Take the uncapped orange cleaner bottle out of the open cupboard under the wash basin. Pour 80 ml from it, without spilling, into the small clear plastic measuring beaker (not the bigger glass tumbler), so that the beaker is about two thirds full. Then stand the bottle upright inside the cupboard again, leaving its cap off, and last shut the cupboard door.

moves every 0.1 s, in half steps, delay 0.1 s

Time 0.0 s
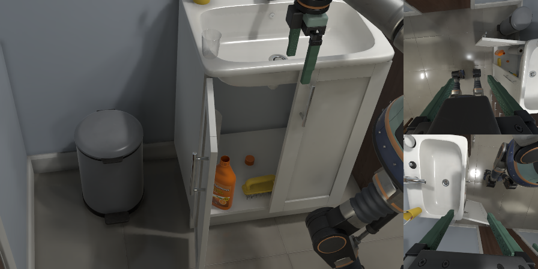C545 R580663567500600500519500402080e643629586 L558680482500600500480500598080e606634431

hold
R498502500
R494506501500496500500
R488516502500488500500
R480528504500478500500
R473538508500472500500
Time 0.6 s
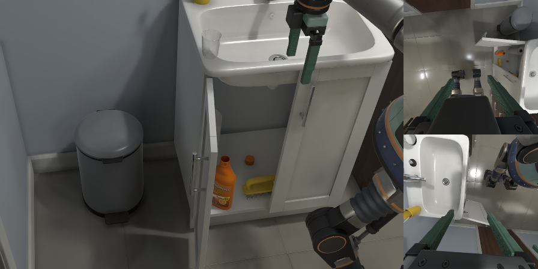C545 R578664568500600500523500403080e642630587 L558680482500600500480500598080e606634431

R465548507500464500500
R458558506500456502500
R454570503501450504500
R453580501499444504500
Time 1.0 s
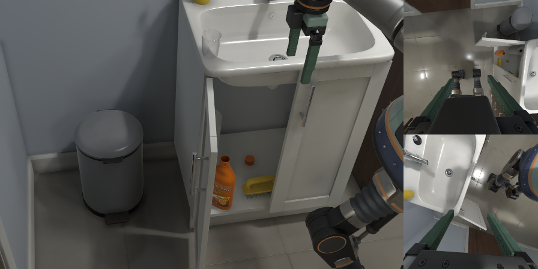C545 R571675569500600500548500412080e635635592 L558680482500600500480500598080e606634431

R450588496497438507500e455564538
R449596490496432509500e455574540
R452600485496428511500e458580535
R455604479495426515500e466590533
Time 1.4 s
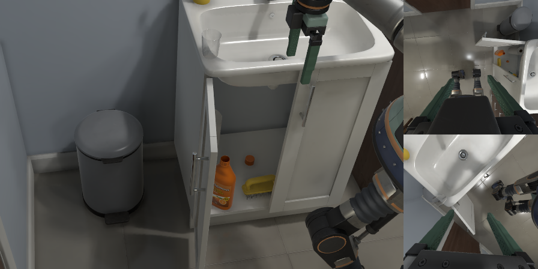C545 R560694569496600498583502444080e625648600 L558680482500600500480500598080e606634431

R459606472494424520500e475596530
R463604469495424524500e482600524
R465608466495428527500e489608518
R465612466496436531500
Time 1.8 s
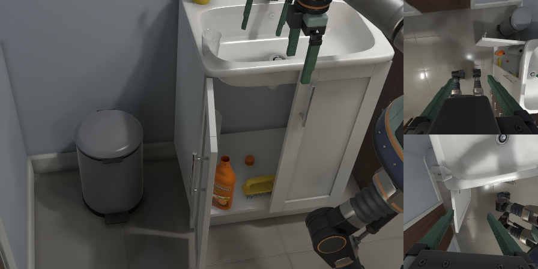C545 R551717563486598489599513497080e619668607 L558680482500600500480500598080e606634431

R471610467499444535500e514614507
R479606466501448536500e525610501
R485594468502452538500e538604494
R491582467504456540500
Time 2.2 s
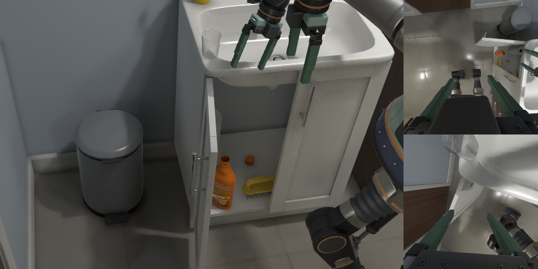C545 R544744555468592477581540543080e624698608 L558680482500600500480500598080e606634431

R500568471508462541500
R507554476510466541500e563578481
R510542480512470538500e565570477
R513532485513474536500e566558474
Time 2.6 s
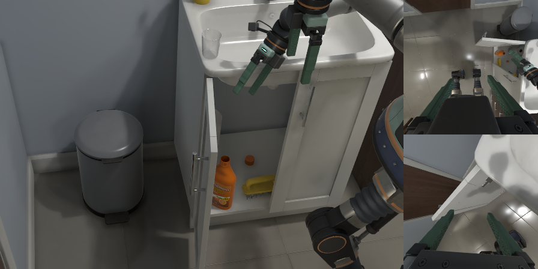C545 R544759549449581470550556566080e637715604 L558680482500600500480500598080e606634431

R514522489515478534500e564544475
R515516493514482530500e558534476
R513510495515486525500e551526477
R512506500515490522500e545520479
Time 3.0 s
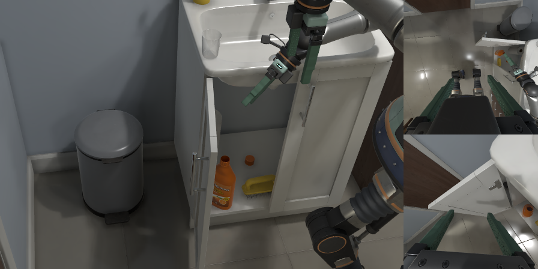C545 R546763547437571469527558577080e647722600 L558680482500600500480500598080e606634431

R512504500511492516500e537514482
R508502500509494513500
R506500501506498509500
hold
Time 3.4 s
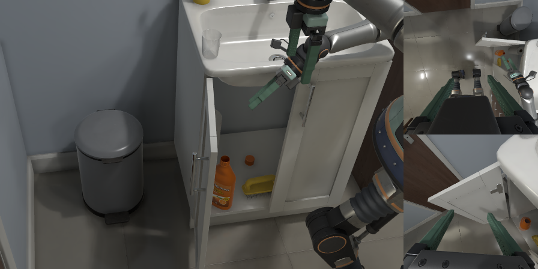C545 R549764547429565471514552584080e656725595 L558680482500600500480500598080e606634431

hold
hold
R501504504502502500500
R504510507506506499500
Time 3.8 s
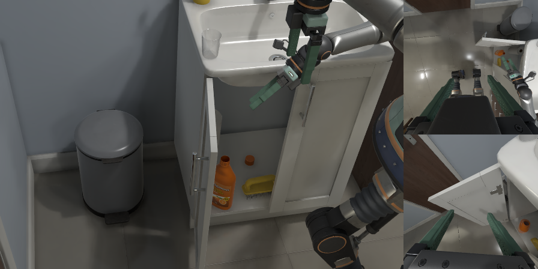C545 R549764547429564472514552584080e656725595 L558680482500600500480500598080e606634431

R507516513511514496500
R508522521517518494500
R511526524521522494500
R514528528521526494500
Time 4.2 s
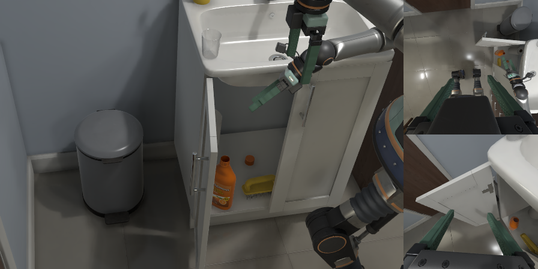C545 R551769551429569490527540587080e658732589 L558680482500600500480500598080e606634431

R514528530523528493500
R514528530523528493500
R514528530523526493500
R515528532523526493500
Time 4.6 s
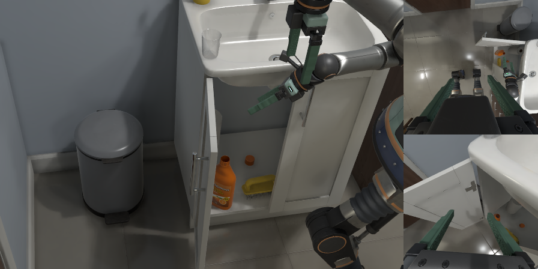C545 R555775558433572517547523585080e659741579 L558680482500600500480500598080e606634431

R514526530523526493500e494534452
R516526529523528493500
R516524527521526494500
R513520522519520494500
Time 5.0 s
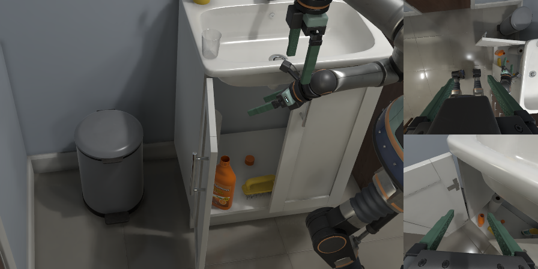C545 R558780563441571539562509578080e657746571 L558680482500600500480500598080e606634431

R509514514513514495500
R508508511508510498500
R505504505504506499500
hold
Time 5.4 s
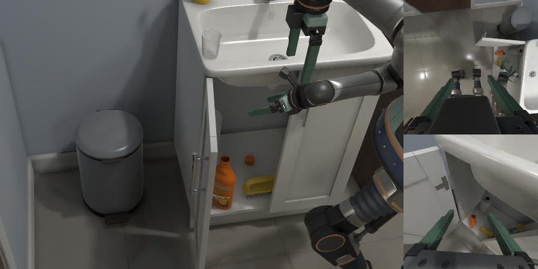C545 R560783566448568551570501571080e656749567 L558680482500600500480500598080e606634431

hold
hold
R498504500 L500504500
R498512500e500512502 L500512500e500514500
R500522500e500524502 L500522500e500524502
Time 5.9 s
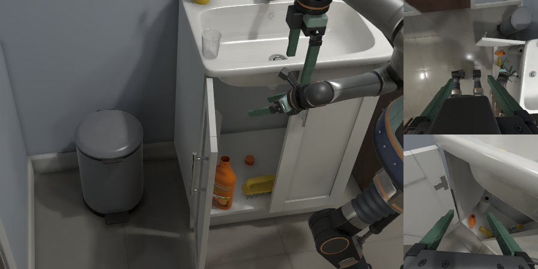C545 R560784566448568551570500571080e655750566 L558682482500600500480500598080e606635431

R502530500e502532500 L500530500e500532502
R500536500e502536500 L500536500e500536500
R500544500e502540500 L500544500e500540498
R500550500e502540500 L500550500e499542496
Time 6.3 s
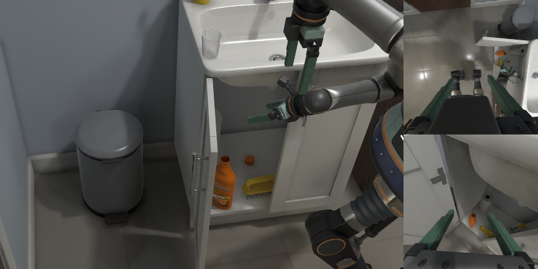C545 R560791566448568551570500571080e656756566 L558689482500600500480500598080e606641431

R500548500e502540500 L500546500e500542498
R500542500e500540500 L500542500e500542500
R500538500e500540502 L500538500e500540500
R500538500e500540502 L500538500e500540500
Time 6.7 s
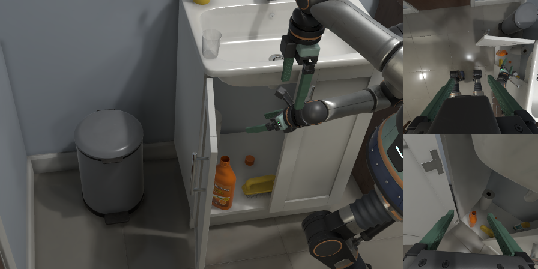C545 R560801566448568551570500571080e656765566 L558699482500600500480500598080e606650431

R500540500e500540500 L500540500e500540500
R500538500e500540500 L500538500e500538500
R500540500e500540500 L500540500e500538500
R500538500e500540500 L500538500e500540500
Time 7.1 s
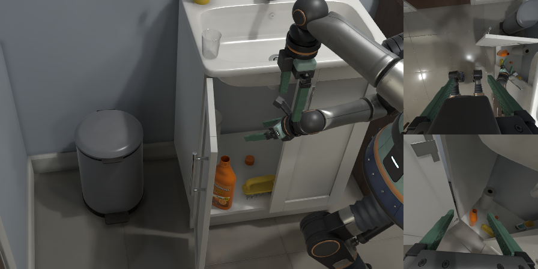C545 R560810566448568551570500571080e656774566 L558708482500600500480500598080e606659431

R500542500e500540500 L500542500e500540500
R500540500e500540500 L500540500e500540500
R500538500e500540500 L500538500e500540500
R500540500e500540500 L500540500e500540500
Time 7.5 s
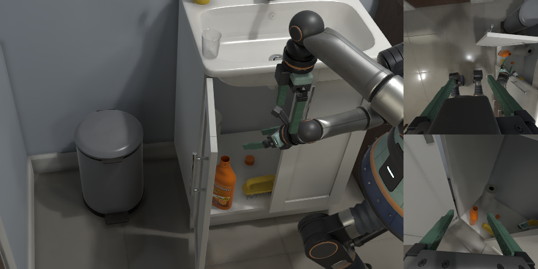C545 R560819566448568551570500571080e656782566 L558717482500600500480500598080e606668431

R500540500e500540500 L500540500e500540500
R500536500e500540500 L500536500e500538500
R500538500e500540500 L500538500e500540500
R500540500e500540500 L500538500e500540500
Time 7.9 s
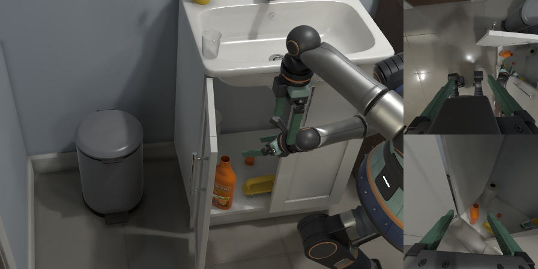C545 R560828567448568551570500571080e656791566 L558725482500600500480500598080e606676431

R500540500e500540500 L500540500e500540500
R500538500e500540500 L500540500e500540500
R500540500e500540500 L500542500e500540500
R500540500e500540500 L500540500e500540500
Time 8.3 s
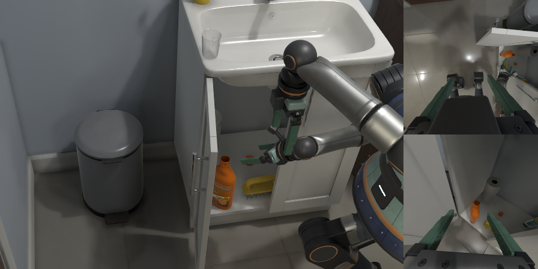C545 R560836566448568551570500571080e656800566 L558734482500600500480500598080e606685431

R500540500e500540500 L500538500e500538500
R500540500e500540500 L500538500e500538500
R500540500e500540500 L500540500e500540500
R500538500e500540502 L500538500e500540500
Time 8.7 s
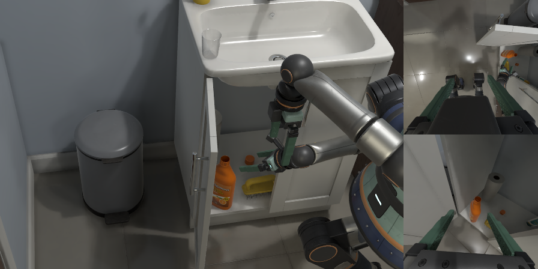C545 R560845567448568551570500571080e656809566 L558743482500600500480500598080e606694431

R500534500e500540502 L500534500e502540502
R500526500e498540502 L500526500e503536505
R500518500e498526500 L500518500e503524504
Re500512500 L500510500e500512500
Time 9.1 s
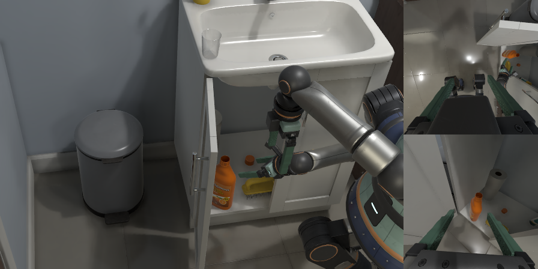C545 R560852566448569551570500571080e655819566 L558750482500600500480500598080e606704431

hold
R500502500
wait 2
R500502500
R499510504500498502500
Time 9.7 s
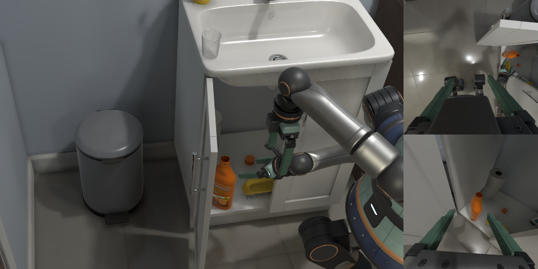C545 R560853566448568551570500571080e655819566 L558750482500600500480500598080e606704431

R498522511502496502500
R496538521503496504500
R493552528503494505500
R495568534505492505500
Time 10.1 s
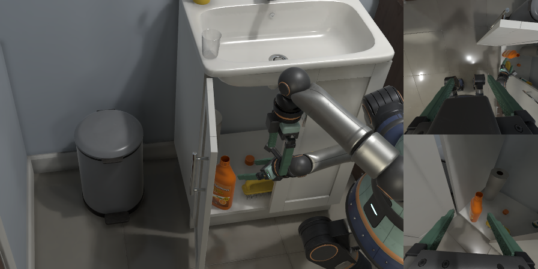C545 R559857569446567551569500573080e657818568 L558750482500600500480500598080e606704431

R493576538506490507500
R492582540506490507500
R492582540506490507500
R493570536505490505500
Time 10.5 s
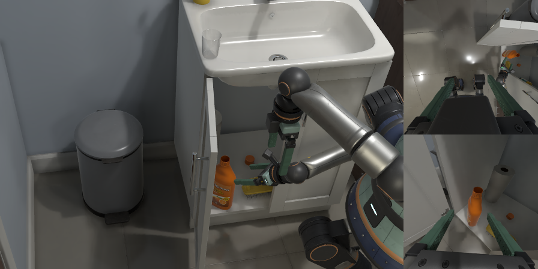C545 R558873578439562550564500577080e658816571 L558750482500600500480500598080e606704431

R496558529505492503500
R496542521503494504500
R497528513
R497512507500498502500
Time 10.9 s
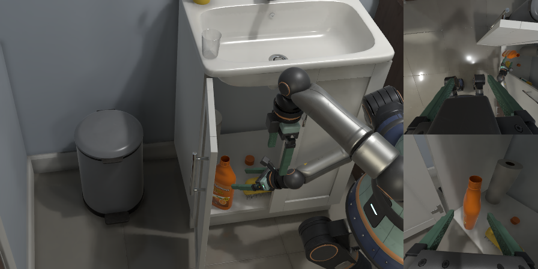C545 R556886584434558548559500581080e656817571 L558750482500600500480500598080e606704431

hold
hold
hold
R493506506
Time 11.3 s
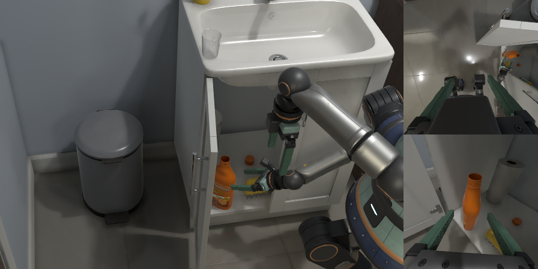C545 R556888585433557548558500581080e656817570 L558750482500600500480500598080e606704431

R482514514500498500500
R468524523500496500500
R457532529500494500500
R450536533500494500500
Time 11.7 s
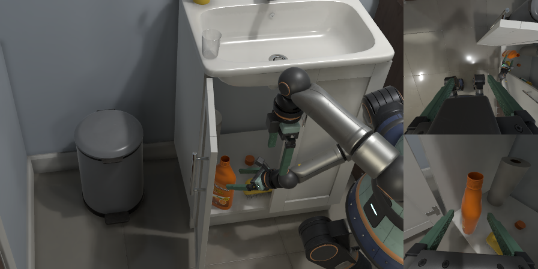C545 R551892589432557547557500582080e652818571 L558750482500600500480500598080e606704431

R448538535500496498500
R455534532
R466526523500498500500
R473522518
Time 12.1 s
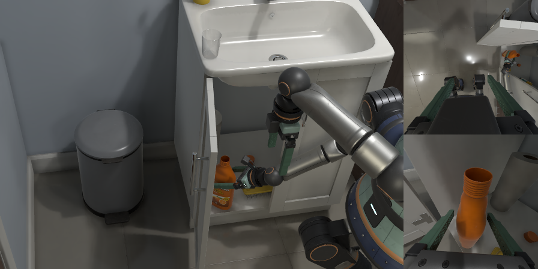C545 R540899596431557545555500584080e639820569 L558750482500600500480500598080e606704431

R480516514
R489508508
hold
hold
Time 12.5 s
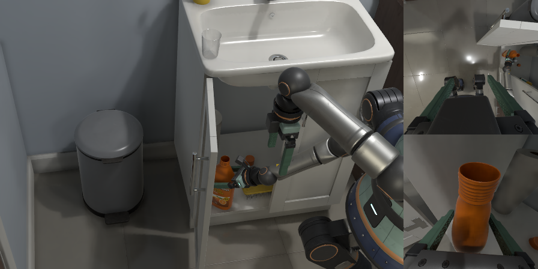C545 R537902599431557545554500584080e632821567 L558750482500600500480500598080e606704431

hold
R500500500500500500460
R500500500500500500460
R500500500500500500460
R500500500500500500460
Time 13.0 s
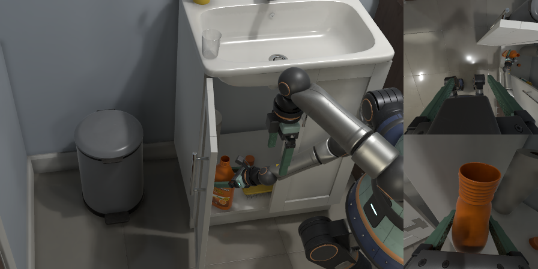C545 R537902599431557545554500584065e632821567 L558750482500600500480500598080e606704431

R500500500500500500490
R500500500500500500490
R500500500500500500490
hold
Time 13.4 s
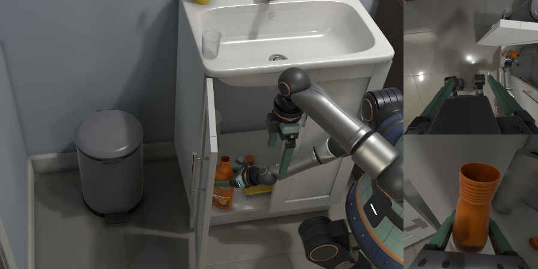C545 R537902599431557545554500584060e632821567 L558750482500600500480500598080e606704431

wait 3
R502488500
R505474495
R513460475500496500500
R524460448500488502500
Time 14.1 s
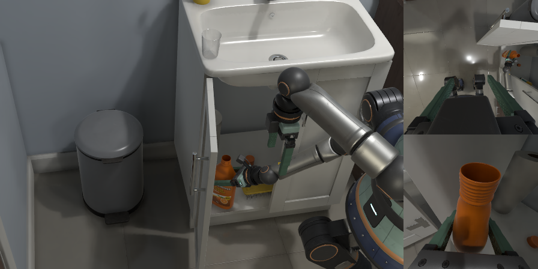C545 R538899597431558544554500584060e634820569 L558750482500600500480500598080e606704431

R522466418500478502500e553494508
R510472400500470502500
R504478397500468502500
R505484413500472500500
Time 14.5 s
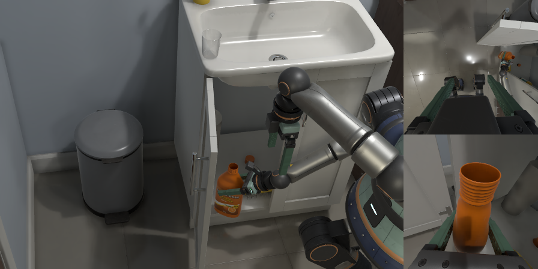C545 R542893577423557529536500593060e646818572 L558750482500600500480500598080e606704431

R503486434500478500500
R500490461500486502500
R500494482
R501496494
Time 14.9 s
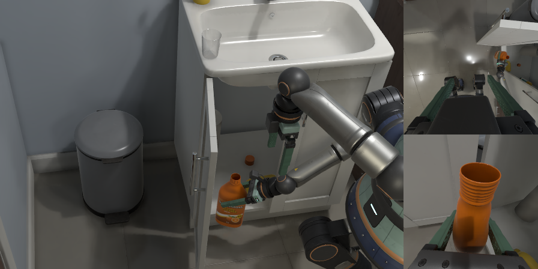C545 R542892567420557521525500597060e647818572 L558750482500600500480500598080e606704431

hold
R500496500
hold
R500492500 L502496500
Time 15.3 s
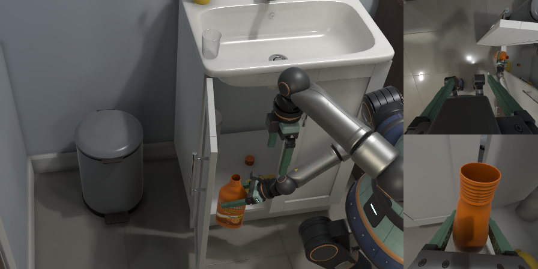C545 R542892566420557521525500597060e647818572 L558750482500600500480500598080e606704431

R500484500e501488504 L502488500e500488500
R502476500e500478502 L500480500e500478500
R502470500e500470502 L500474500e500472500
R500464500e500464502 L500466500e500466500
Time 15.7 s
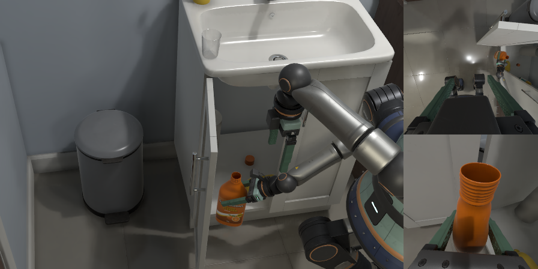C545 R542888566420557521525500597060e647815572 L558747482500600500480500598080e606702431

R500456500e501458504 L502460500e500460500
R500448500e503454505 L502452500e500458502
R502446500e504454509 L500448500e501458504
R500448500e504454507 L500452500e501458504
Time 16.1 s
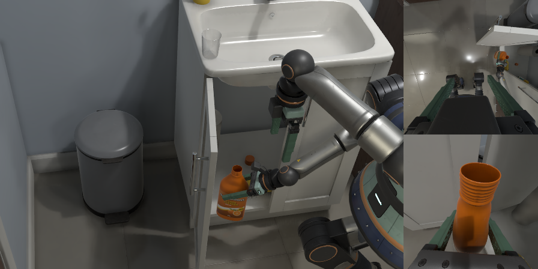C545 R542879566420557521525500597060e647807573 L558737482500600500480500598080e606693432

R500454500e501456504 L502458500e500458500
R500458500e502458502 L502462498e500460498
R502456500e502460502 L500460498e500460498
R502454500e503458504 L500458500e500460500
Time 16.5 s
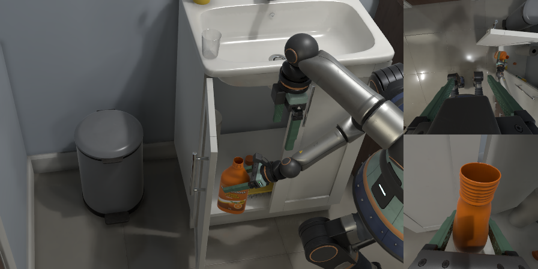C545 R542869566420557521525500597060e647797573 L558728482500600500480500598080e606684432

R500454500e501456504 L500458500e500460502
R500456500e500458502 L500460500e500460500
R500456500e502458502 L502458500e500460500
R502456500e502458502 L502460500e500460498
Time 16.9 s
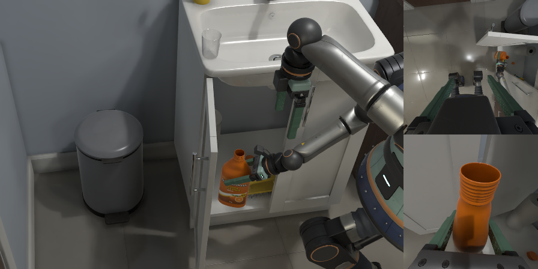C545 R542860566420557521525500597060e647788574 L558719482500600500480500598080e606675432

R502458500e500458502 L500462498e500460498
R502460500e500460500 L500462498e500460498
R500454500e500458502 L502458500e500460500
R500454500e501458504 L502460500e500460500
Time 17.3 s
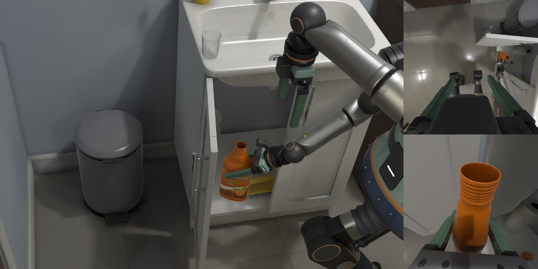C545 R542850566420557521525500597060e647777573 L558709482500600500480500598080e606664432

R500456500e500458502 L500462500e500460500
R502456500e502458502 L500460500e500460500
R502456500e502458502 L502458500e500460500
R502456500e501458504 L502458500e500460500
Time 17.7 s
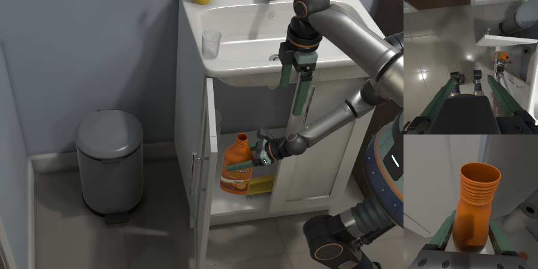C545 R542842566420557521525500597060e647771573 L558701482500600500480500598080e606657432

R500458500e500460502 L500462500e500460500
R500456500e500458502 L500460498e500458500
R502456500e500458502 L502460498e500458498
R502454498e502458502 L502458500e500458500
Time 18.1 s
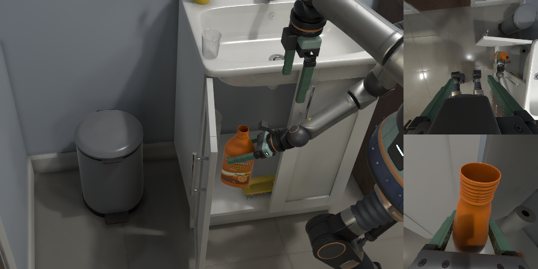C545 R542833566420557521525500597060e647762573 L558692482500600500480500598080e606648432

R500454500e501458504 L502458500e500460502
R500458500e500458502 L500460500e500460500
R502456500e500458502 L500458500e500460500
R502456500e502458502 L502460500e500460500
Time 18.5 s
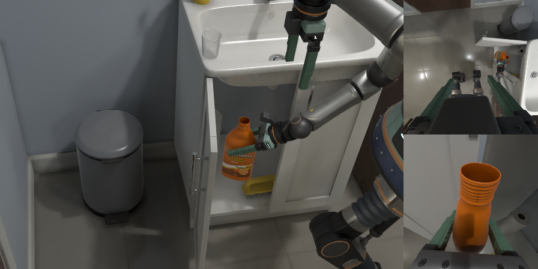C545 R542825567420557521525500597060e647753573 L558683482500600500480500598080e606639432

R502458500e502460502 L502462500e500460498
R502460500e500460500 L500464498e500460498
R500464498e499462496 L500468498e499460496
R500472500e499468496 L502474500e499466496
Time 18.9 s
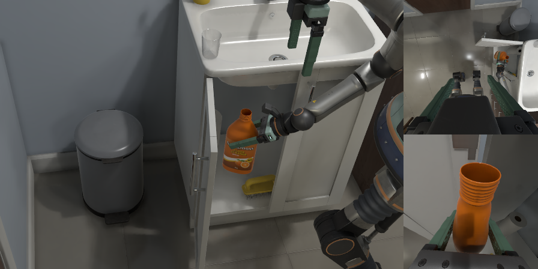C545 R542816567420557521525500597060e647744573 L558675482500600500480500598080e606630432

R502480500e499480496 L502484500e500480498
R502486500500500498500e500490500 L502492500e500492500
Re500498502
hold
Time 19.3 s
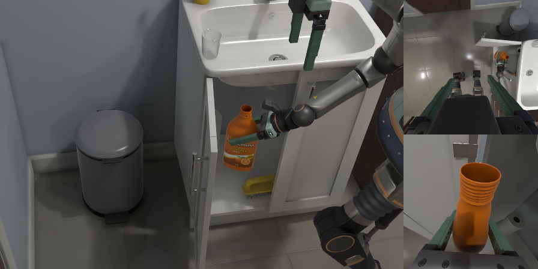C545 R542813566421558521525500597060e647739572 L558672482500600500480500598080e606625431

R502496500
hold
hold
R501490494500498500500
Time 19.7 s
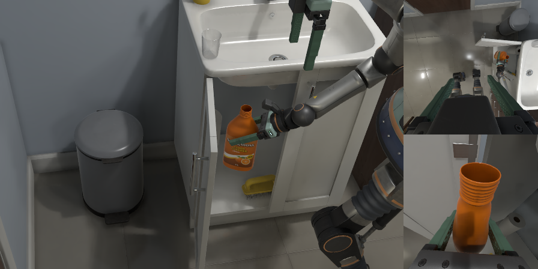C545 R542813566421557520525500597060e647739572 L558672482500600500480500598080e606625431

R501482484500492500500
R499468465500486500500
R499454447500480502500
R497438433496472503500
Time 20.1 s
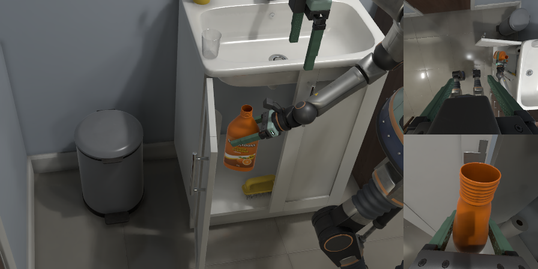C545 R542809561420558515518500598060e647738574 L558672482500600500480500598080e606625431

R498428429494468499500
R497422437491466498500 L500498500
R497418447485468497500
R497418464481470496500
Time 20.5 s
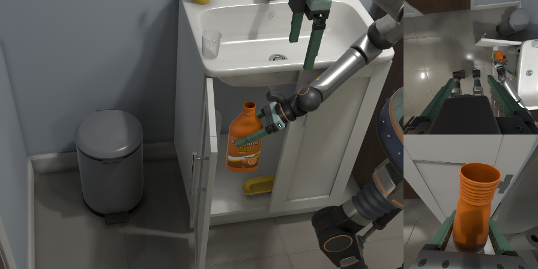C545 R541794547420559492494505600060e643729587 L558672482500600500480500598080e606625431

R497418474479472496500
R496418482478476494500
R497418484478476492500
R497418484476474493500
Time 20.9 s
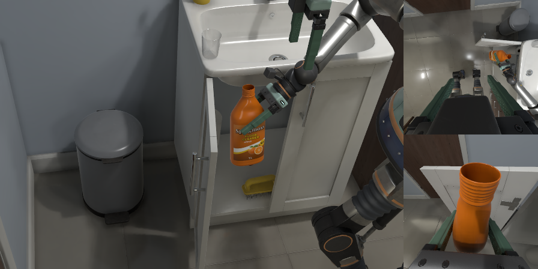C545 R541777541427559466474522594060e633710601 L558672482500600500480500598080e606625431

R497418486476476493500
R498418490476476493500
R497424495476478491500
R497430507475478489500
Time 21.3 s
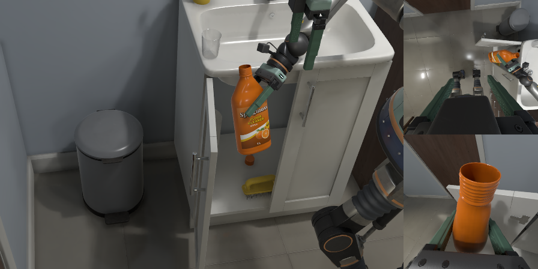C545 R541761538439555443459540582060e624689608 L558672482500600500480500598080e606625431

R496434519475480489500
R496442531475482487500
R496448542474484483500
R495454554474486481500
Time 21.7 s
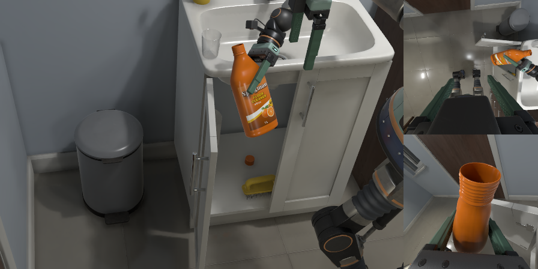C545 R540746545457546423453561563060e619673608 L558672482500600500480500598080e606625431

R492458563474486481500
R495464564476488480500e512570500
R496470562478492482500
R495474544481494486500
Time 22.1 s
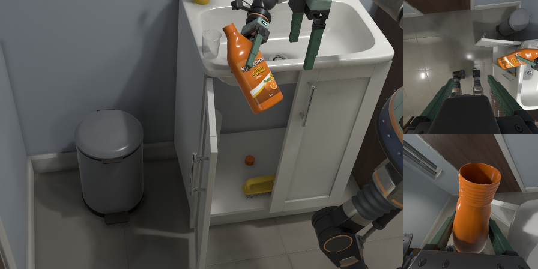C545 R539739557470538413456576548060e621681608 L558672482500600500480500598080e606625431

R498486529487496488500
R497490515493498493500
hold
hold
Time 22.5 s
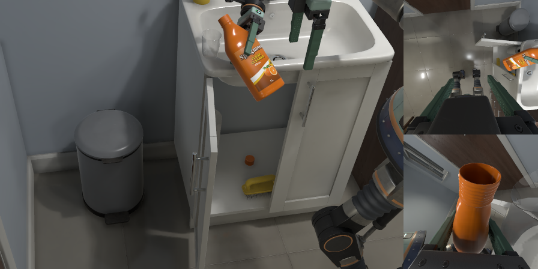C545 R539736563475534409459581542060e620690607 L558672482500600500480500598080e606625431

hold
R502496500495500497500
R502496498
R501494494495500495500
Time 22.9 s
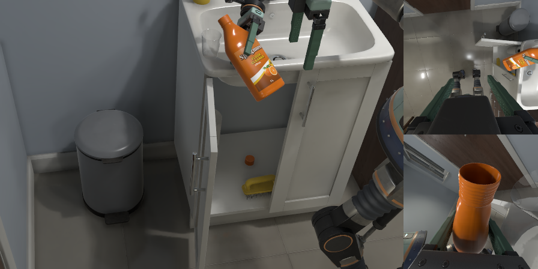C545 R539737563475533409460582540060e620691606 L558672482500600500480500598080e606625431

R500494488492500491500
R499494484487500486500
R499496484485500485500
R500498490485502485500
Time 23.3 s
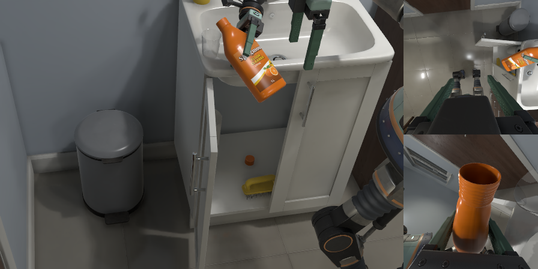C545 R538736560477528407465587535060e619694605 L558672482500600500480500598080e606625431

R501498496487500486500
R500496498487500488500
R500496500489500488500
R500494500490500490500
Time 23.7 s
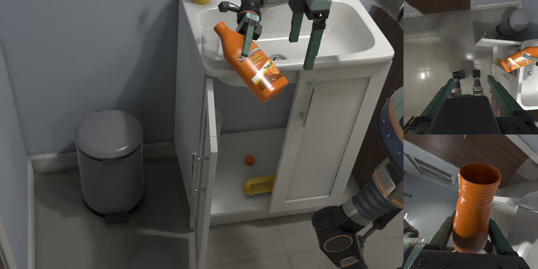C545 R538737559479521405473592527060e617699603 L558672482500600500480500598080e606625431

R500492500492500491500
R500492500493500493500
R500494500493500493500
hold
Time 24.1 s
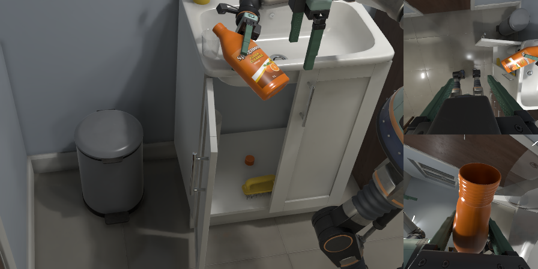C545 R538736559480518404477595522060e615701602 L558672482500600500480500598080e606625431

hold
hold
hold
R502494500
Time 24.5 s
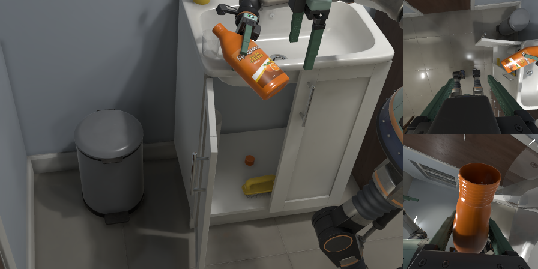C545 R538736559480517403478595521060e615701602 L558672482500600500480500598080e606625431

hold
R502494500
R502494500
hold
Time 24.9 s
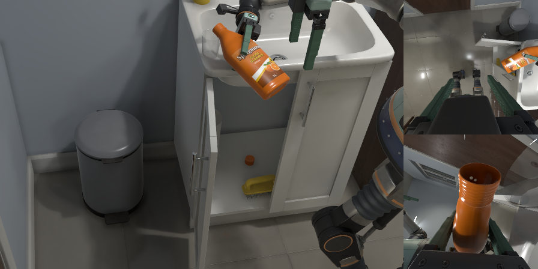C545 R538736559480517403478595521060e615701602 L558672482500600500480500598080e606625431

hold
hold
hold
hold
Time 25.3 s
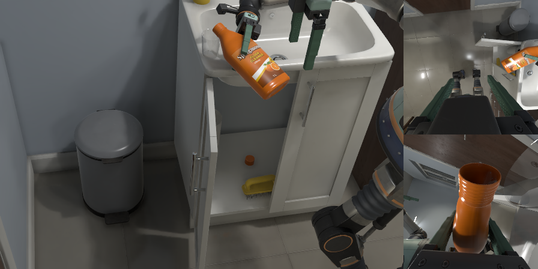C545 R538736559480517403478595521060e615701602 L558672482500600500480500598080e606625431

hold
hold
hold
hold
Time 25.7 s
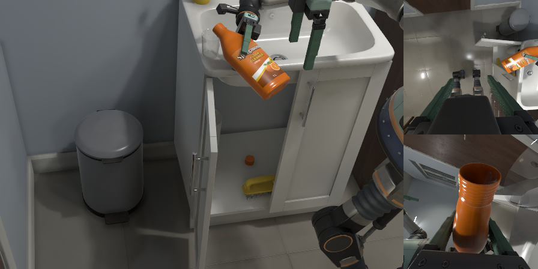C545 R538736559480517403478595521060e615701602 L558672482500600500480500598080e606625431

hold
hold
hold
hold
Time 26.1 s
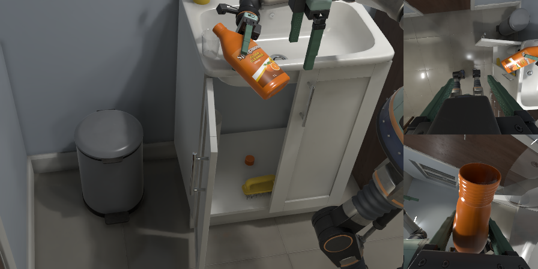C545 R538736559480517403478595521060e615701602 L558672482500600500480500598080e606625431

hold
hold
hold
hold
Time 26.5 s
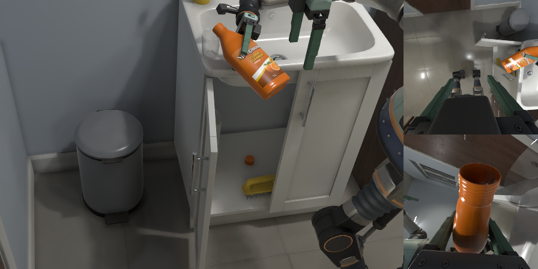C545 R538736559480517403478595521060e615701602 L558672482500600500480500598080e606625431

hold
hold
hold
hold
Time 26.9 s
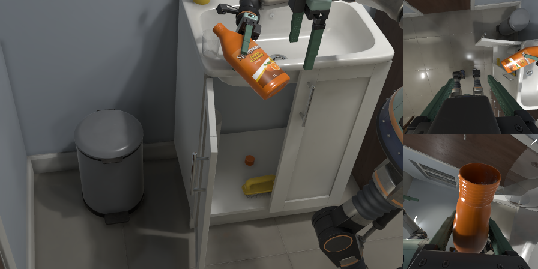C545 R538736559480517403478595521060e615701602 L558672482500600500480500598080e606625431

hold
hold
hold
hold
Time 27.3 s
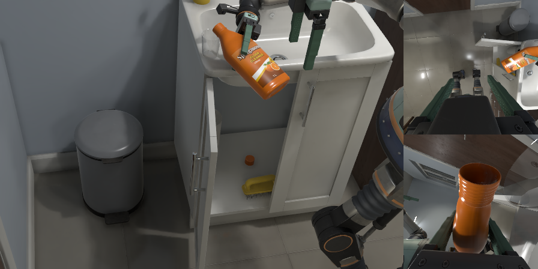C545 R538736559480517403478595521060e615701602 L558672482500600500480500598080e606625431

hold
hold
hold
hold
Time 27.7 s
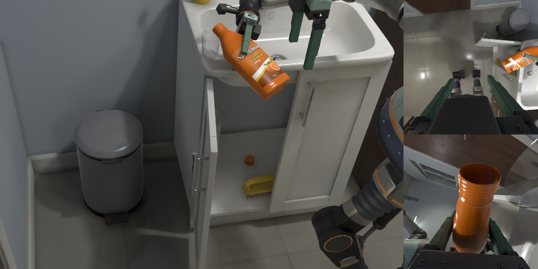C545 R538736559480517403478595521060e615701602 L558672482500600500480500598080e606625431

hold
hold
hold
hold
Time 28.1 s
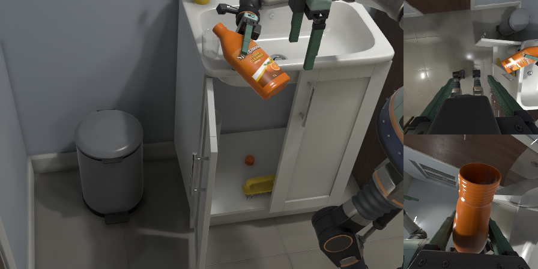C545 R538736559480517403478595521060e615701602 L558672482500600500480500598080e606625431

hold
hold
hold
hold
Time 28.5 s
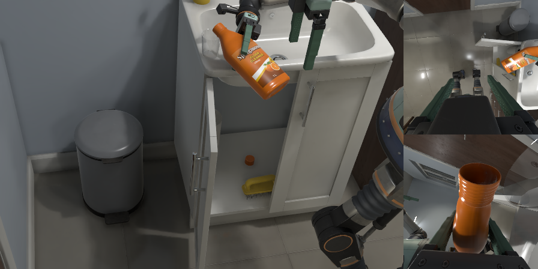C545 R538736559480517403478595521060e615701602 L558672482500600500480500598080e606625431

hold
hold
hold
hold
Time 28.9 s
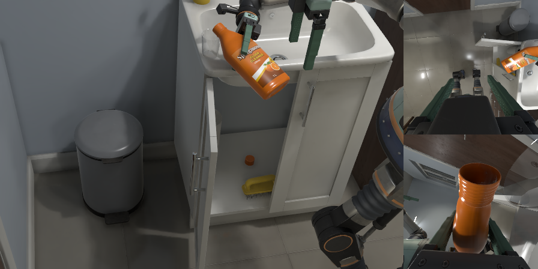C545 R538736559480517403478595521060e615701602 L558672482500600500480500598080e606625431

hold
hold
hold
hold
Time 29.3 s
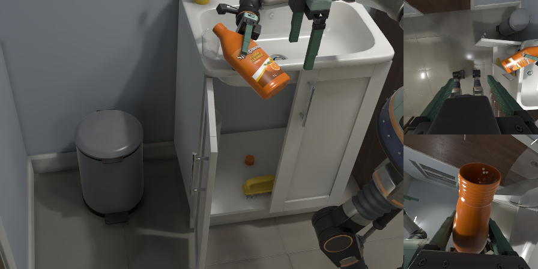C545 R538736559480517403478595521060e615701602 L558672482500600500480500598080e606625431

hold
hold
hold
hold
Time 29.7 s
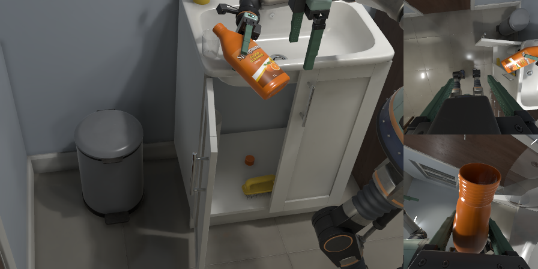C545 R538736559480517403478595521060e615701602 L558672482500600500480500598080e606625431

hold
hold
hold
hold
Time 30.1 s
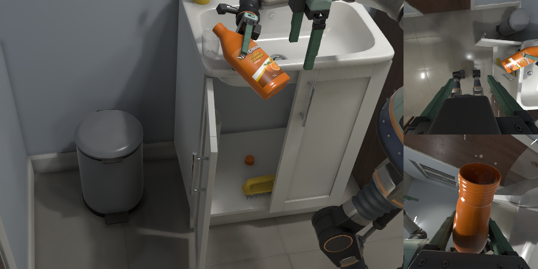C545 R538736559480517403478595521060e615701602 L558672482500600500480500598080e606625431

hold
hold
hold
hold
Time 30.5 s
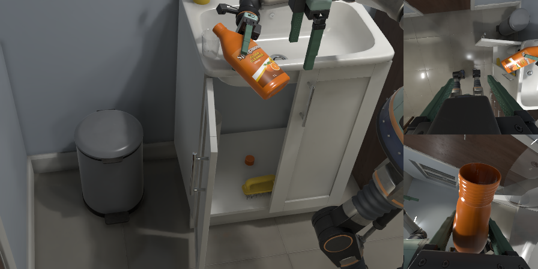C545 R538736559480517403478595521060e615701602 L558672482500600500480500598080e606625431

hold
hold
hold
hold
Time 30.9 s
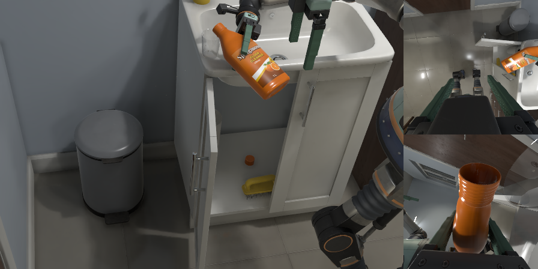C545 R538736559480517403478595521060e615701602 L558672482500600500480500598080e606625431

hold
hold
hold
hold
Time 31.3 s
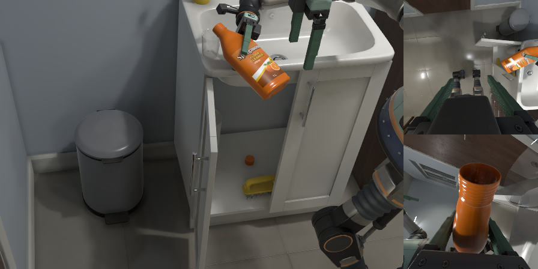C545 R538736559480517403478595521060e615701602 L558672482500600500480500598080e606625431

hold
hold
hold
hold
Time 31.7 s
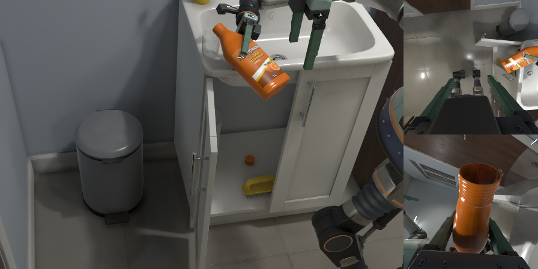C545 R538736559480517403478595521060e615701602 L558672482500600500480500598080e606625431

hold
hold
hold
hold
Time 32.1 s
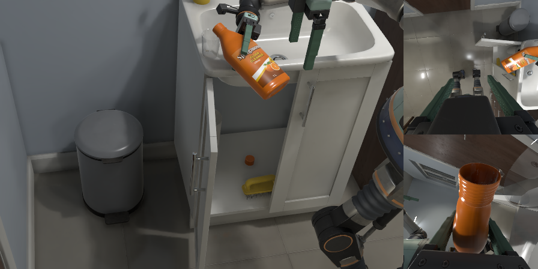C545 R538736559480517403478595521060e615701602 L558672482500600500480500598080e606625431

hold
hold
hold
hold
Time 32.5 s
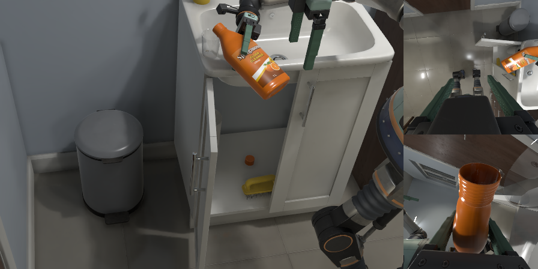C545 R538736559480517403478595521060e615701602 L558672482500600500480500598080e606625431

hold
hold
hold
hold
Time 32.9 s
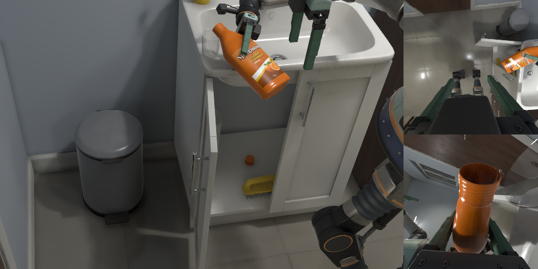C545 R538736559480517403478595521060e615701602 L558672482500600500480500598080e606625431

hold
hold
hold
hold
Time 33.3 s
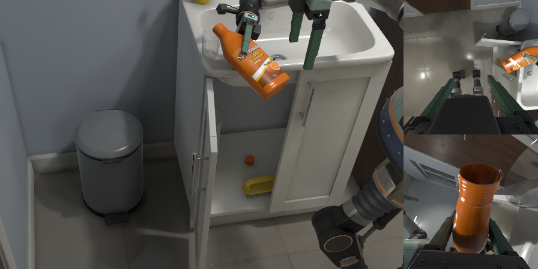C545 R538736559480517403478595521060e615701602 L558672482500600500480500598080e606625431

hold
hold
hold
hold
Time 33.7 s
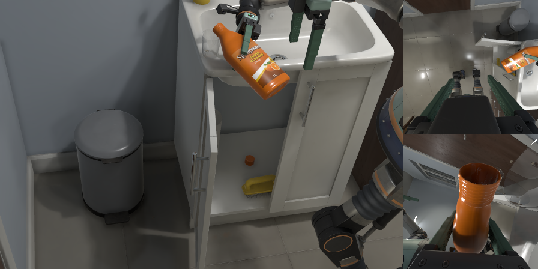C545 R538736559480517403478595521060e615701602 L558672482500600500480500598080e606625431

hold
hold
hold
hold
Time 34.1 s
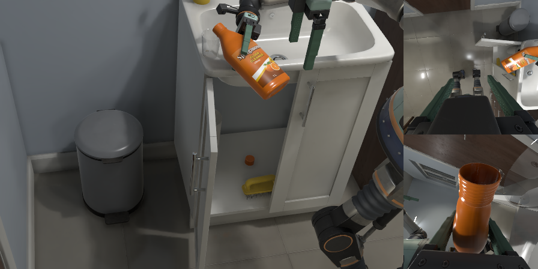C545 R538736559480517403478595521060e615701602 L558672482500600500480500598080e606625431

hold
hold
hold
hold
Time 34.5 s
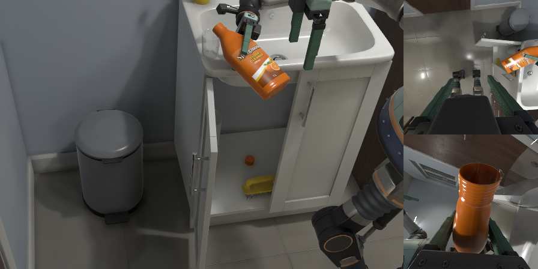C545 R538736559480517403478595521060e615701602 L558672482500600500480500598080e606625431

hold
hold
hold
hold
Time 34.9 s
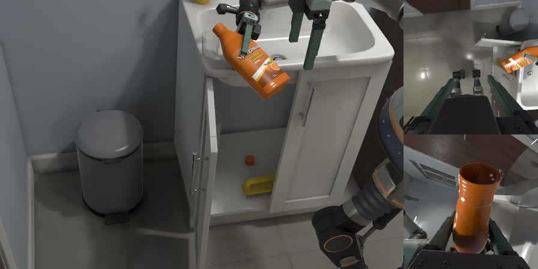C545 R538736559480517403478595521060e615701602 L558672482500600500480500598080e606625431

hold
hold
hold
hold
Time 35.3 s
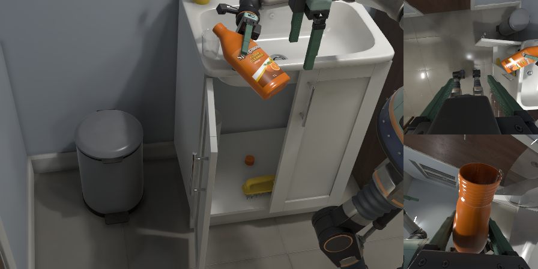C545 R538736559480517403478595521060e615701602 L558672482500600500480500598080e606625431

hold
hold
hold
hold
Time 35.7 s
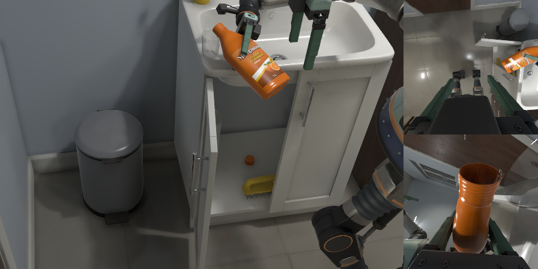C545 R538736559480517403478595521060e615701602 L558672482500600500480500598080e606625431

hold
hold
hold
hold
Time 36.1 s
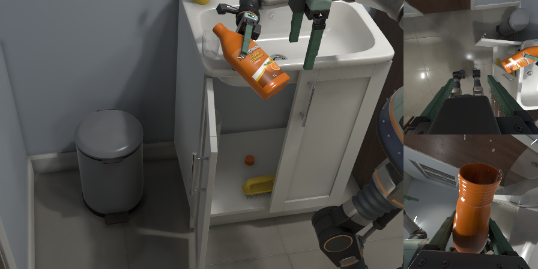C545 R538736559480517403478595521060e615701602 L558672482500600500480500598080e606625431

hold
hold
hold
hold
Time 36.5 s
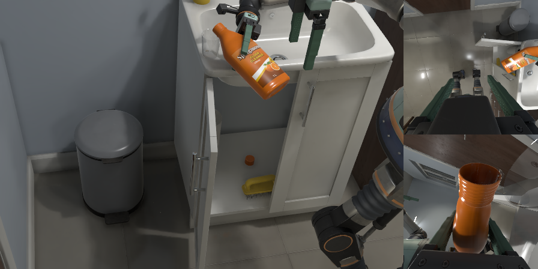C545 R538736559480517403478595521060e615701602 L558672482500600500480500598080e606625431

hold
hold
hold
hold
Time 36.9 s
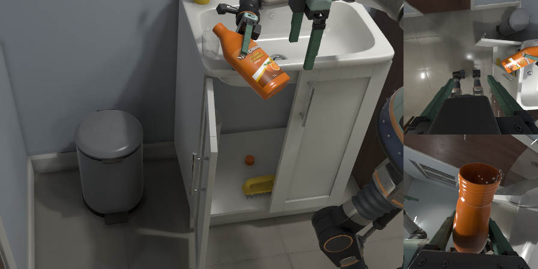C545 R538736559480517403478595521060e615701602 L558672482500600500480500598080e606625431

R500496500497500495500
hold
R500494500497502495500
R500492500494502493500
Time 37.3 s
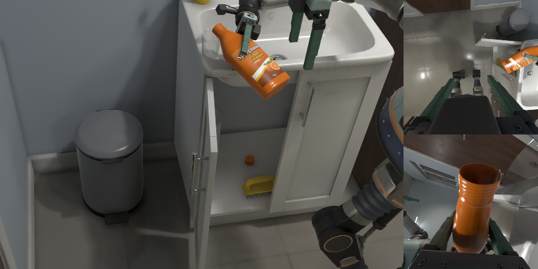C545 R538736559481517403480596521060e615701602 L558672482500600500480500598080e606625431

hold
R500494500495500495500
hold
hold
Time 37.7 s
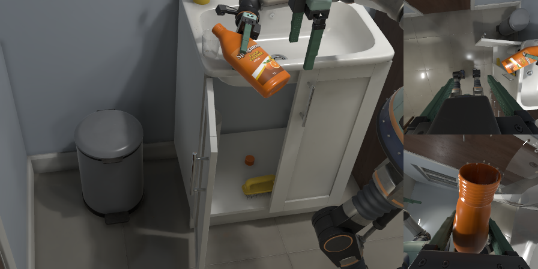C545 R538735559480515403482597518060e615701602 L558672482500600500480500598080e606625431

hold
hold
hold
hold
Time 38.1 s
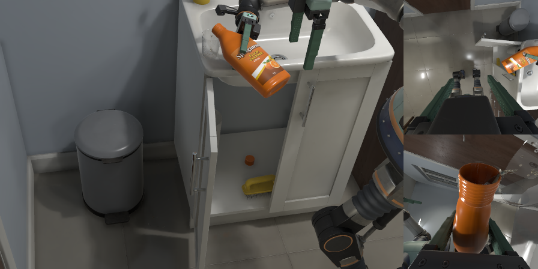C545 R538735559480515403482597518060e615702602 L558672482500600500480500598080e606625431

R502494502497498496500
R502490502495498495500
R502490500495500495500
R502492498495500495500
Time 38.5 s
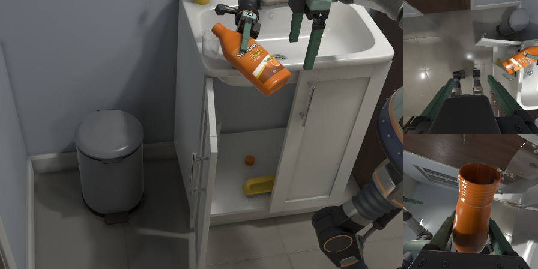C545 R538734560481514403484597517060e614702601 L558672482500600500480500598080e606625431

R502492498495500495500
R500492500495500495500
hold
hold
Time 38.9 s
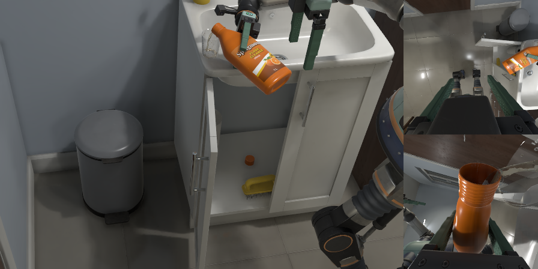C545 R538734560482512402486598514060e614702601 L558672482500600500480500598080e606625431

R502496498
hold
hold
hold
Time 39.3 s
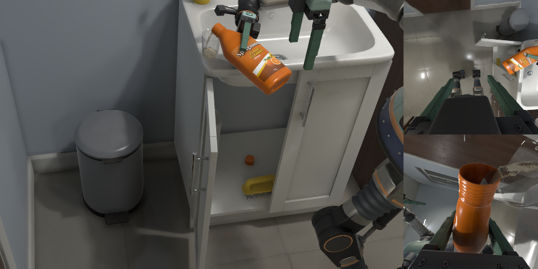C545 R538734559482512402486598514060e614702601 L558672482500600500480500598080e606625431

hold
hold
R500494500
R500492500495500497500
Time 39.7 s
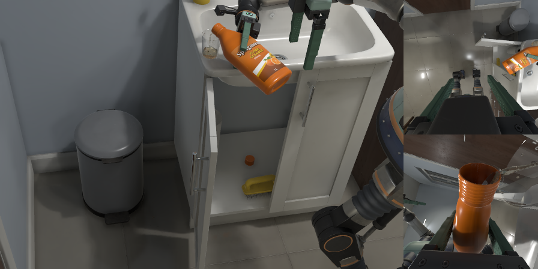C545 R538734559482512402486598514060e614702601 L558672482500600500480500598080e606625431

R500492500
R500494500497500496500
R500494500497500496500
hold
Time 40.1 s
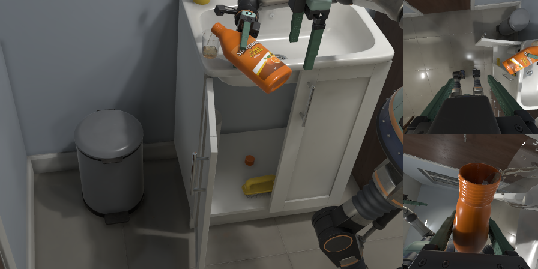C545 R538733559482510402487598513060e614702601 L558672482500600500480500598080e606625431

hold
hold
hold
hold
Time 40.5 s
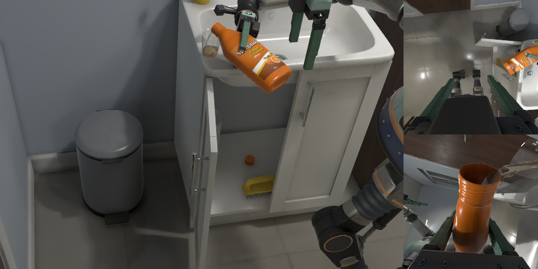C545 R538733559482510402487598513060e614702601 L558672482500600500480500598080e606625431

hold
R502498500497500496500
hold
R500496498
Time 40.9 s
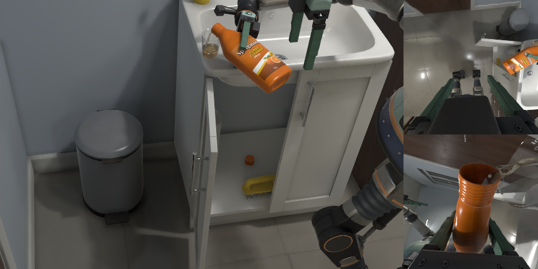C545 R538733559482510402487598512060e614703601 L558672482500600500480500598080e606625431

hold
hold
R502496500
hold
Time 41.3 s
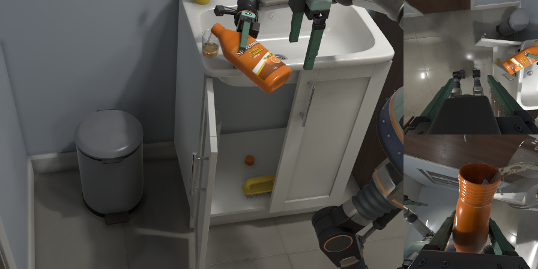C545 R538733559482510402487598512060e614703601 L558672482500600500480500598080e606625431

hold
R502496500500502498500
hold
hold
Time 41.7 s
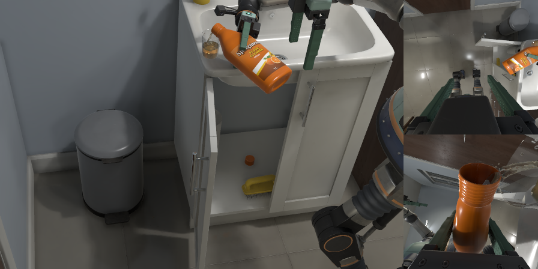C545 R538733559481511402488598513060e615702601 L558672482500600500480500598080e606625431

hold
hold
hold
hold
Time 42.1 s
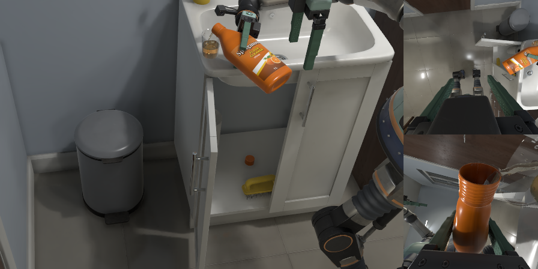C545 R538733559481511402488598513060e615702601 L558672482500600500480500598080e606625431

R500498500500498500500
hold
R500498500
hold
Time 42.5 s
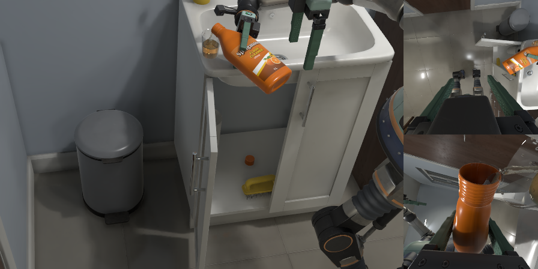C545 R538733559482511402487598514060e614702601 L558672482500600500480500598080e606625431

R502496500498500498500
hold
hold
hold
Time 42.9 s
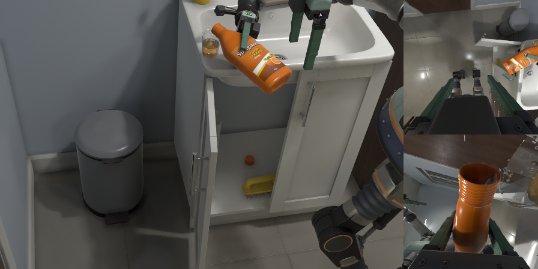C545 R538733559482511402486598514060e614702601 L558672482500600500480500598080e606625431

R500496500
hold
R500494500
R500492500497502496500
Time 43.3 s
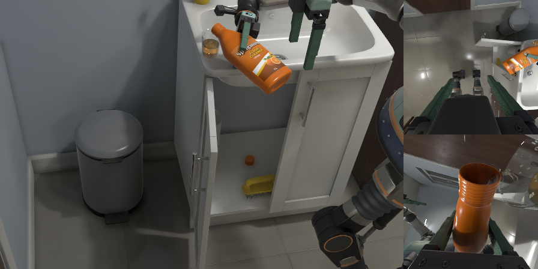C545 R538733559482511402486598514060e614702601 L558672482500600500480500598080e606625431

hold
R502496500498500498500
hold
hold
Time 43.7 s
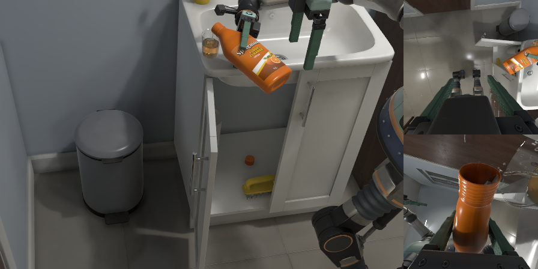C545 R538733559481511402487598513060e614702601 L558672482500600500480500598080e606625431

hold
hold
hold
hold
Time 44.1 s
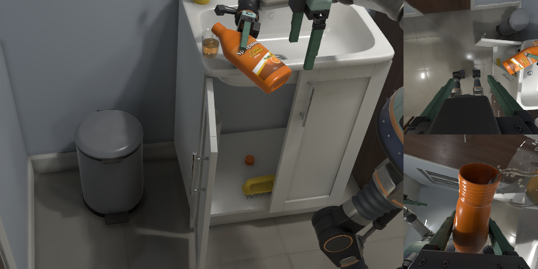C545 R538733559481511402487598513060e614702601 L558672482500600500480500598080e606625431

R502496498497500496500
hold
hold
hold
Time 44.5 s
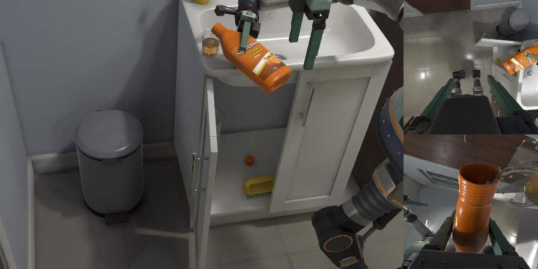C545 R538733559481510402487598513060e614702601 L558672482500600500480500598080e606625431

hold
hold
hold
R500498500
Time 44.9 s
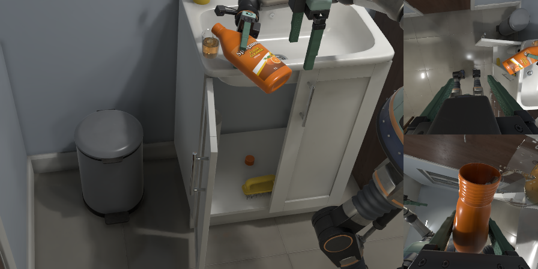C545 R538733559481510402487598513060e614702601 L558672482500600500480500598080e606625431

R500498502500498498500
R500502502503498504500
R498508502507500507500
R498510502510500510500
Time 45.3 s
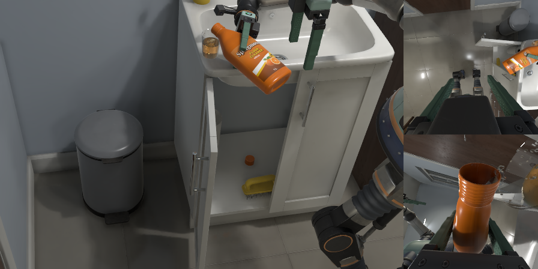C545 R538734559482512402484598515060e614703601 L558672482500600500480500598080e606625431

R500508502508500511500
R500506500508500509500
R498504500507500505500
R498498502502500502500
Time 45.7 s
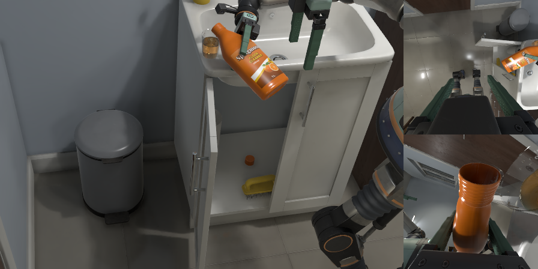C545 R537737560481519404476594524060e615701602 L558672482500600500480500598080e606625431

hold
hold
hold
R502496498
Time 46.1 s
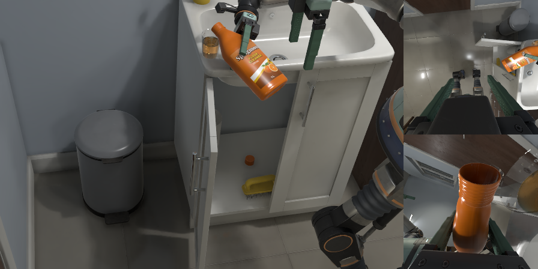C545 R537737560480520404475594525060e615701602 L558672482500600500480500598080e606625431

hold
hold
hold
hold
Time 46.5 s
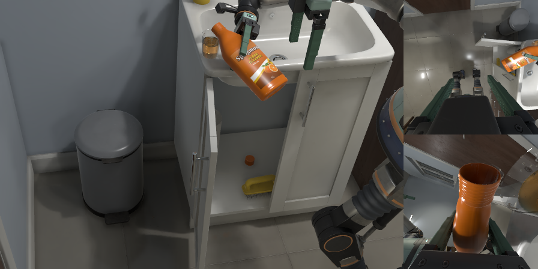C545 R537737560480520404475594524060e615701602 L558672482500600500480500598080e606625431

hold
hold
hold
hold
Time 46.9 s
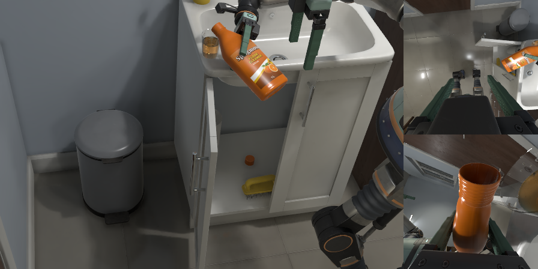C545 R537737560480520404475594524060e615701602 L558672482500600500480500598080e606625431

hold
hold
hold
hold
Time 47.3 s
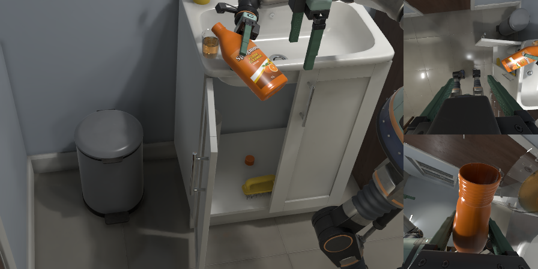C545 R537737560480520404475594525060e615701602 L558672482500600500480500598080e606625431

hold
hold
hold
hold
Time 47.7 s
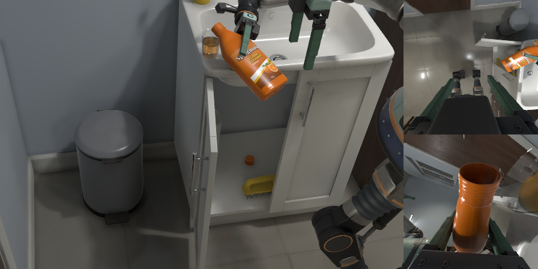C545 R537737560480520404475594525060e615701602 L558672482500600500480500598080e606625431

hold
hold
hold
hold
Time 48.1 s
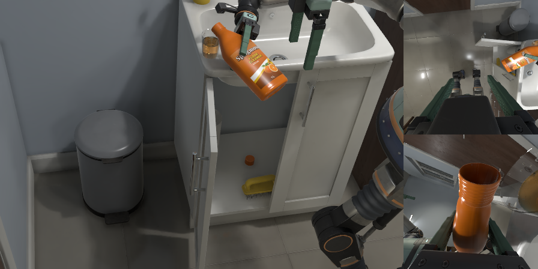C545 R537737560480520404475594525060e615701602 L558672482500600500480500598080e606625431

hold
hold
hold
hold
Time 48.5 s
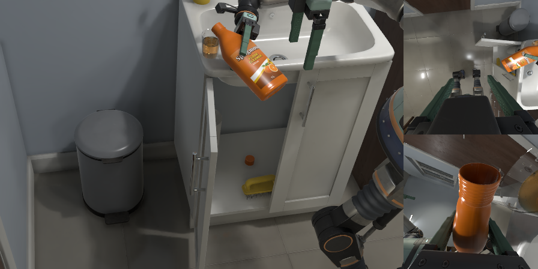C545 R537737560480520404475594524060e615701602 L558672482500600500480500598080e606625431

hold
hold
hold
hold
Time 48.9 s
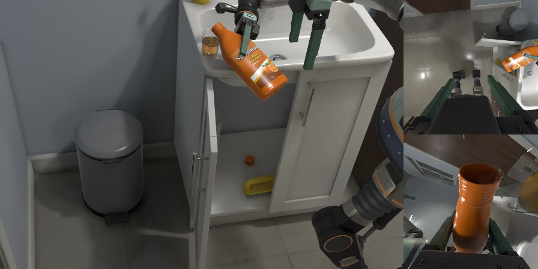C545 R537737560480520404475594524060e615701602 L558672482500600500480500598080e606625431

hold
hold
hold
hold
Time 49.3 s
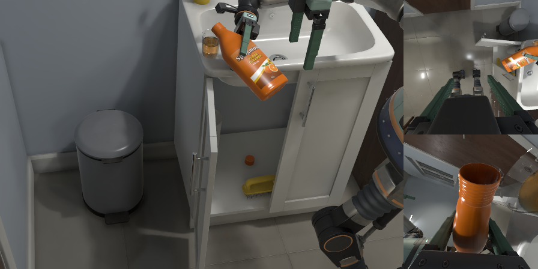C545 R537737560480520404475594524060e615701602 L558672482500600500480500598080e606625431

hold
hold
hold
hold
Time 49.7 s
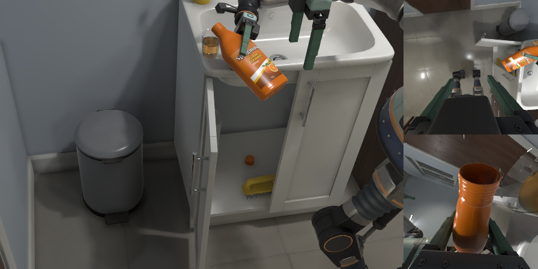C545 R537737560480520404475594524060e615701602 L558672482500600500480500598080e606625431

hold
hold
hold
hold
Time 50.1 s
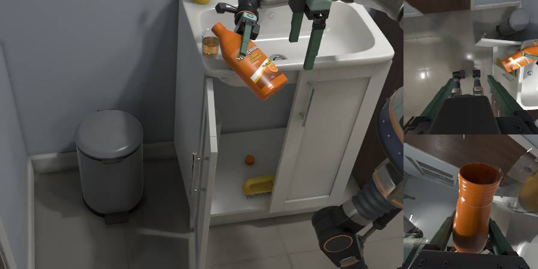C545 R537737560480520404475594524060e615701602 L558672482500600500480500598080e606625431

hold
hold
hold
hold
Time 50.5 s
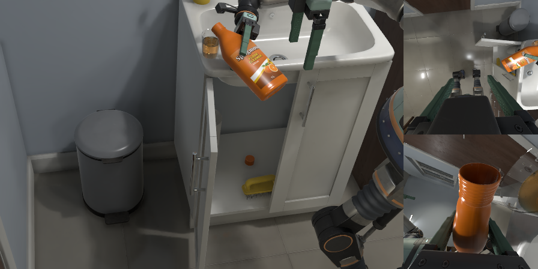C545 R537737560480520404475594524060e615701602 L558672482500600500480500598080e606625431

hold
hold
hold
hold
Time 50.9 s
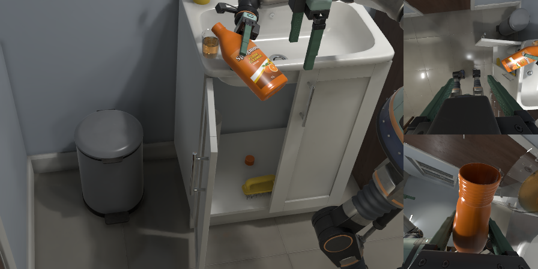C545 R537737560480520404475594524060e615701602 L558672482500600500480500598080e606625431

hold
hold
hold
hold
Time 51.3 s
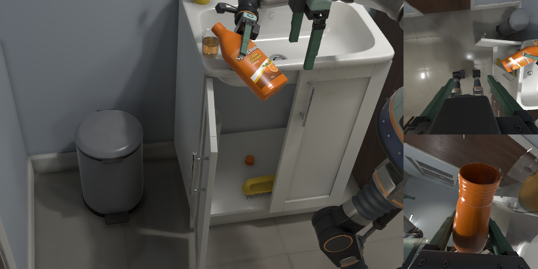C545 R537737560480520404475594524060e615701602 L558672482500600500480500598080e606625431

hold
hold
hold
hold
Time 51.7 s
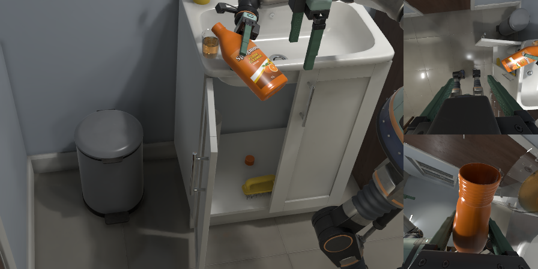C545 R537737560480520404475594524060e615701602 L558672482500600500480500598080e606625431

hold
hold
hold
hold
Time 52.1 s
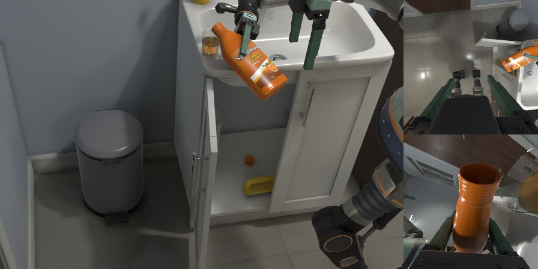C545 R537737560480520404475594524060e615701602 L558672482500600500480500598080e606625431

hold
hold
hold
hold
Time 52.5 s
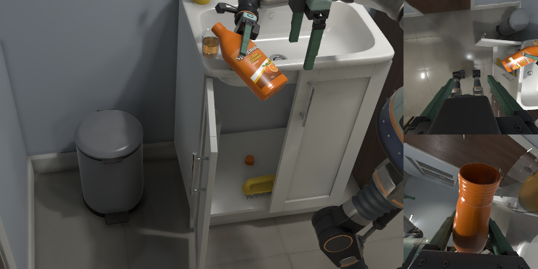C545 R537737560480520404475594524060e615701602 L558672482500600500480500598080e606625431

hold
hold
hold
hold
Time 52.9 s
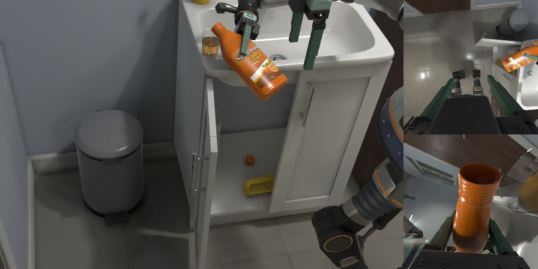C545 R537737560480520404475594524060e615701602 L558672482500600500480500598080e606625431

hold
hold
hold
hold
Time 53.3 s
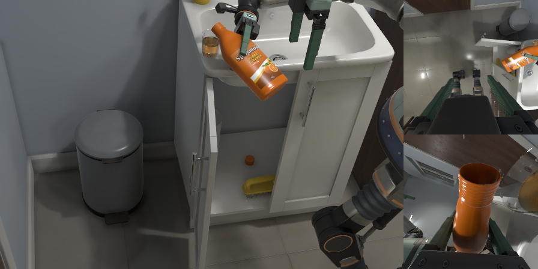C545 R537737560480520404475594524060e615701602 L558672482500600500480500598080e606625431

hold
hold
hold
hold
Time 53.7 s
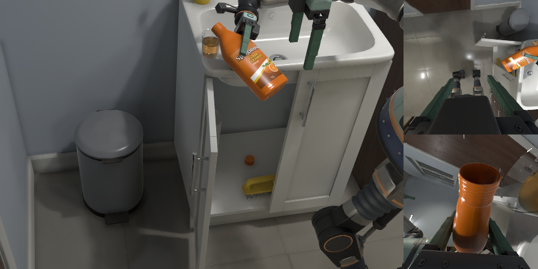C545 R537737560480520404475594524060e615701602 L558672482500600500480500598080e606625431

hold
hold
hold
hold
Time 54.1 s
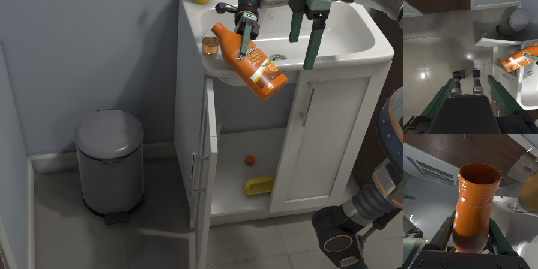C545 R537737560480520404475594524060e615701602 L558672482500600500480500598080e606625431

hold
hold
hold
hold
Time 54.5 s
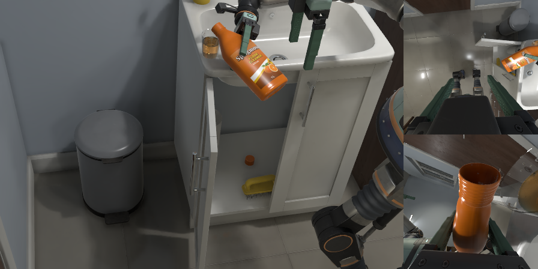C545 R537737560480520404475594524060e615701602 L558672482500600500480500598080e606625431

R502496500502500502500
R502494500505502505500
R504492497508500509500
R504492497511500512500
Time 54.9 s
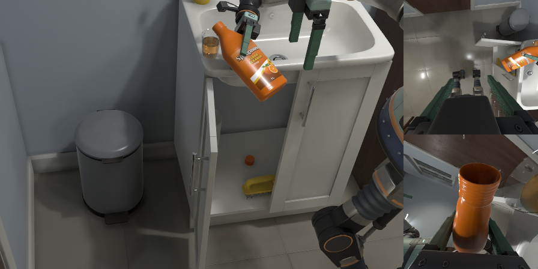C545 R537737560479523405472592528060e616700603 L558672482500600500480500598080e606625431

R502492500513500514500
R504494497513500514500
R503500487515504515500
R503510475517508515500
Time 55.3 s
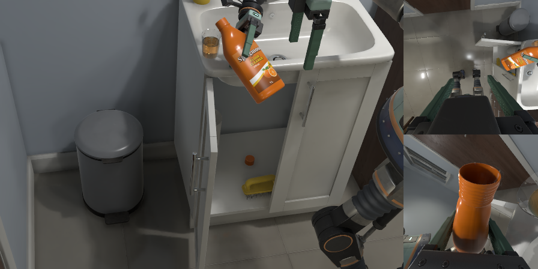C545 R538736559475531408462584539060e619694606 L558672482500600500480500598080e606625431

R504522460519512514500
R506532450522516516500
R509540445522518516500
R508540449522518516500
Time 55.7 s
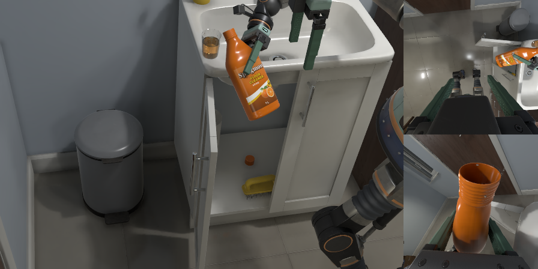C545 R538743549460542418456570557060e621680608 L558672482500600500480500598080e606625431

R508544458523520514500
R505546464523520514500
R505548474521520512500
R507554482520520510500
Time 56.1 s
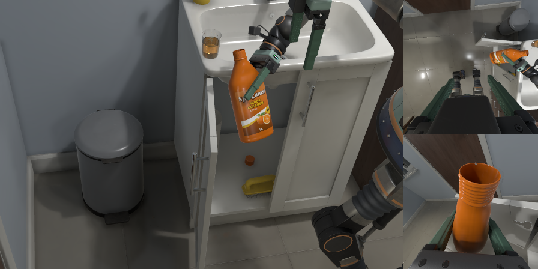C545 R539754541443550435459552575060e620678608 L558672482500600500480500598080e606625431

R509562496524522507500
R508564509524524507500
R506566519522524506500
R507568523520526506500e575618448
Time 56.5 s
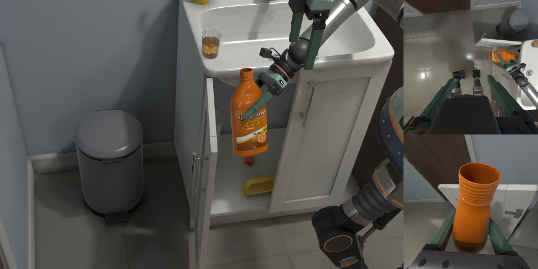C545 R540768541430557457472534590060e631698606 L558672482500600500480500598080e606625431

R508570527522526506500e576614433
R508568527521524504500e562596426
R506568527521526504500e553586418
R506568527522526506500e547576409
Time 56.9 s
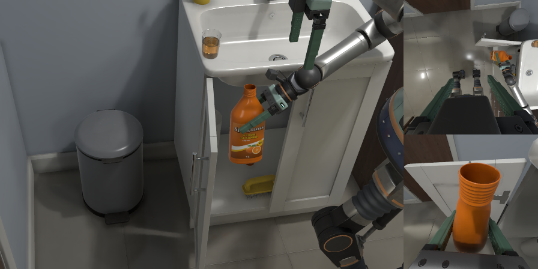C545 R542785547422560481489516598060e647723592 L558671482500600500480500598080e606625431

R507566533521528504500e539566402
R504560542517528503500e527554405
R498550551511526502500e511538424
R495538556504526499500e497526447
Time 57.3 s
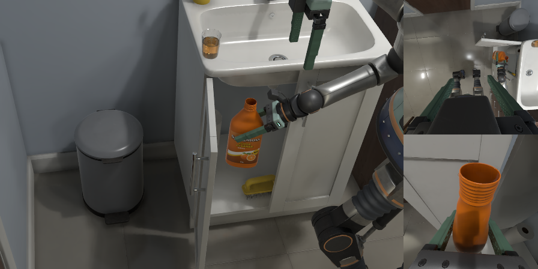C545 R543800556419558508511501599060e656738571 L558672482500600500480500598080e606625431

R493522544500520500500e492516471
R495510527500512500500e493508485
R498502513e497502495
Re498500500
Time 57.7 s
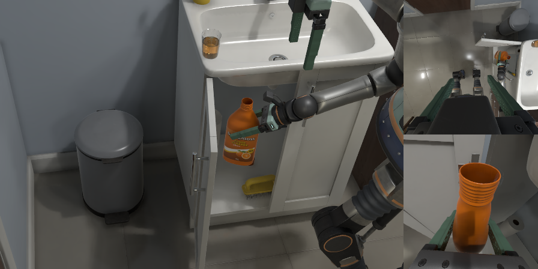C545 R542805565421558519524501597060e655742562 L558671482500600500480500598080e606625431

R502496500e500500502
R502496500500500502500e500500502
R502496500e500500502
R502496500502500500500e498498502
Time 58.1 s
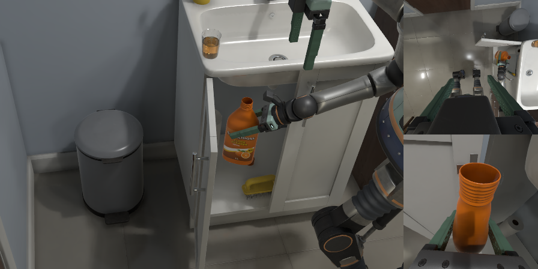C545 R542805565420557519524500597060e655742562 L558672482500600500480500598080e606625431

Re498498502
hold
Re500500502
R502500500e500504502 L502504498
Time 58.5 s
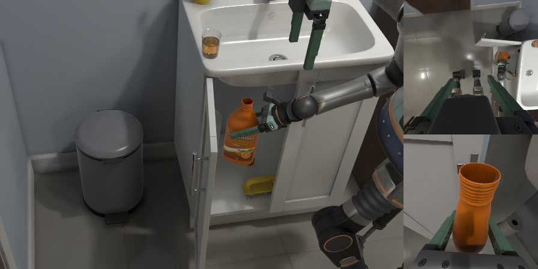C545 R542805565421558520524500597060e655742562 L558672482500600500480500598080e606625431

R502508500e501510504 L502510498e500512500
R502516500e501518504 L500518500e500520502
R500522500e501526504 L500526500e500528502
R500528500e501534504 L502534500e500534500
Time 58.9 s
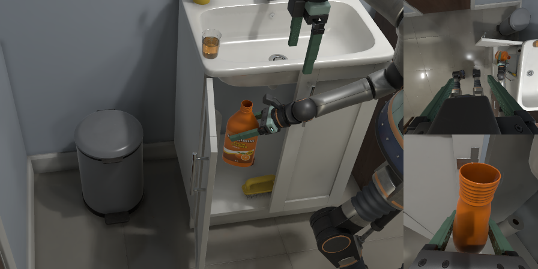C545 R542809565421558520524500597060e655745562 L558675482500600500480500598080e606628431

R500536500e500540502 L502540500e500540498
R502542500e500542498 L500546500e500542498
R502546498e499542496 L500550500e497542496
R502542498e500540498 L502546498e499540496
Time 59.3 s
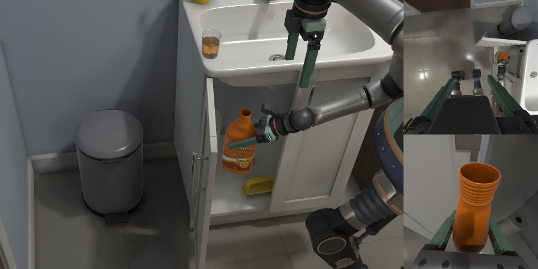C545 R542818566421558520524499597060e655753561 L558685482500600500480500598080e606636431

R502536498e500538502 L502540498e500538498
R502536500e501538504 L502538500e500540500
R500536500e501538504 L502538500e500540500
R500534500e501538504 L500536500e500540502
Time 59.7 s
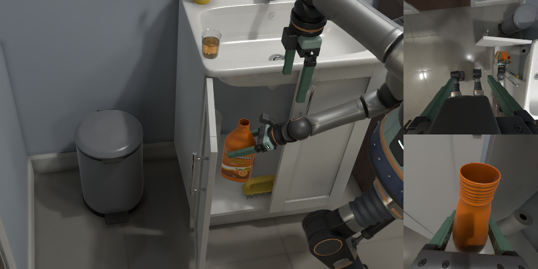C545 R542829565421558520524500597060e654764561 L558695482500600500480500598080e606647430

R500534500e502538502 L500538500e500540500
R502534500e502538502 L502540500e500540500
R502534500e503538504 L502538498e502538500
R502538500e501540504 L502540498e500540500
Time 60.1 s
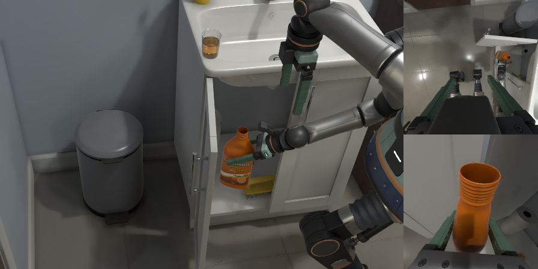C545 R542837565421558520524500597060e654773561 L558704482500600500480500598080e606656431

R502536500e501540504 L500538500e500542500
R500538500e500540502 L500542500e500542500
R500536500e500538502 L500540500e500540500
R502536500e502538502 L502538500e500540500
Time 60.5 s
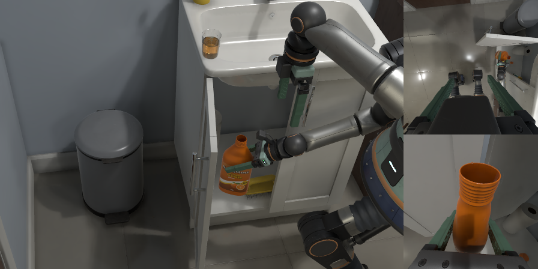C545 R542846565421558520524500597060e654780561 L558712482500600500480500598080e606663431

R502534500e503538504 L502536500e500538502
R502532500e503538504 L502536500e500538502
R500536500e501538504 L500540500e500540500
R500536500e501538504 L500540500e500540500
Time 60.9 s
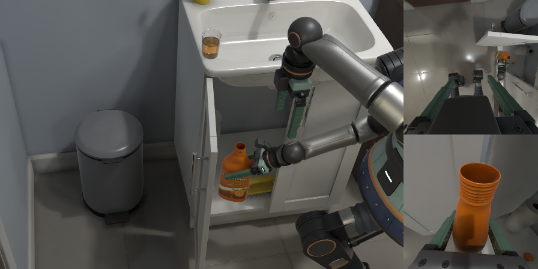C545 R542854565421558520524500597060e655789561 L558720482500600500480500598080e606672431

R500536500e502538502 L500540498e500540500
R502536500e502540502 L502540498e500540500
R502536498e503540504 L502538500e500540500
R502538498e500540502 L500542500e500542500
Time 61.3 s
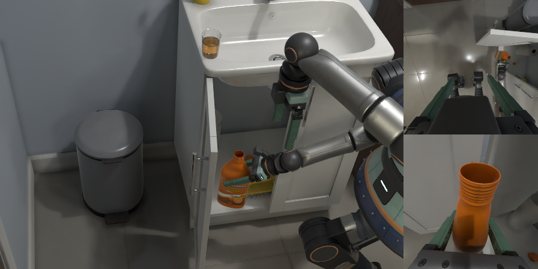C545 R542863565421558520524500597060e654798561 L558730482500600500480500598080e606681431

R500536500e500540502 L500540500e500540500
R500536500e501538504 L502540500e500540500
R500534500e501538504 L502536500e500540500
R502536500e502540502 L500540500e500540500
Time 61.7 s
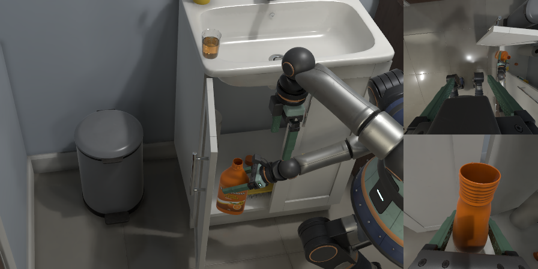C545 R542872565421558520524500597060e654807561 L558739482500600500480500598080e606690431

R502536500e502540502 L500540500e500540500
R502534500e503538504 L500538500e500540502
R500528500e504536507 L502532500e500540502
R500522500e504532511 L502526500e503536504
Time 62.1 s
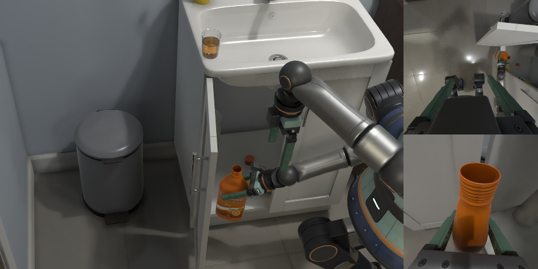C545 R542881565421558520524500597060e654816561 L558747482500600500480500598080e606699431

R500514500e504522507 L500516500e503524504
R502506500e500510502 L500508500e500510502
Re500502500
hold
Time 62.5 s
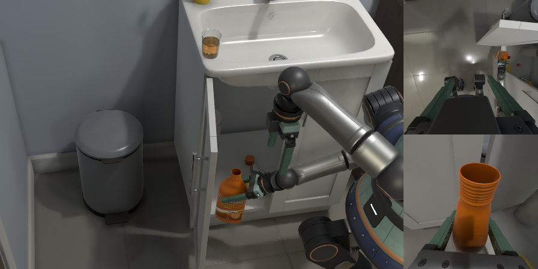C545 R542884565421558520524500597060e655821562 L558750482500600500480500598080e606704431

L500502498
hold
hold
R498500513500504502500
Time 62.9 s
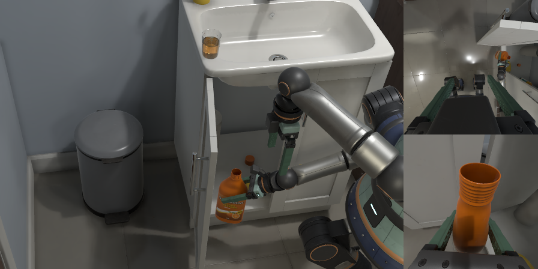C545 R542884565421558520524500597060e655821562 L558750482500600500480500598080e606704431

R495502526500510502500
R491506545500516500500
R486508560500520500500
R483514579500524500500
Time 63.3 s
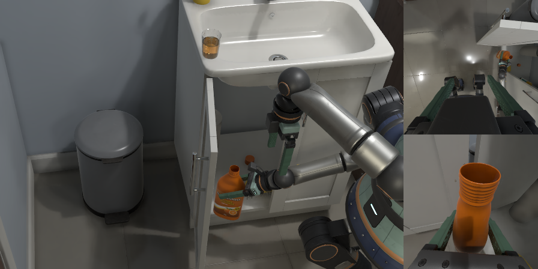C545 R540886575423557528534500594060e652823559 L558750482500600500480500598080e606704431

R483522587500528498500
R487528588500530498500
R490532582498528498500
R490534571497522496500
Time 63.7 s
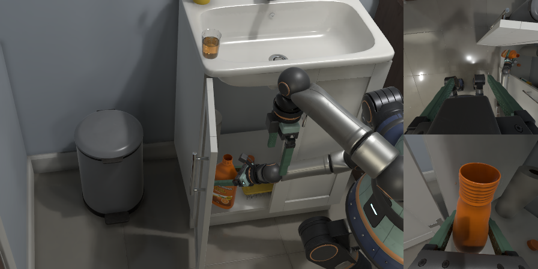C545 R537891591430557542551500586060e644824557 L558750482500600500480500598080e606704431

R487534564499518496500
R484532544500512498500
R484528520
R489520508
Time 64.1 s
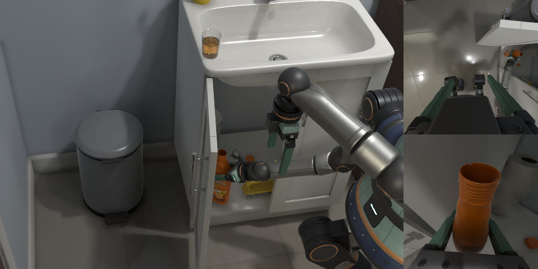C545 R534899603436559549561500579060e631825554 L558750482500600500480500598080e606704431

R496514501
hold
R500504498500500500520
hold
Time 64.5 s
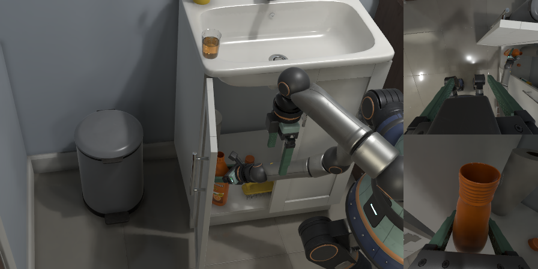C545 R533902604435558549561500579063e625825552 L558750482500600500480500598080e606704431

hold
hold
hold
hold
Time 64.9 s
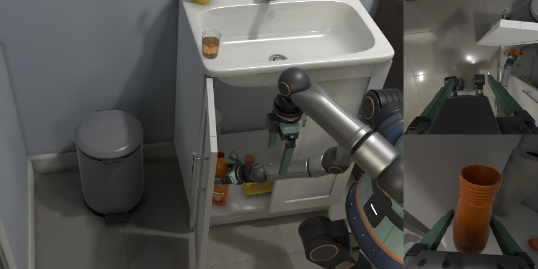C545 R533902604435558549561500579080e625825552 L558750482500600500480500598080e606704431

hold
hold
R500504500
hold
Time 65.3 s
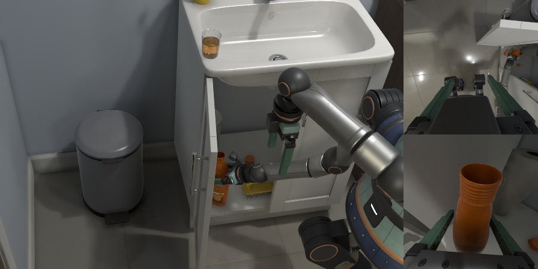C545 R533903604436559549561500579080e625825552 L558750482500600500480500598080e606704431

hold
hold
R505488497
R511474494
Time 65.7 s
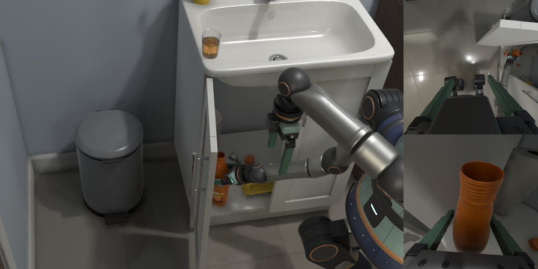C545 R533903603436559549561500579080e624825552 L558750482500600500480500598080e606704431

R518458488
R523446483502500502500
R528434478e574498513
R532430475e572494514
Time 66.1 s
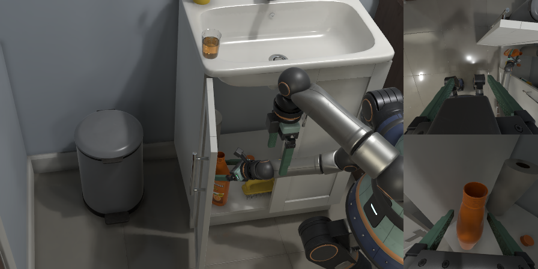C545 R538893600436558550561500579080e636825556 L558750482500600500480500598080e606704431

R530430469498498498500e564490515
R529436461497496495500e555486517
R525456444493492487500e537486523
R522478428490488480500e519488525
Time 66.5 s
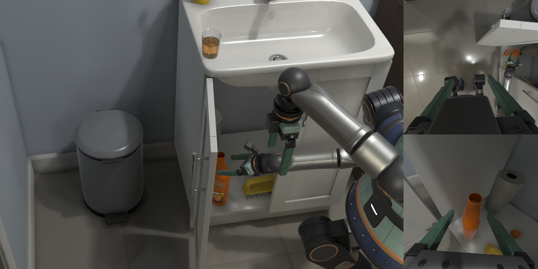C545 R545878592437561547559499581080e651823559 L558750482500600500480500598080e606704431

R518490419487484474500e504492522
R518498419486484472500
R516500419487484474500
R516500419487484474500
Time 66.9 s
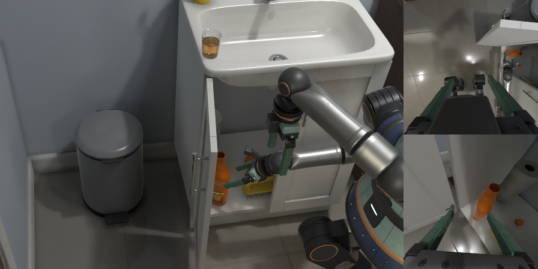C545 R549877574445577533549497587080e652821563 L558750482500600500480500598080e606704431

R517500421487486474500e475504499
R517498423487486474500e472508491
R516498429487486476500e472508491
R514498440488488480500e474506491
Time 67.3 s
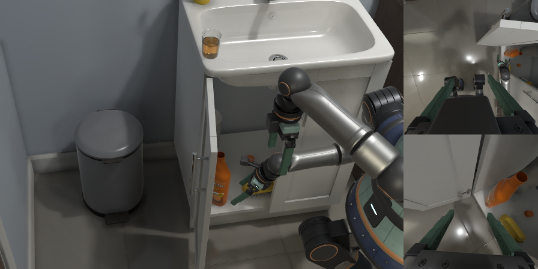C545 R553876555460590517537498593080e646822563 L558750482500600500480500598080e606704431

R510498457491492486500
R507500472494494491500
R503500487497498495500
R502500498500500498500
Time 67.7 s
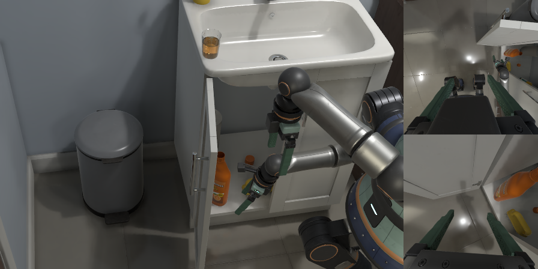C545 R555876548467594511532500595080e643823562 L558750482500600500480500598080e606704431

hold
hold
hold
hold
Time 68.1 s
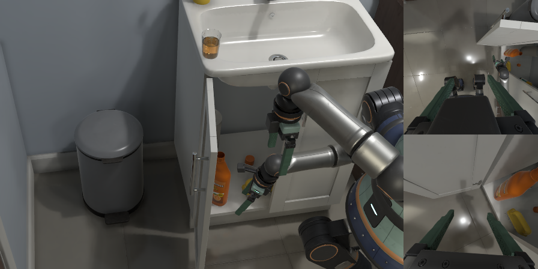C545 R555876548467594511532500595080e643823562 L558750482500600500480500598080e606704431

R498500502
hold
hold
hold
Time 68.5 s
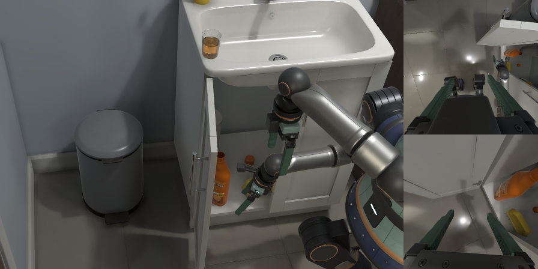C545 R554876549467594511532500595080e643823562 L558750482500600500480500598080e606704431

R498498500 L500498500
R498494500e500494498 L500494500e500494500
R500488500e500488498 L500488502e500486500
R500482500e500480498 L500482500e500480500
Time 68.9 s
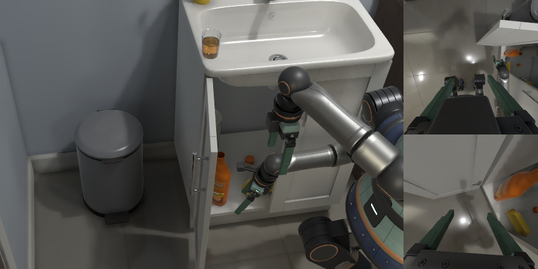C545 R554875549467594511532500595080e643822562 L558749482500600500480500598080e606704431

R500476500e500474500 L500476500e500474500
R500468500e500468500 L500468500e500468500
R500462500e500462500 L500462500e500462500
R500458500e500460500 L500458500e500460500
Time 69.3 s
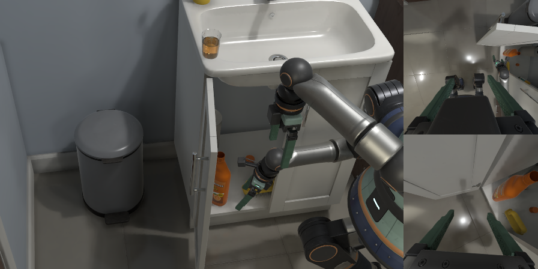C545 R554869549467594511532500595080e643817562 L558743482500600500480500598080e606698431

R500452500e498458500 L500452500e500458502
R500450500e498458502 L500450500e501458504
R500454500e498458502 L500454500e500458502
R500456500e498458500 L500456500e500458500
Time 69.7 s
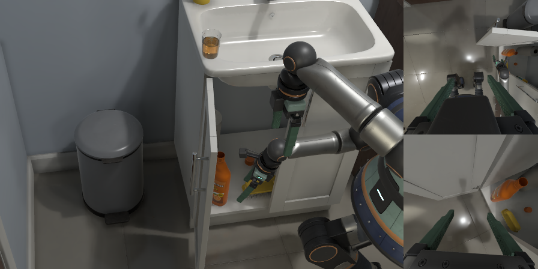C545 R554858549467594511532500595080e643808562 L558732482500600500480500598080e606689432

R500458500e500460500 L500458500e500458500
R500460500e500460500 L500460500e500460500
R500462500e500460498 L500464500e500460498
R500462500e500460498 L500462500e500460498
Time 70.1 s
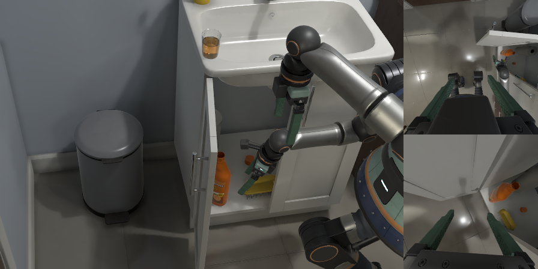C545 R554849549467594511532500595080e643799562 L558723482500600500480500598080e606680432

R500460500e500460500 L500458500e500460500
R500460500e500460500 L500460500e500460500
R500458500e500460500 L500460500e500458500
R500460500e500460500 L500460500e500460500
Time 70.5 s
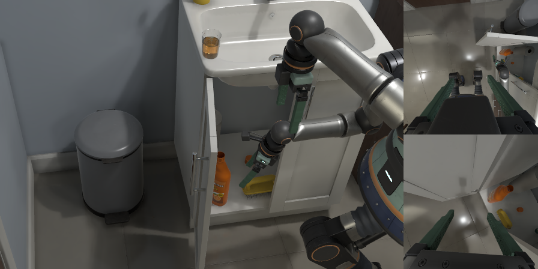C545 R554840549467594511532500595080e643790562 L558714482500600500480500598080e606671432

R500462500e500460500 L500460500e500460500
R500464500e500460500 L500462500e500460500
R500458500e500458500 L500458500e500458500
R502458500e500458500 L500458500e500458500
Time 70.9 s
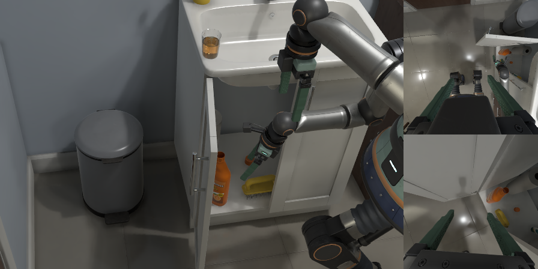C545 R554831549467594511532500595080e643781562 L558705482500600500480500598080e606662432

R500460500e500460500 L500462500e500460498
R500462500e500460500 L500462500e500460498
R500458500e498460500 L500458500e500460500
R500458500e498460500 L500458500e500458502
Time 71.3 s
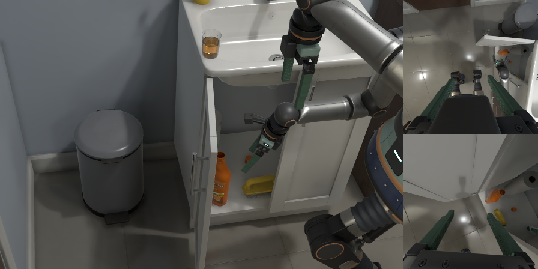C545 R554822549467594511532500595080e643772562 L558696482500600500480500598080e606653432

R500460500e500460500 L500460500e500460500
R500462500e500460500 L500462500e500460498
R500460500e500460500 L500460500e500460500
R500460500e500460500 L500460500e500460500
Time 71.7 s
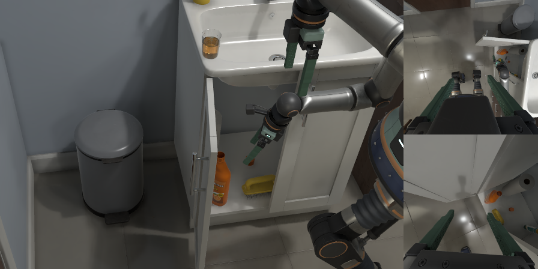C545 R554813549467594511532500595080e643763562 L558687482500600500480500598080e606644432

R500458500e500460500 L500458500e500460500
R500462500e500460500 L500462500e500460500
R500462500e500460500 L500462500e500460500
R500460500e500460500 L500458500e500458500
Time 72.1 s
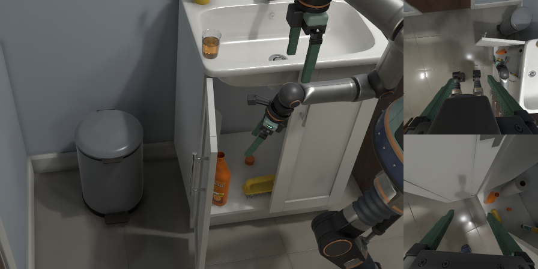C545 R554803549467594511532500595080e643752562 L558677482500600500480500598080e606633432

R500460500e500460500 L500460500e500460500
R500462500e500462498 L500462500e500462500
R500460500e500462500 L500460500e500462500
R500460500e498460500 L500462500e500462500
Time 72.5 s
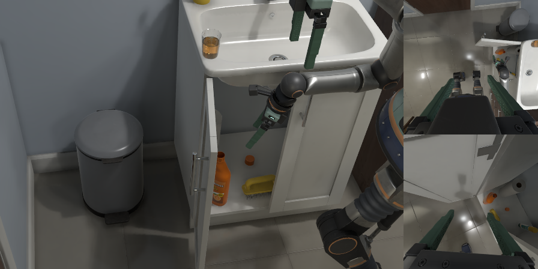C545 R554794549467594511532500595080e643743562 L558668482500600500480500598080e606624432

R500462500e500460500 L500462500e500460500
R500462500e500460498 L500462500e500460500
R500460500e500460500 L500460500e500460500
R500460500e498460500 L500460500e500460500
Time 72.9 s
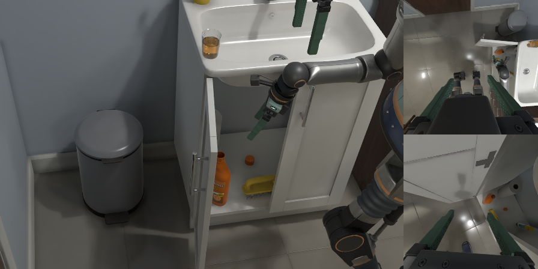C545 R554787549467594511532500595080e643736562 L558661482500600500480500598080e606617432

R500462500e500460500 L500460500e500460498
R500466500e500460498 L500466500e500462498
R500472500e502462498 L500474500e499462496
R500478500e500470498 L500480500e499470496
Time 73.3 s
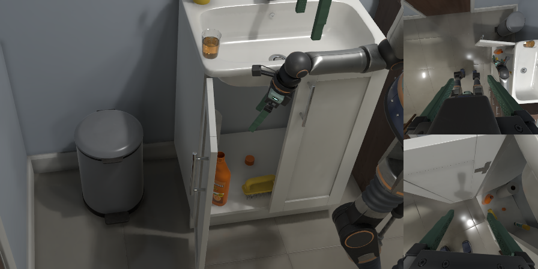C545 R554778549467594511532500595080e643725562 L558652482500600500480500598080e606606431

R500486500e500482498 L500486500e500484498
R500492500e500494500 L500492500e500494500
hold
hold
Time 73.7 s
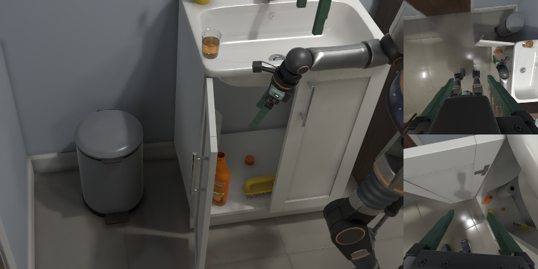C545 R554776548467594511532500595080e643723562 L558651482500600500480500598080e606604431

hold
R494490491498500498493
R485480478495500495474
R476466462492498491500
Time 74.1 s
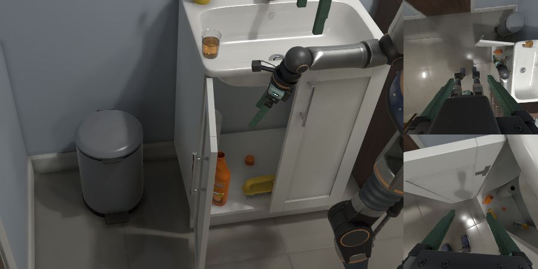C545 R553775547468594510532501595071e642723562 L558650482500600500480500598080e606604431

R467454448490498490462
R459442437487496488500
R453436432485496485460e409498455
R447436431485496485500e402490449
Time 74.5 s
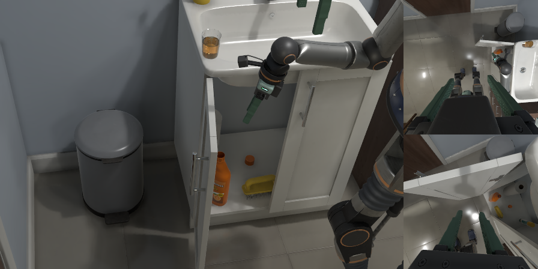C545 R545764535475597501530506595035e629724557 L558650482500600500480500598080e606604431

R440444435485496485469e400478451
R426460450485498485500e399466457
R413474465485498487500e401456465
R408488478487498488500e407448472
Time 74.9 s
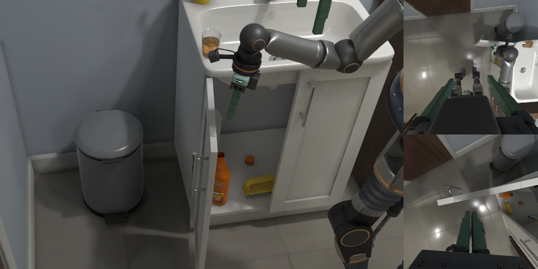C545 R531753523487599489530514594000e606719547 L558650482500600500480500598080e606604431

R405498487488498490500e411438475
R415512493490498492500
R430526496493498493500
R461542498495498497500
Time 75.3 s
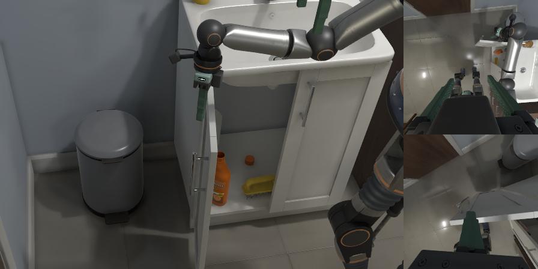C545 R512754520496598481529520594000e586706541 L558650482500600500480500598080e606604431

R492558500
R509568502
R513568502
R511554502
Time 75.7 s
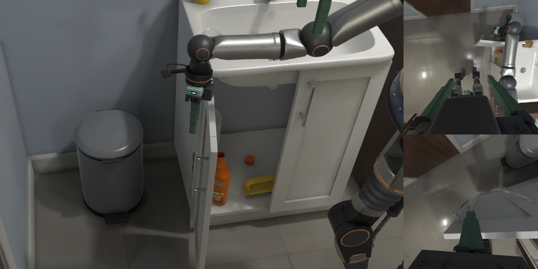C545 R510768519497598479529521593000e583702539 L558650482500600500480500598080e606604431

R509540502
R504522501
R502508500
hold
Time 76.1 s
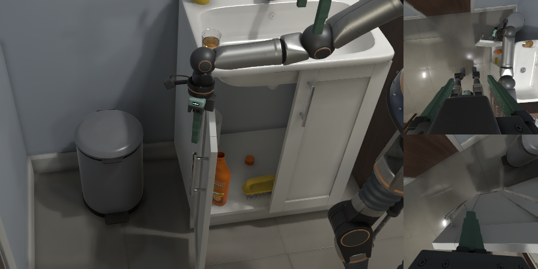C545 R511774519497598479529521593000e583703539 L558650482500600500480500598080e606604431

hold
R513500502
R527500501502502498500
R537500503505504497500
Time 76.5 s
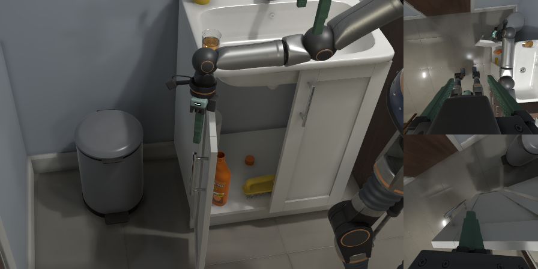C545 R513774520497598479529521593000e585705539 L558650482500600500480500598080e606604431

R547498503508504498500
R562500504514506497500
R571500506520508496500e555542501
R574500511524510495500e557538499
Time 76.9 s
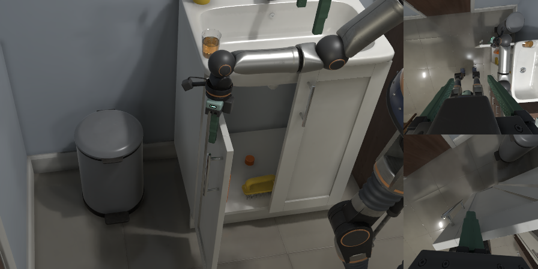C545 R525774521498599488533512594000e595713542 L558650482500600500480500598080e606604431

R573500518524512497500
R575500526526512499500
R574500534527512503500
R570500541526510505500
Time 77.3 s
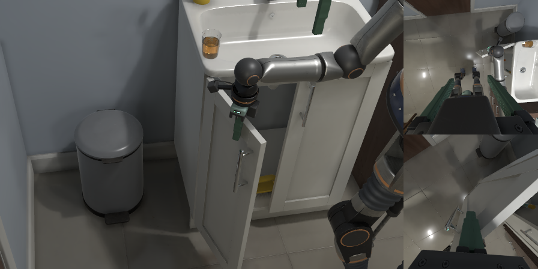C545 R541774525499600508542493591000e608721543 L558650482500600500480500598080e606604431

R566500546524510505500
R561500551524512509500e564514524
R556502556525510511500
R553502561523510512500
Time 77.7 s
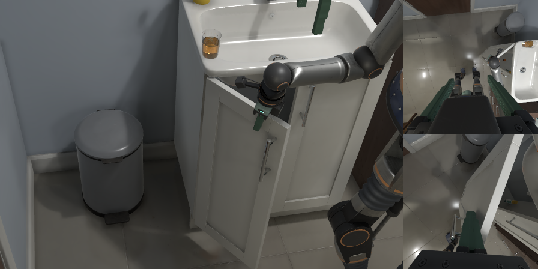C545 R556774536494596527550480584000e622725549 L558650482500600500480500598080e606604431

R548500564521510514500
R539500563522508516500
R531500561520508516500
R525500560518506517500
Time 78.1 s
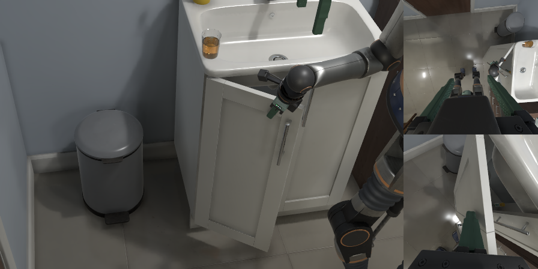C545 R566774549486589543558473577000e635725557 L558650482500600500480500598080e606604431

R520500557514506518500
R515500554514506518500e542488524
R512500551511504516500e537488521
R508500547509502514500
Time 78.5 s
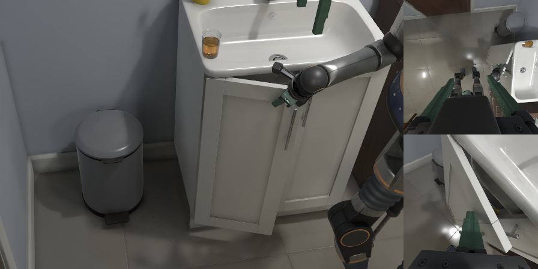C545 R570774562476581553565473571000e645722564 L558650482500600500480500598080e606604431

R504500542509502514500
R504500538507504513500
R503502534506504511500
R501500533506502511500
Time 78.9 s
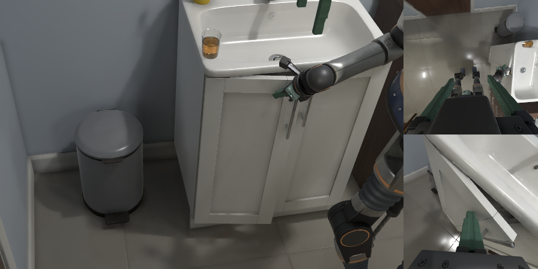C545 R571774571470575559570475568000e651719569 L558650482500600500480500598080e606604431

R498500529504500509500
R497500527504500509500
R499500523504500509500
R498500521504500507500
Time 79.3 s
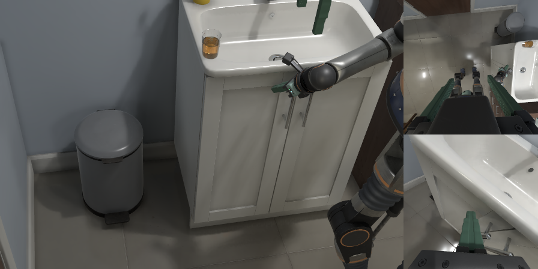C545 R571774578464570562572479566000e655716573 L558650482500600500480500598080e606604431

R498500519503502505500
hold
R500500510
hold
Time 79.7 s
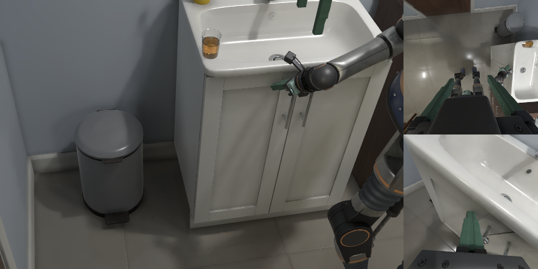C545 R570774579462568562572480566000e655716573 L558650482500600500480500598080e606604431

hold
R502500500
R505502487502502500510
R510502461500500500508
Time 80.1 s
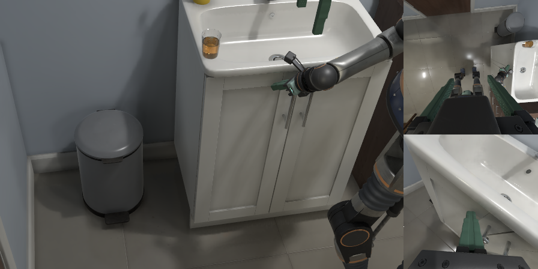C545 R571774579462568563573480566000e655716573 L558650482500600500480500598080e606604431

R511500443500500500531
R512500438
R511500443502500502540
R512500447500500502540
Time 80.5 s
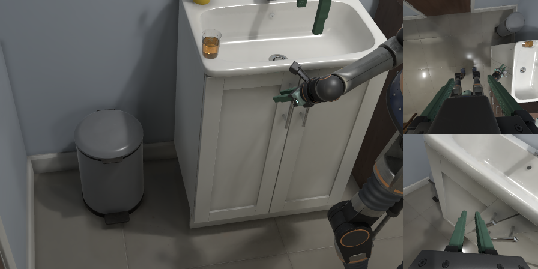C545 R573774567462568563573480565024e655719567 L558650482500600500480500598080e606604431

R510500451500500500540
R508500460500500500540
R505500473500500500534
R503500485
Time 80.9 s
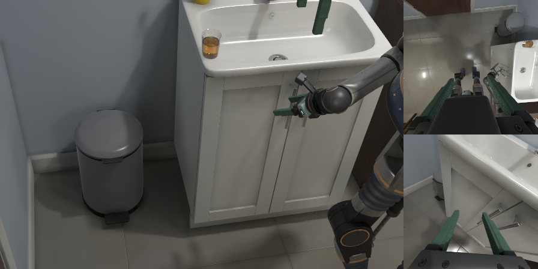C545 R575774557462568563573480565064e655722560 L558650482500600500480500598080e606604431

R501500496
hold
hold
hold
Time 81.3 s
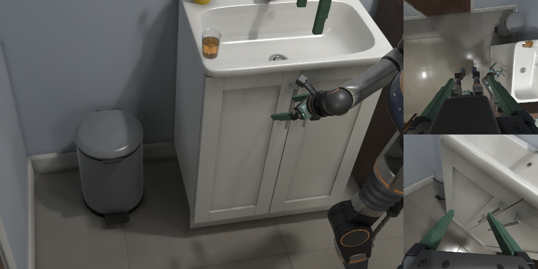C545 R575774556462568563573480565080e655722560 L558650482500600500480500598080e606604431

hold
hold
hold
hold
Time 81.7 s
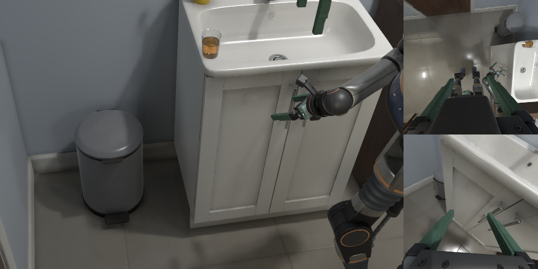C545 R575774556462568563573480565080e655722560 L558650482500600500480500598080e606604431

hold
hold
hold
hold
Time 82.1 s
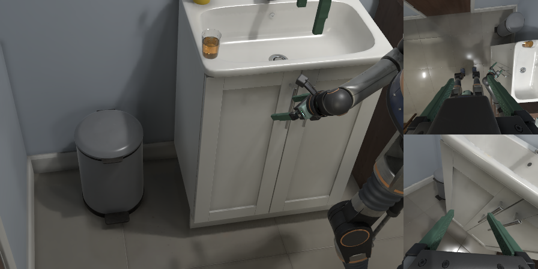C545 R575774556462568563573480565080e655722560 L558650482500600500480500598080e606604431

hold
hold
hold
hold
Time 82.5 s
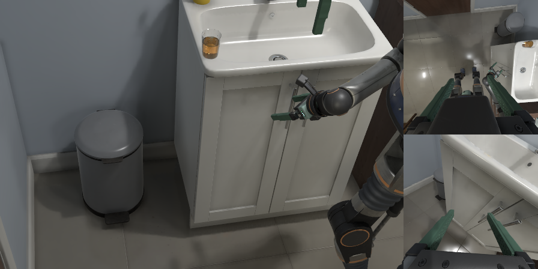C545 R575774556462568563573480565080e655722560 L558650482500600500480500598080e606604431

done
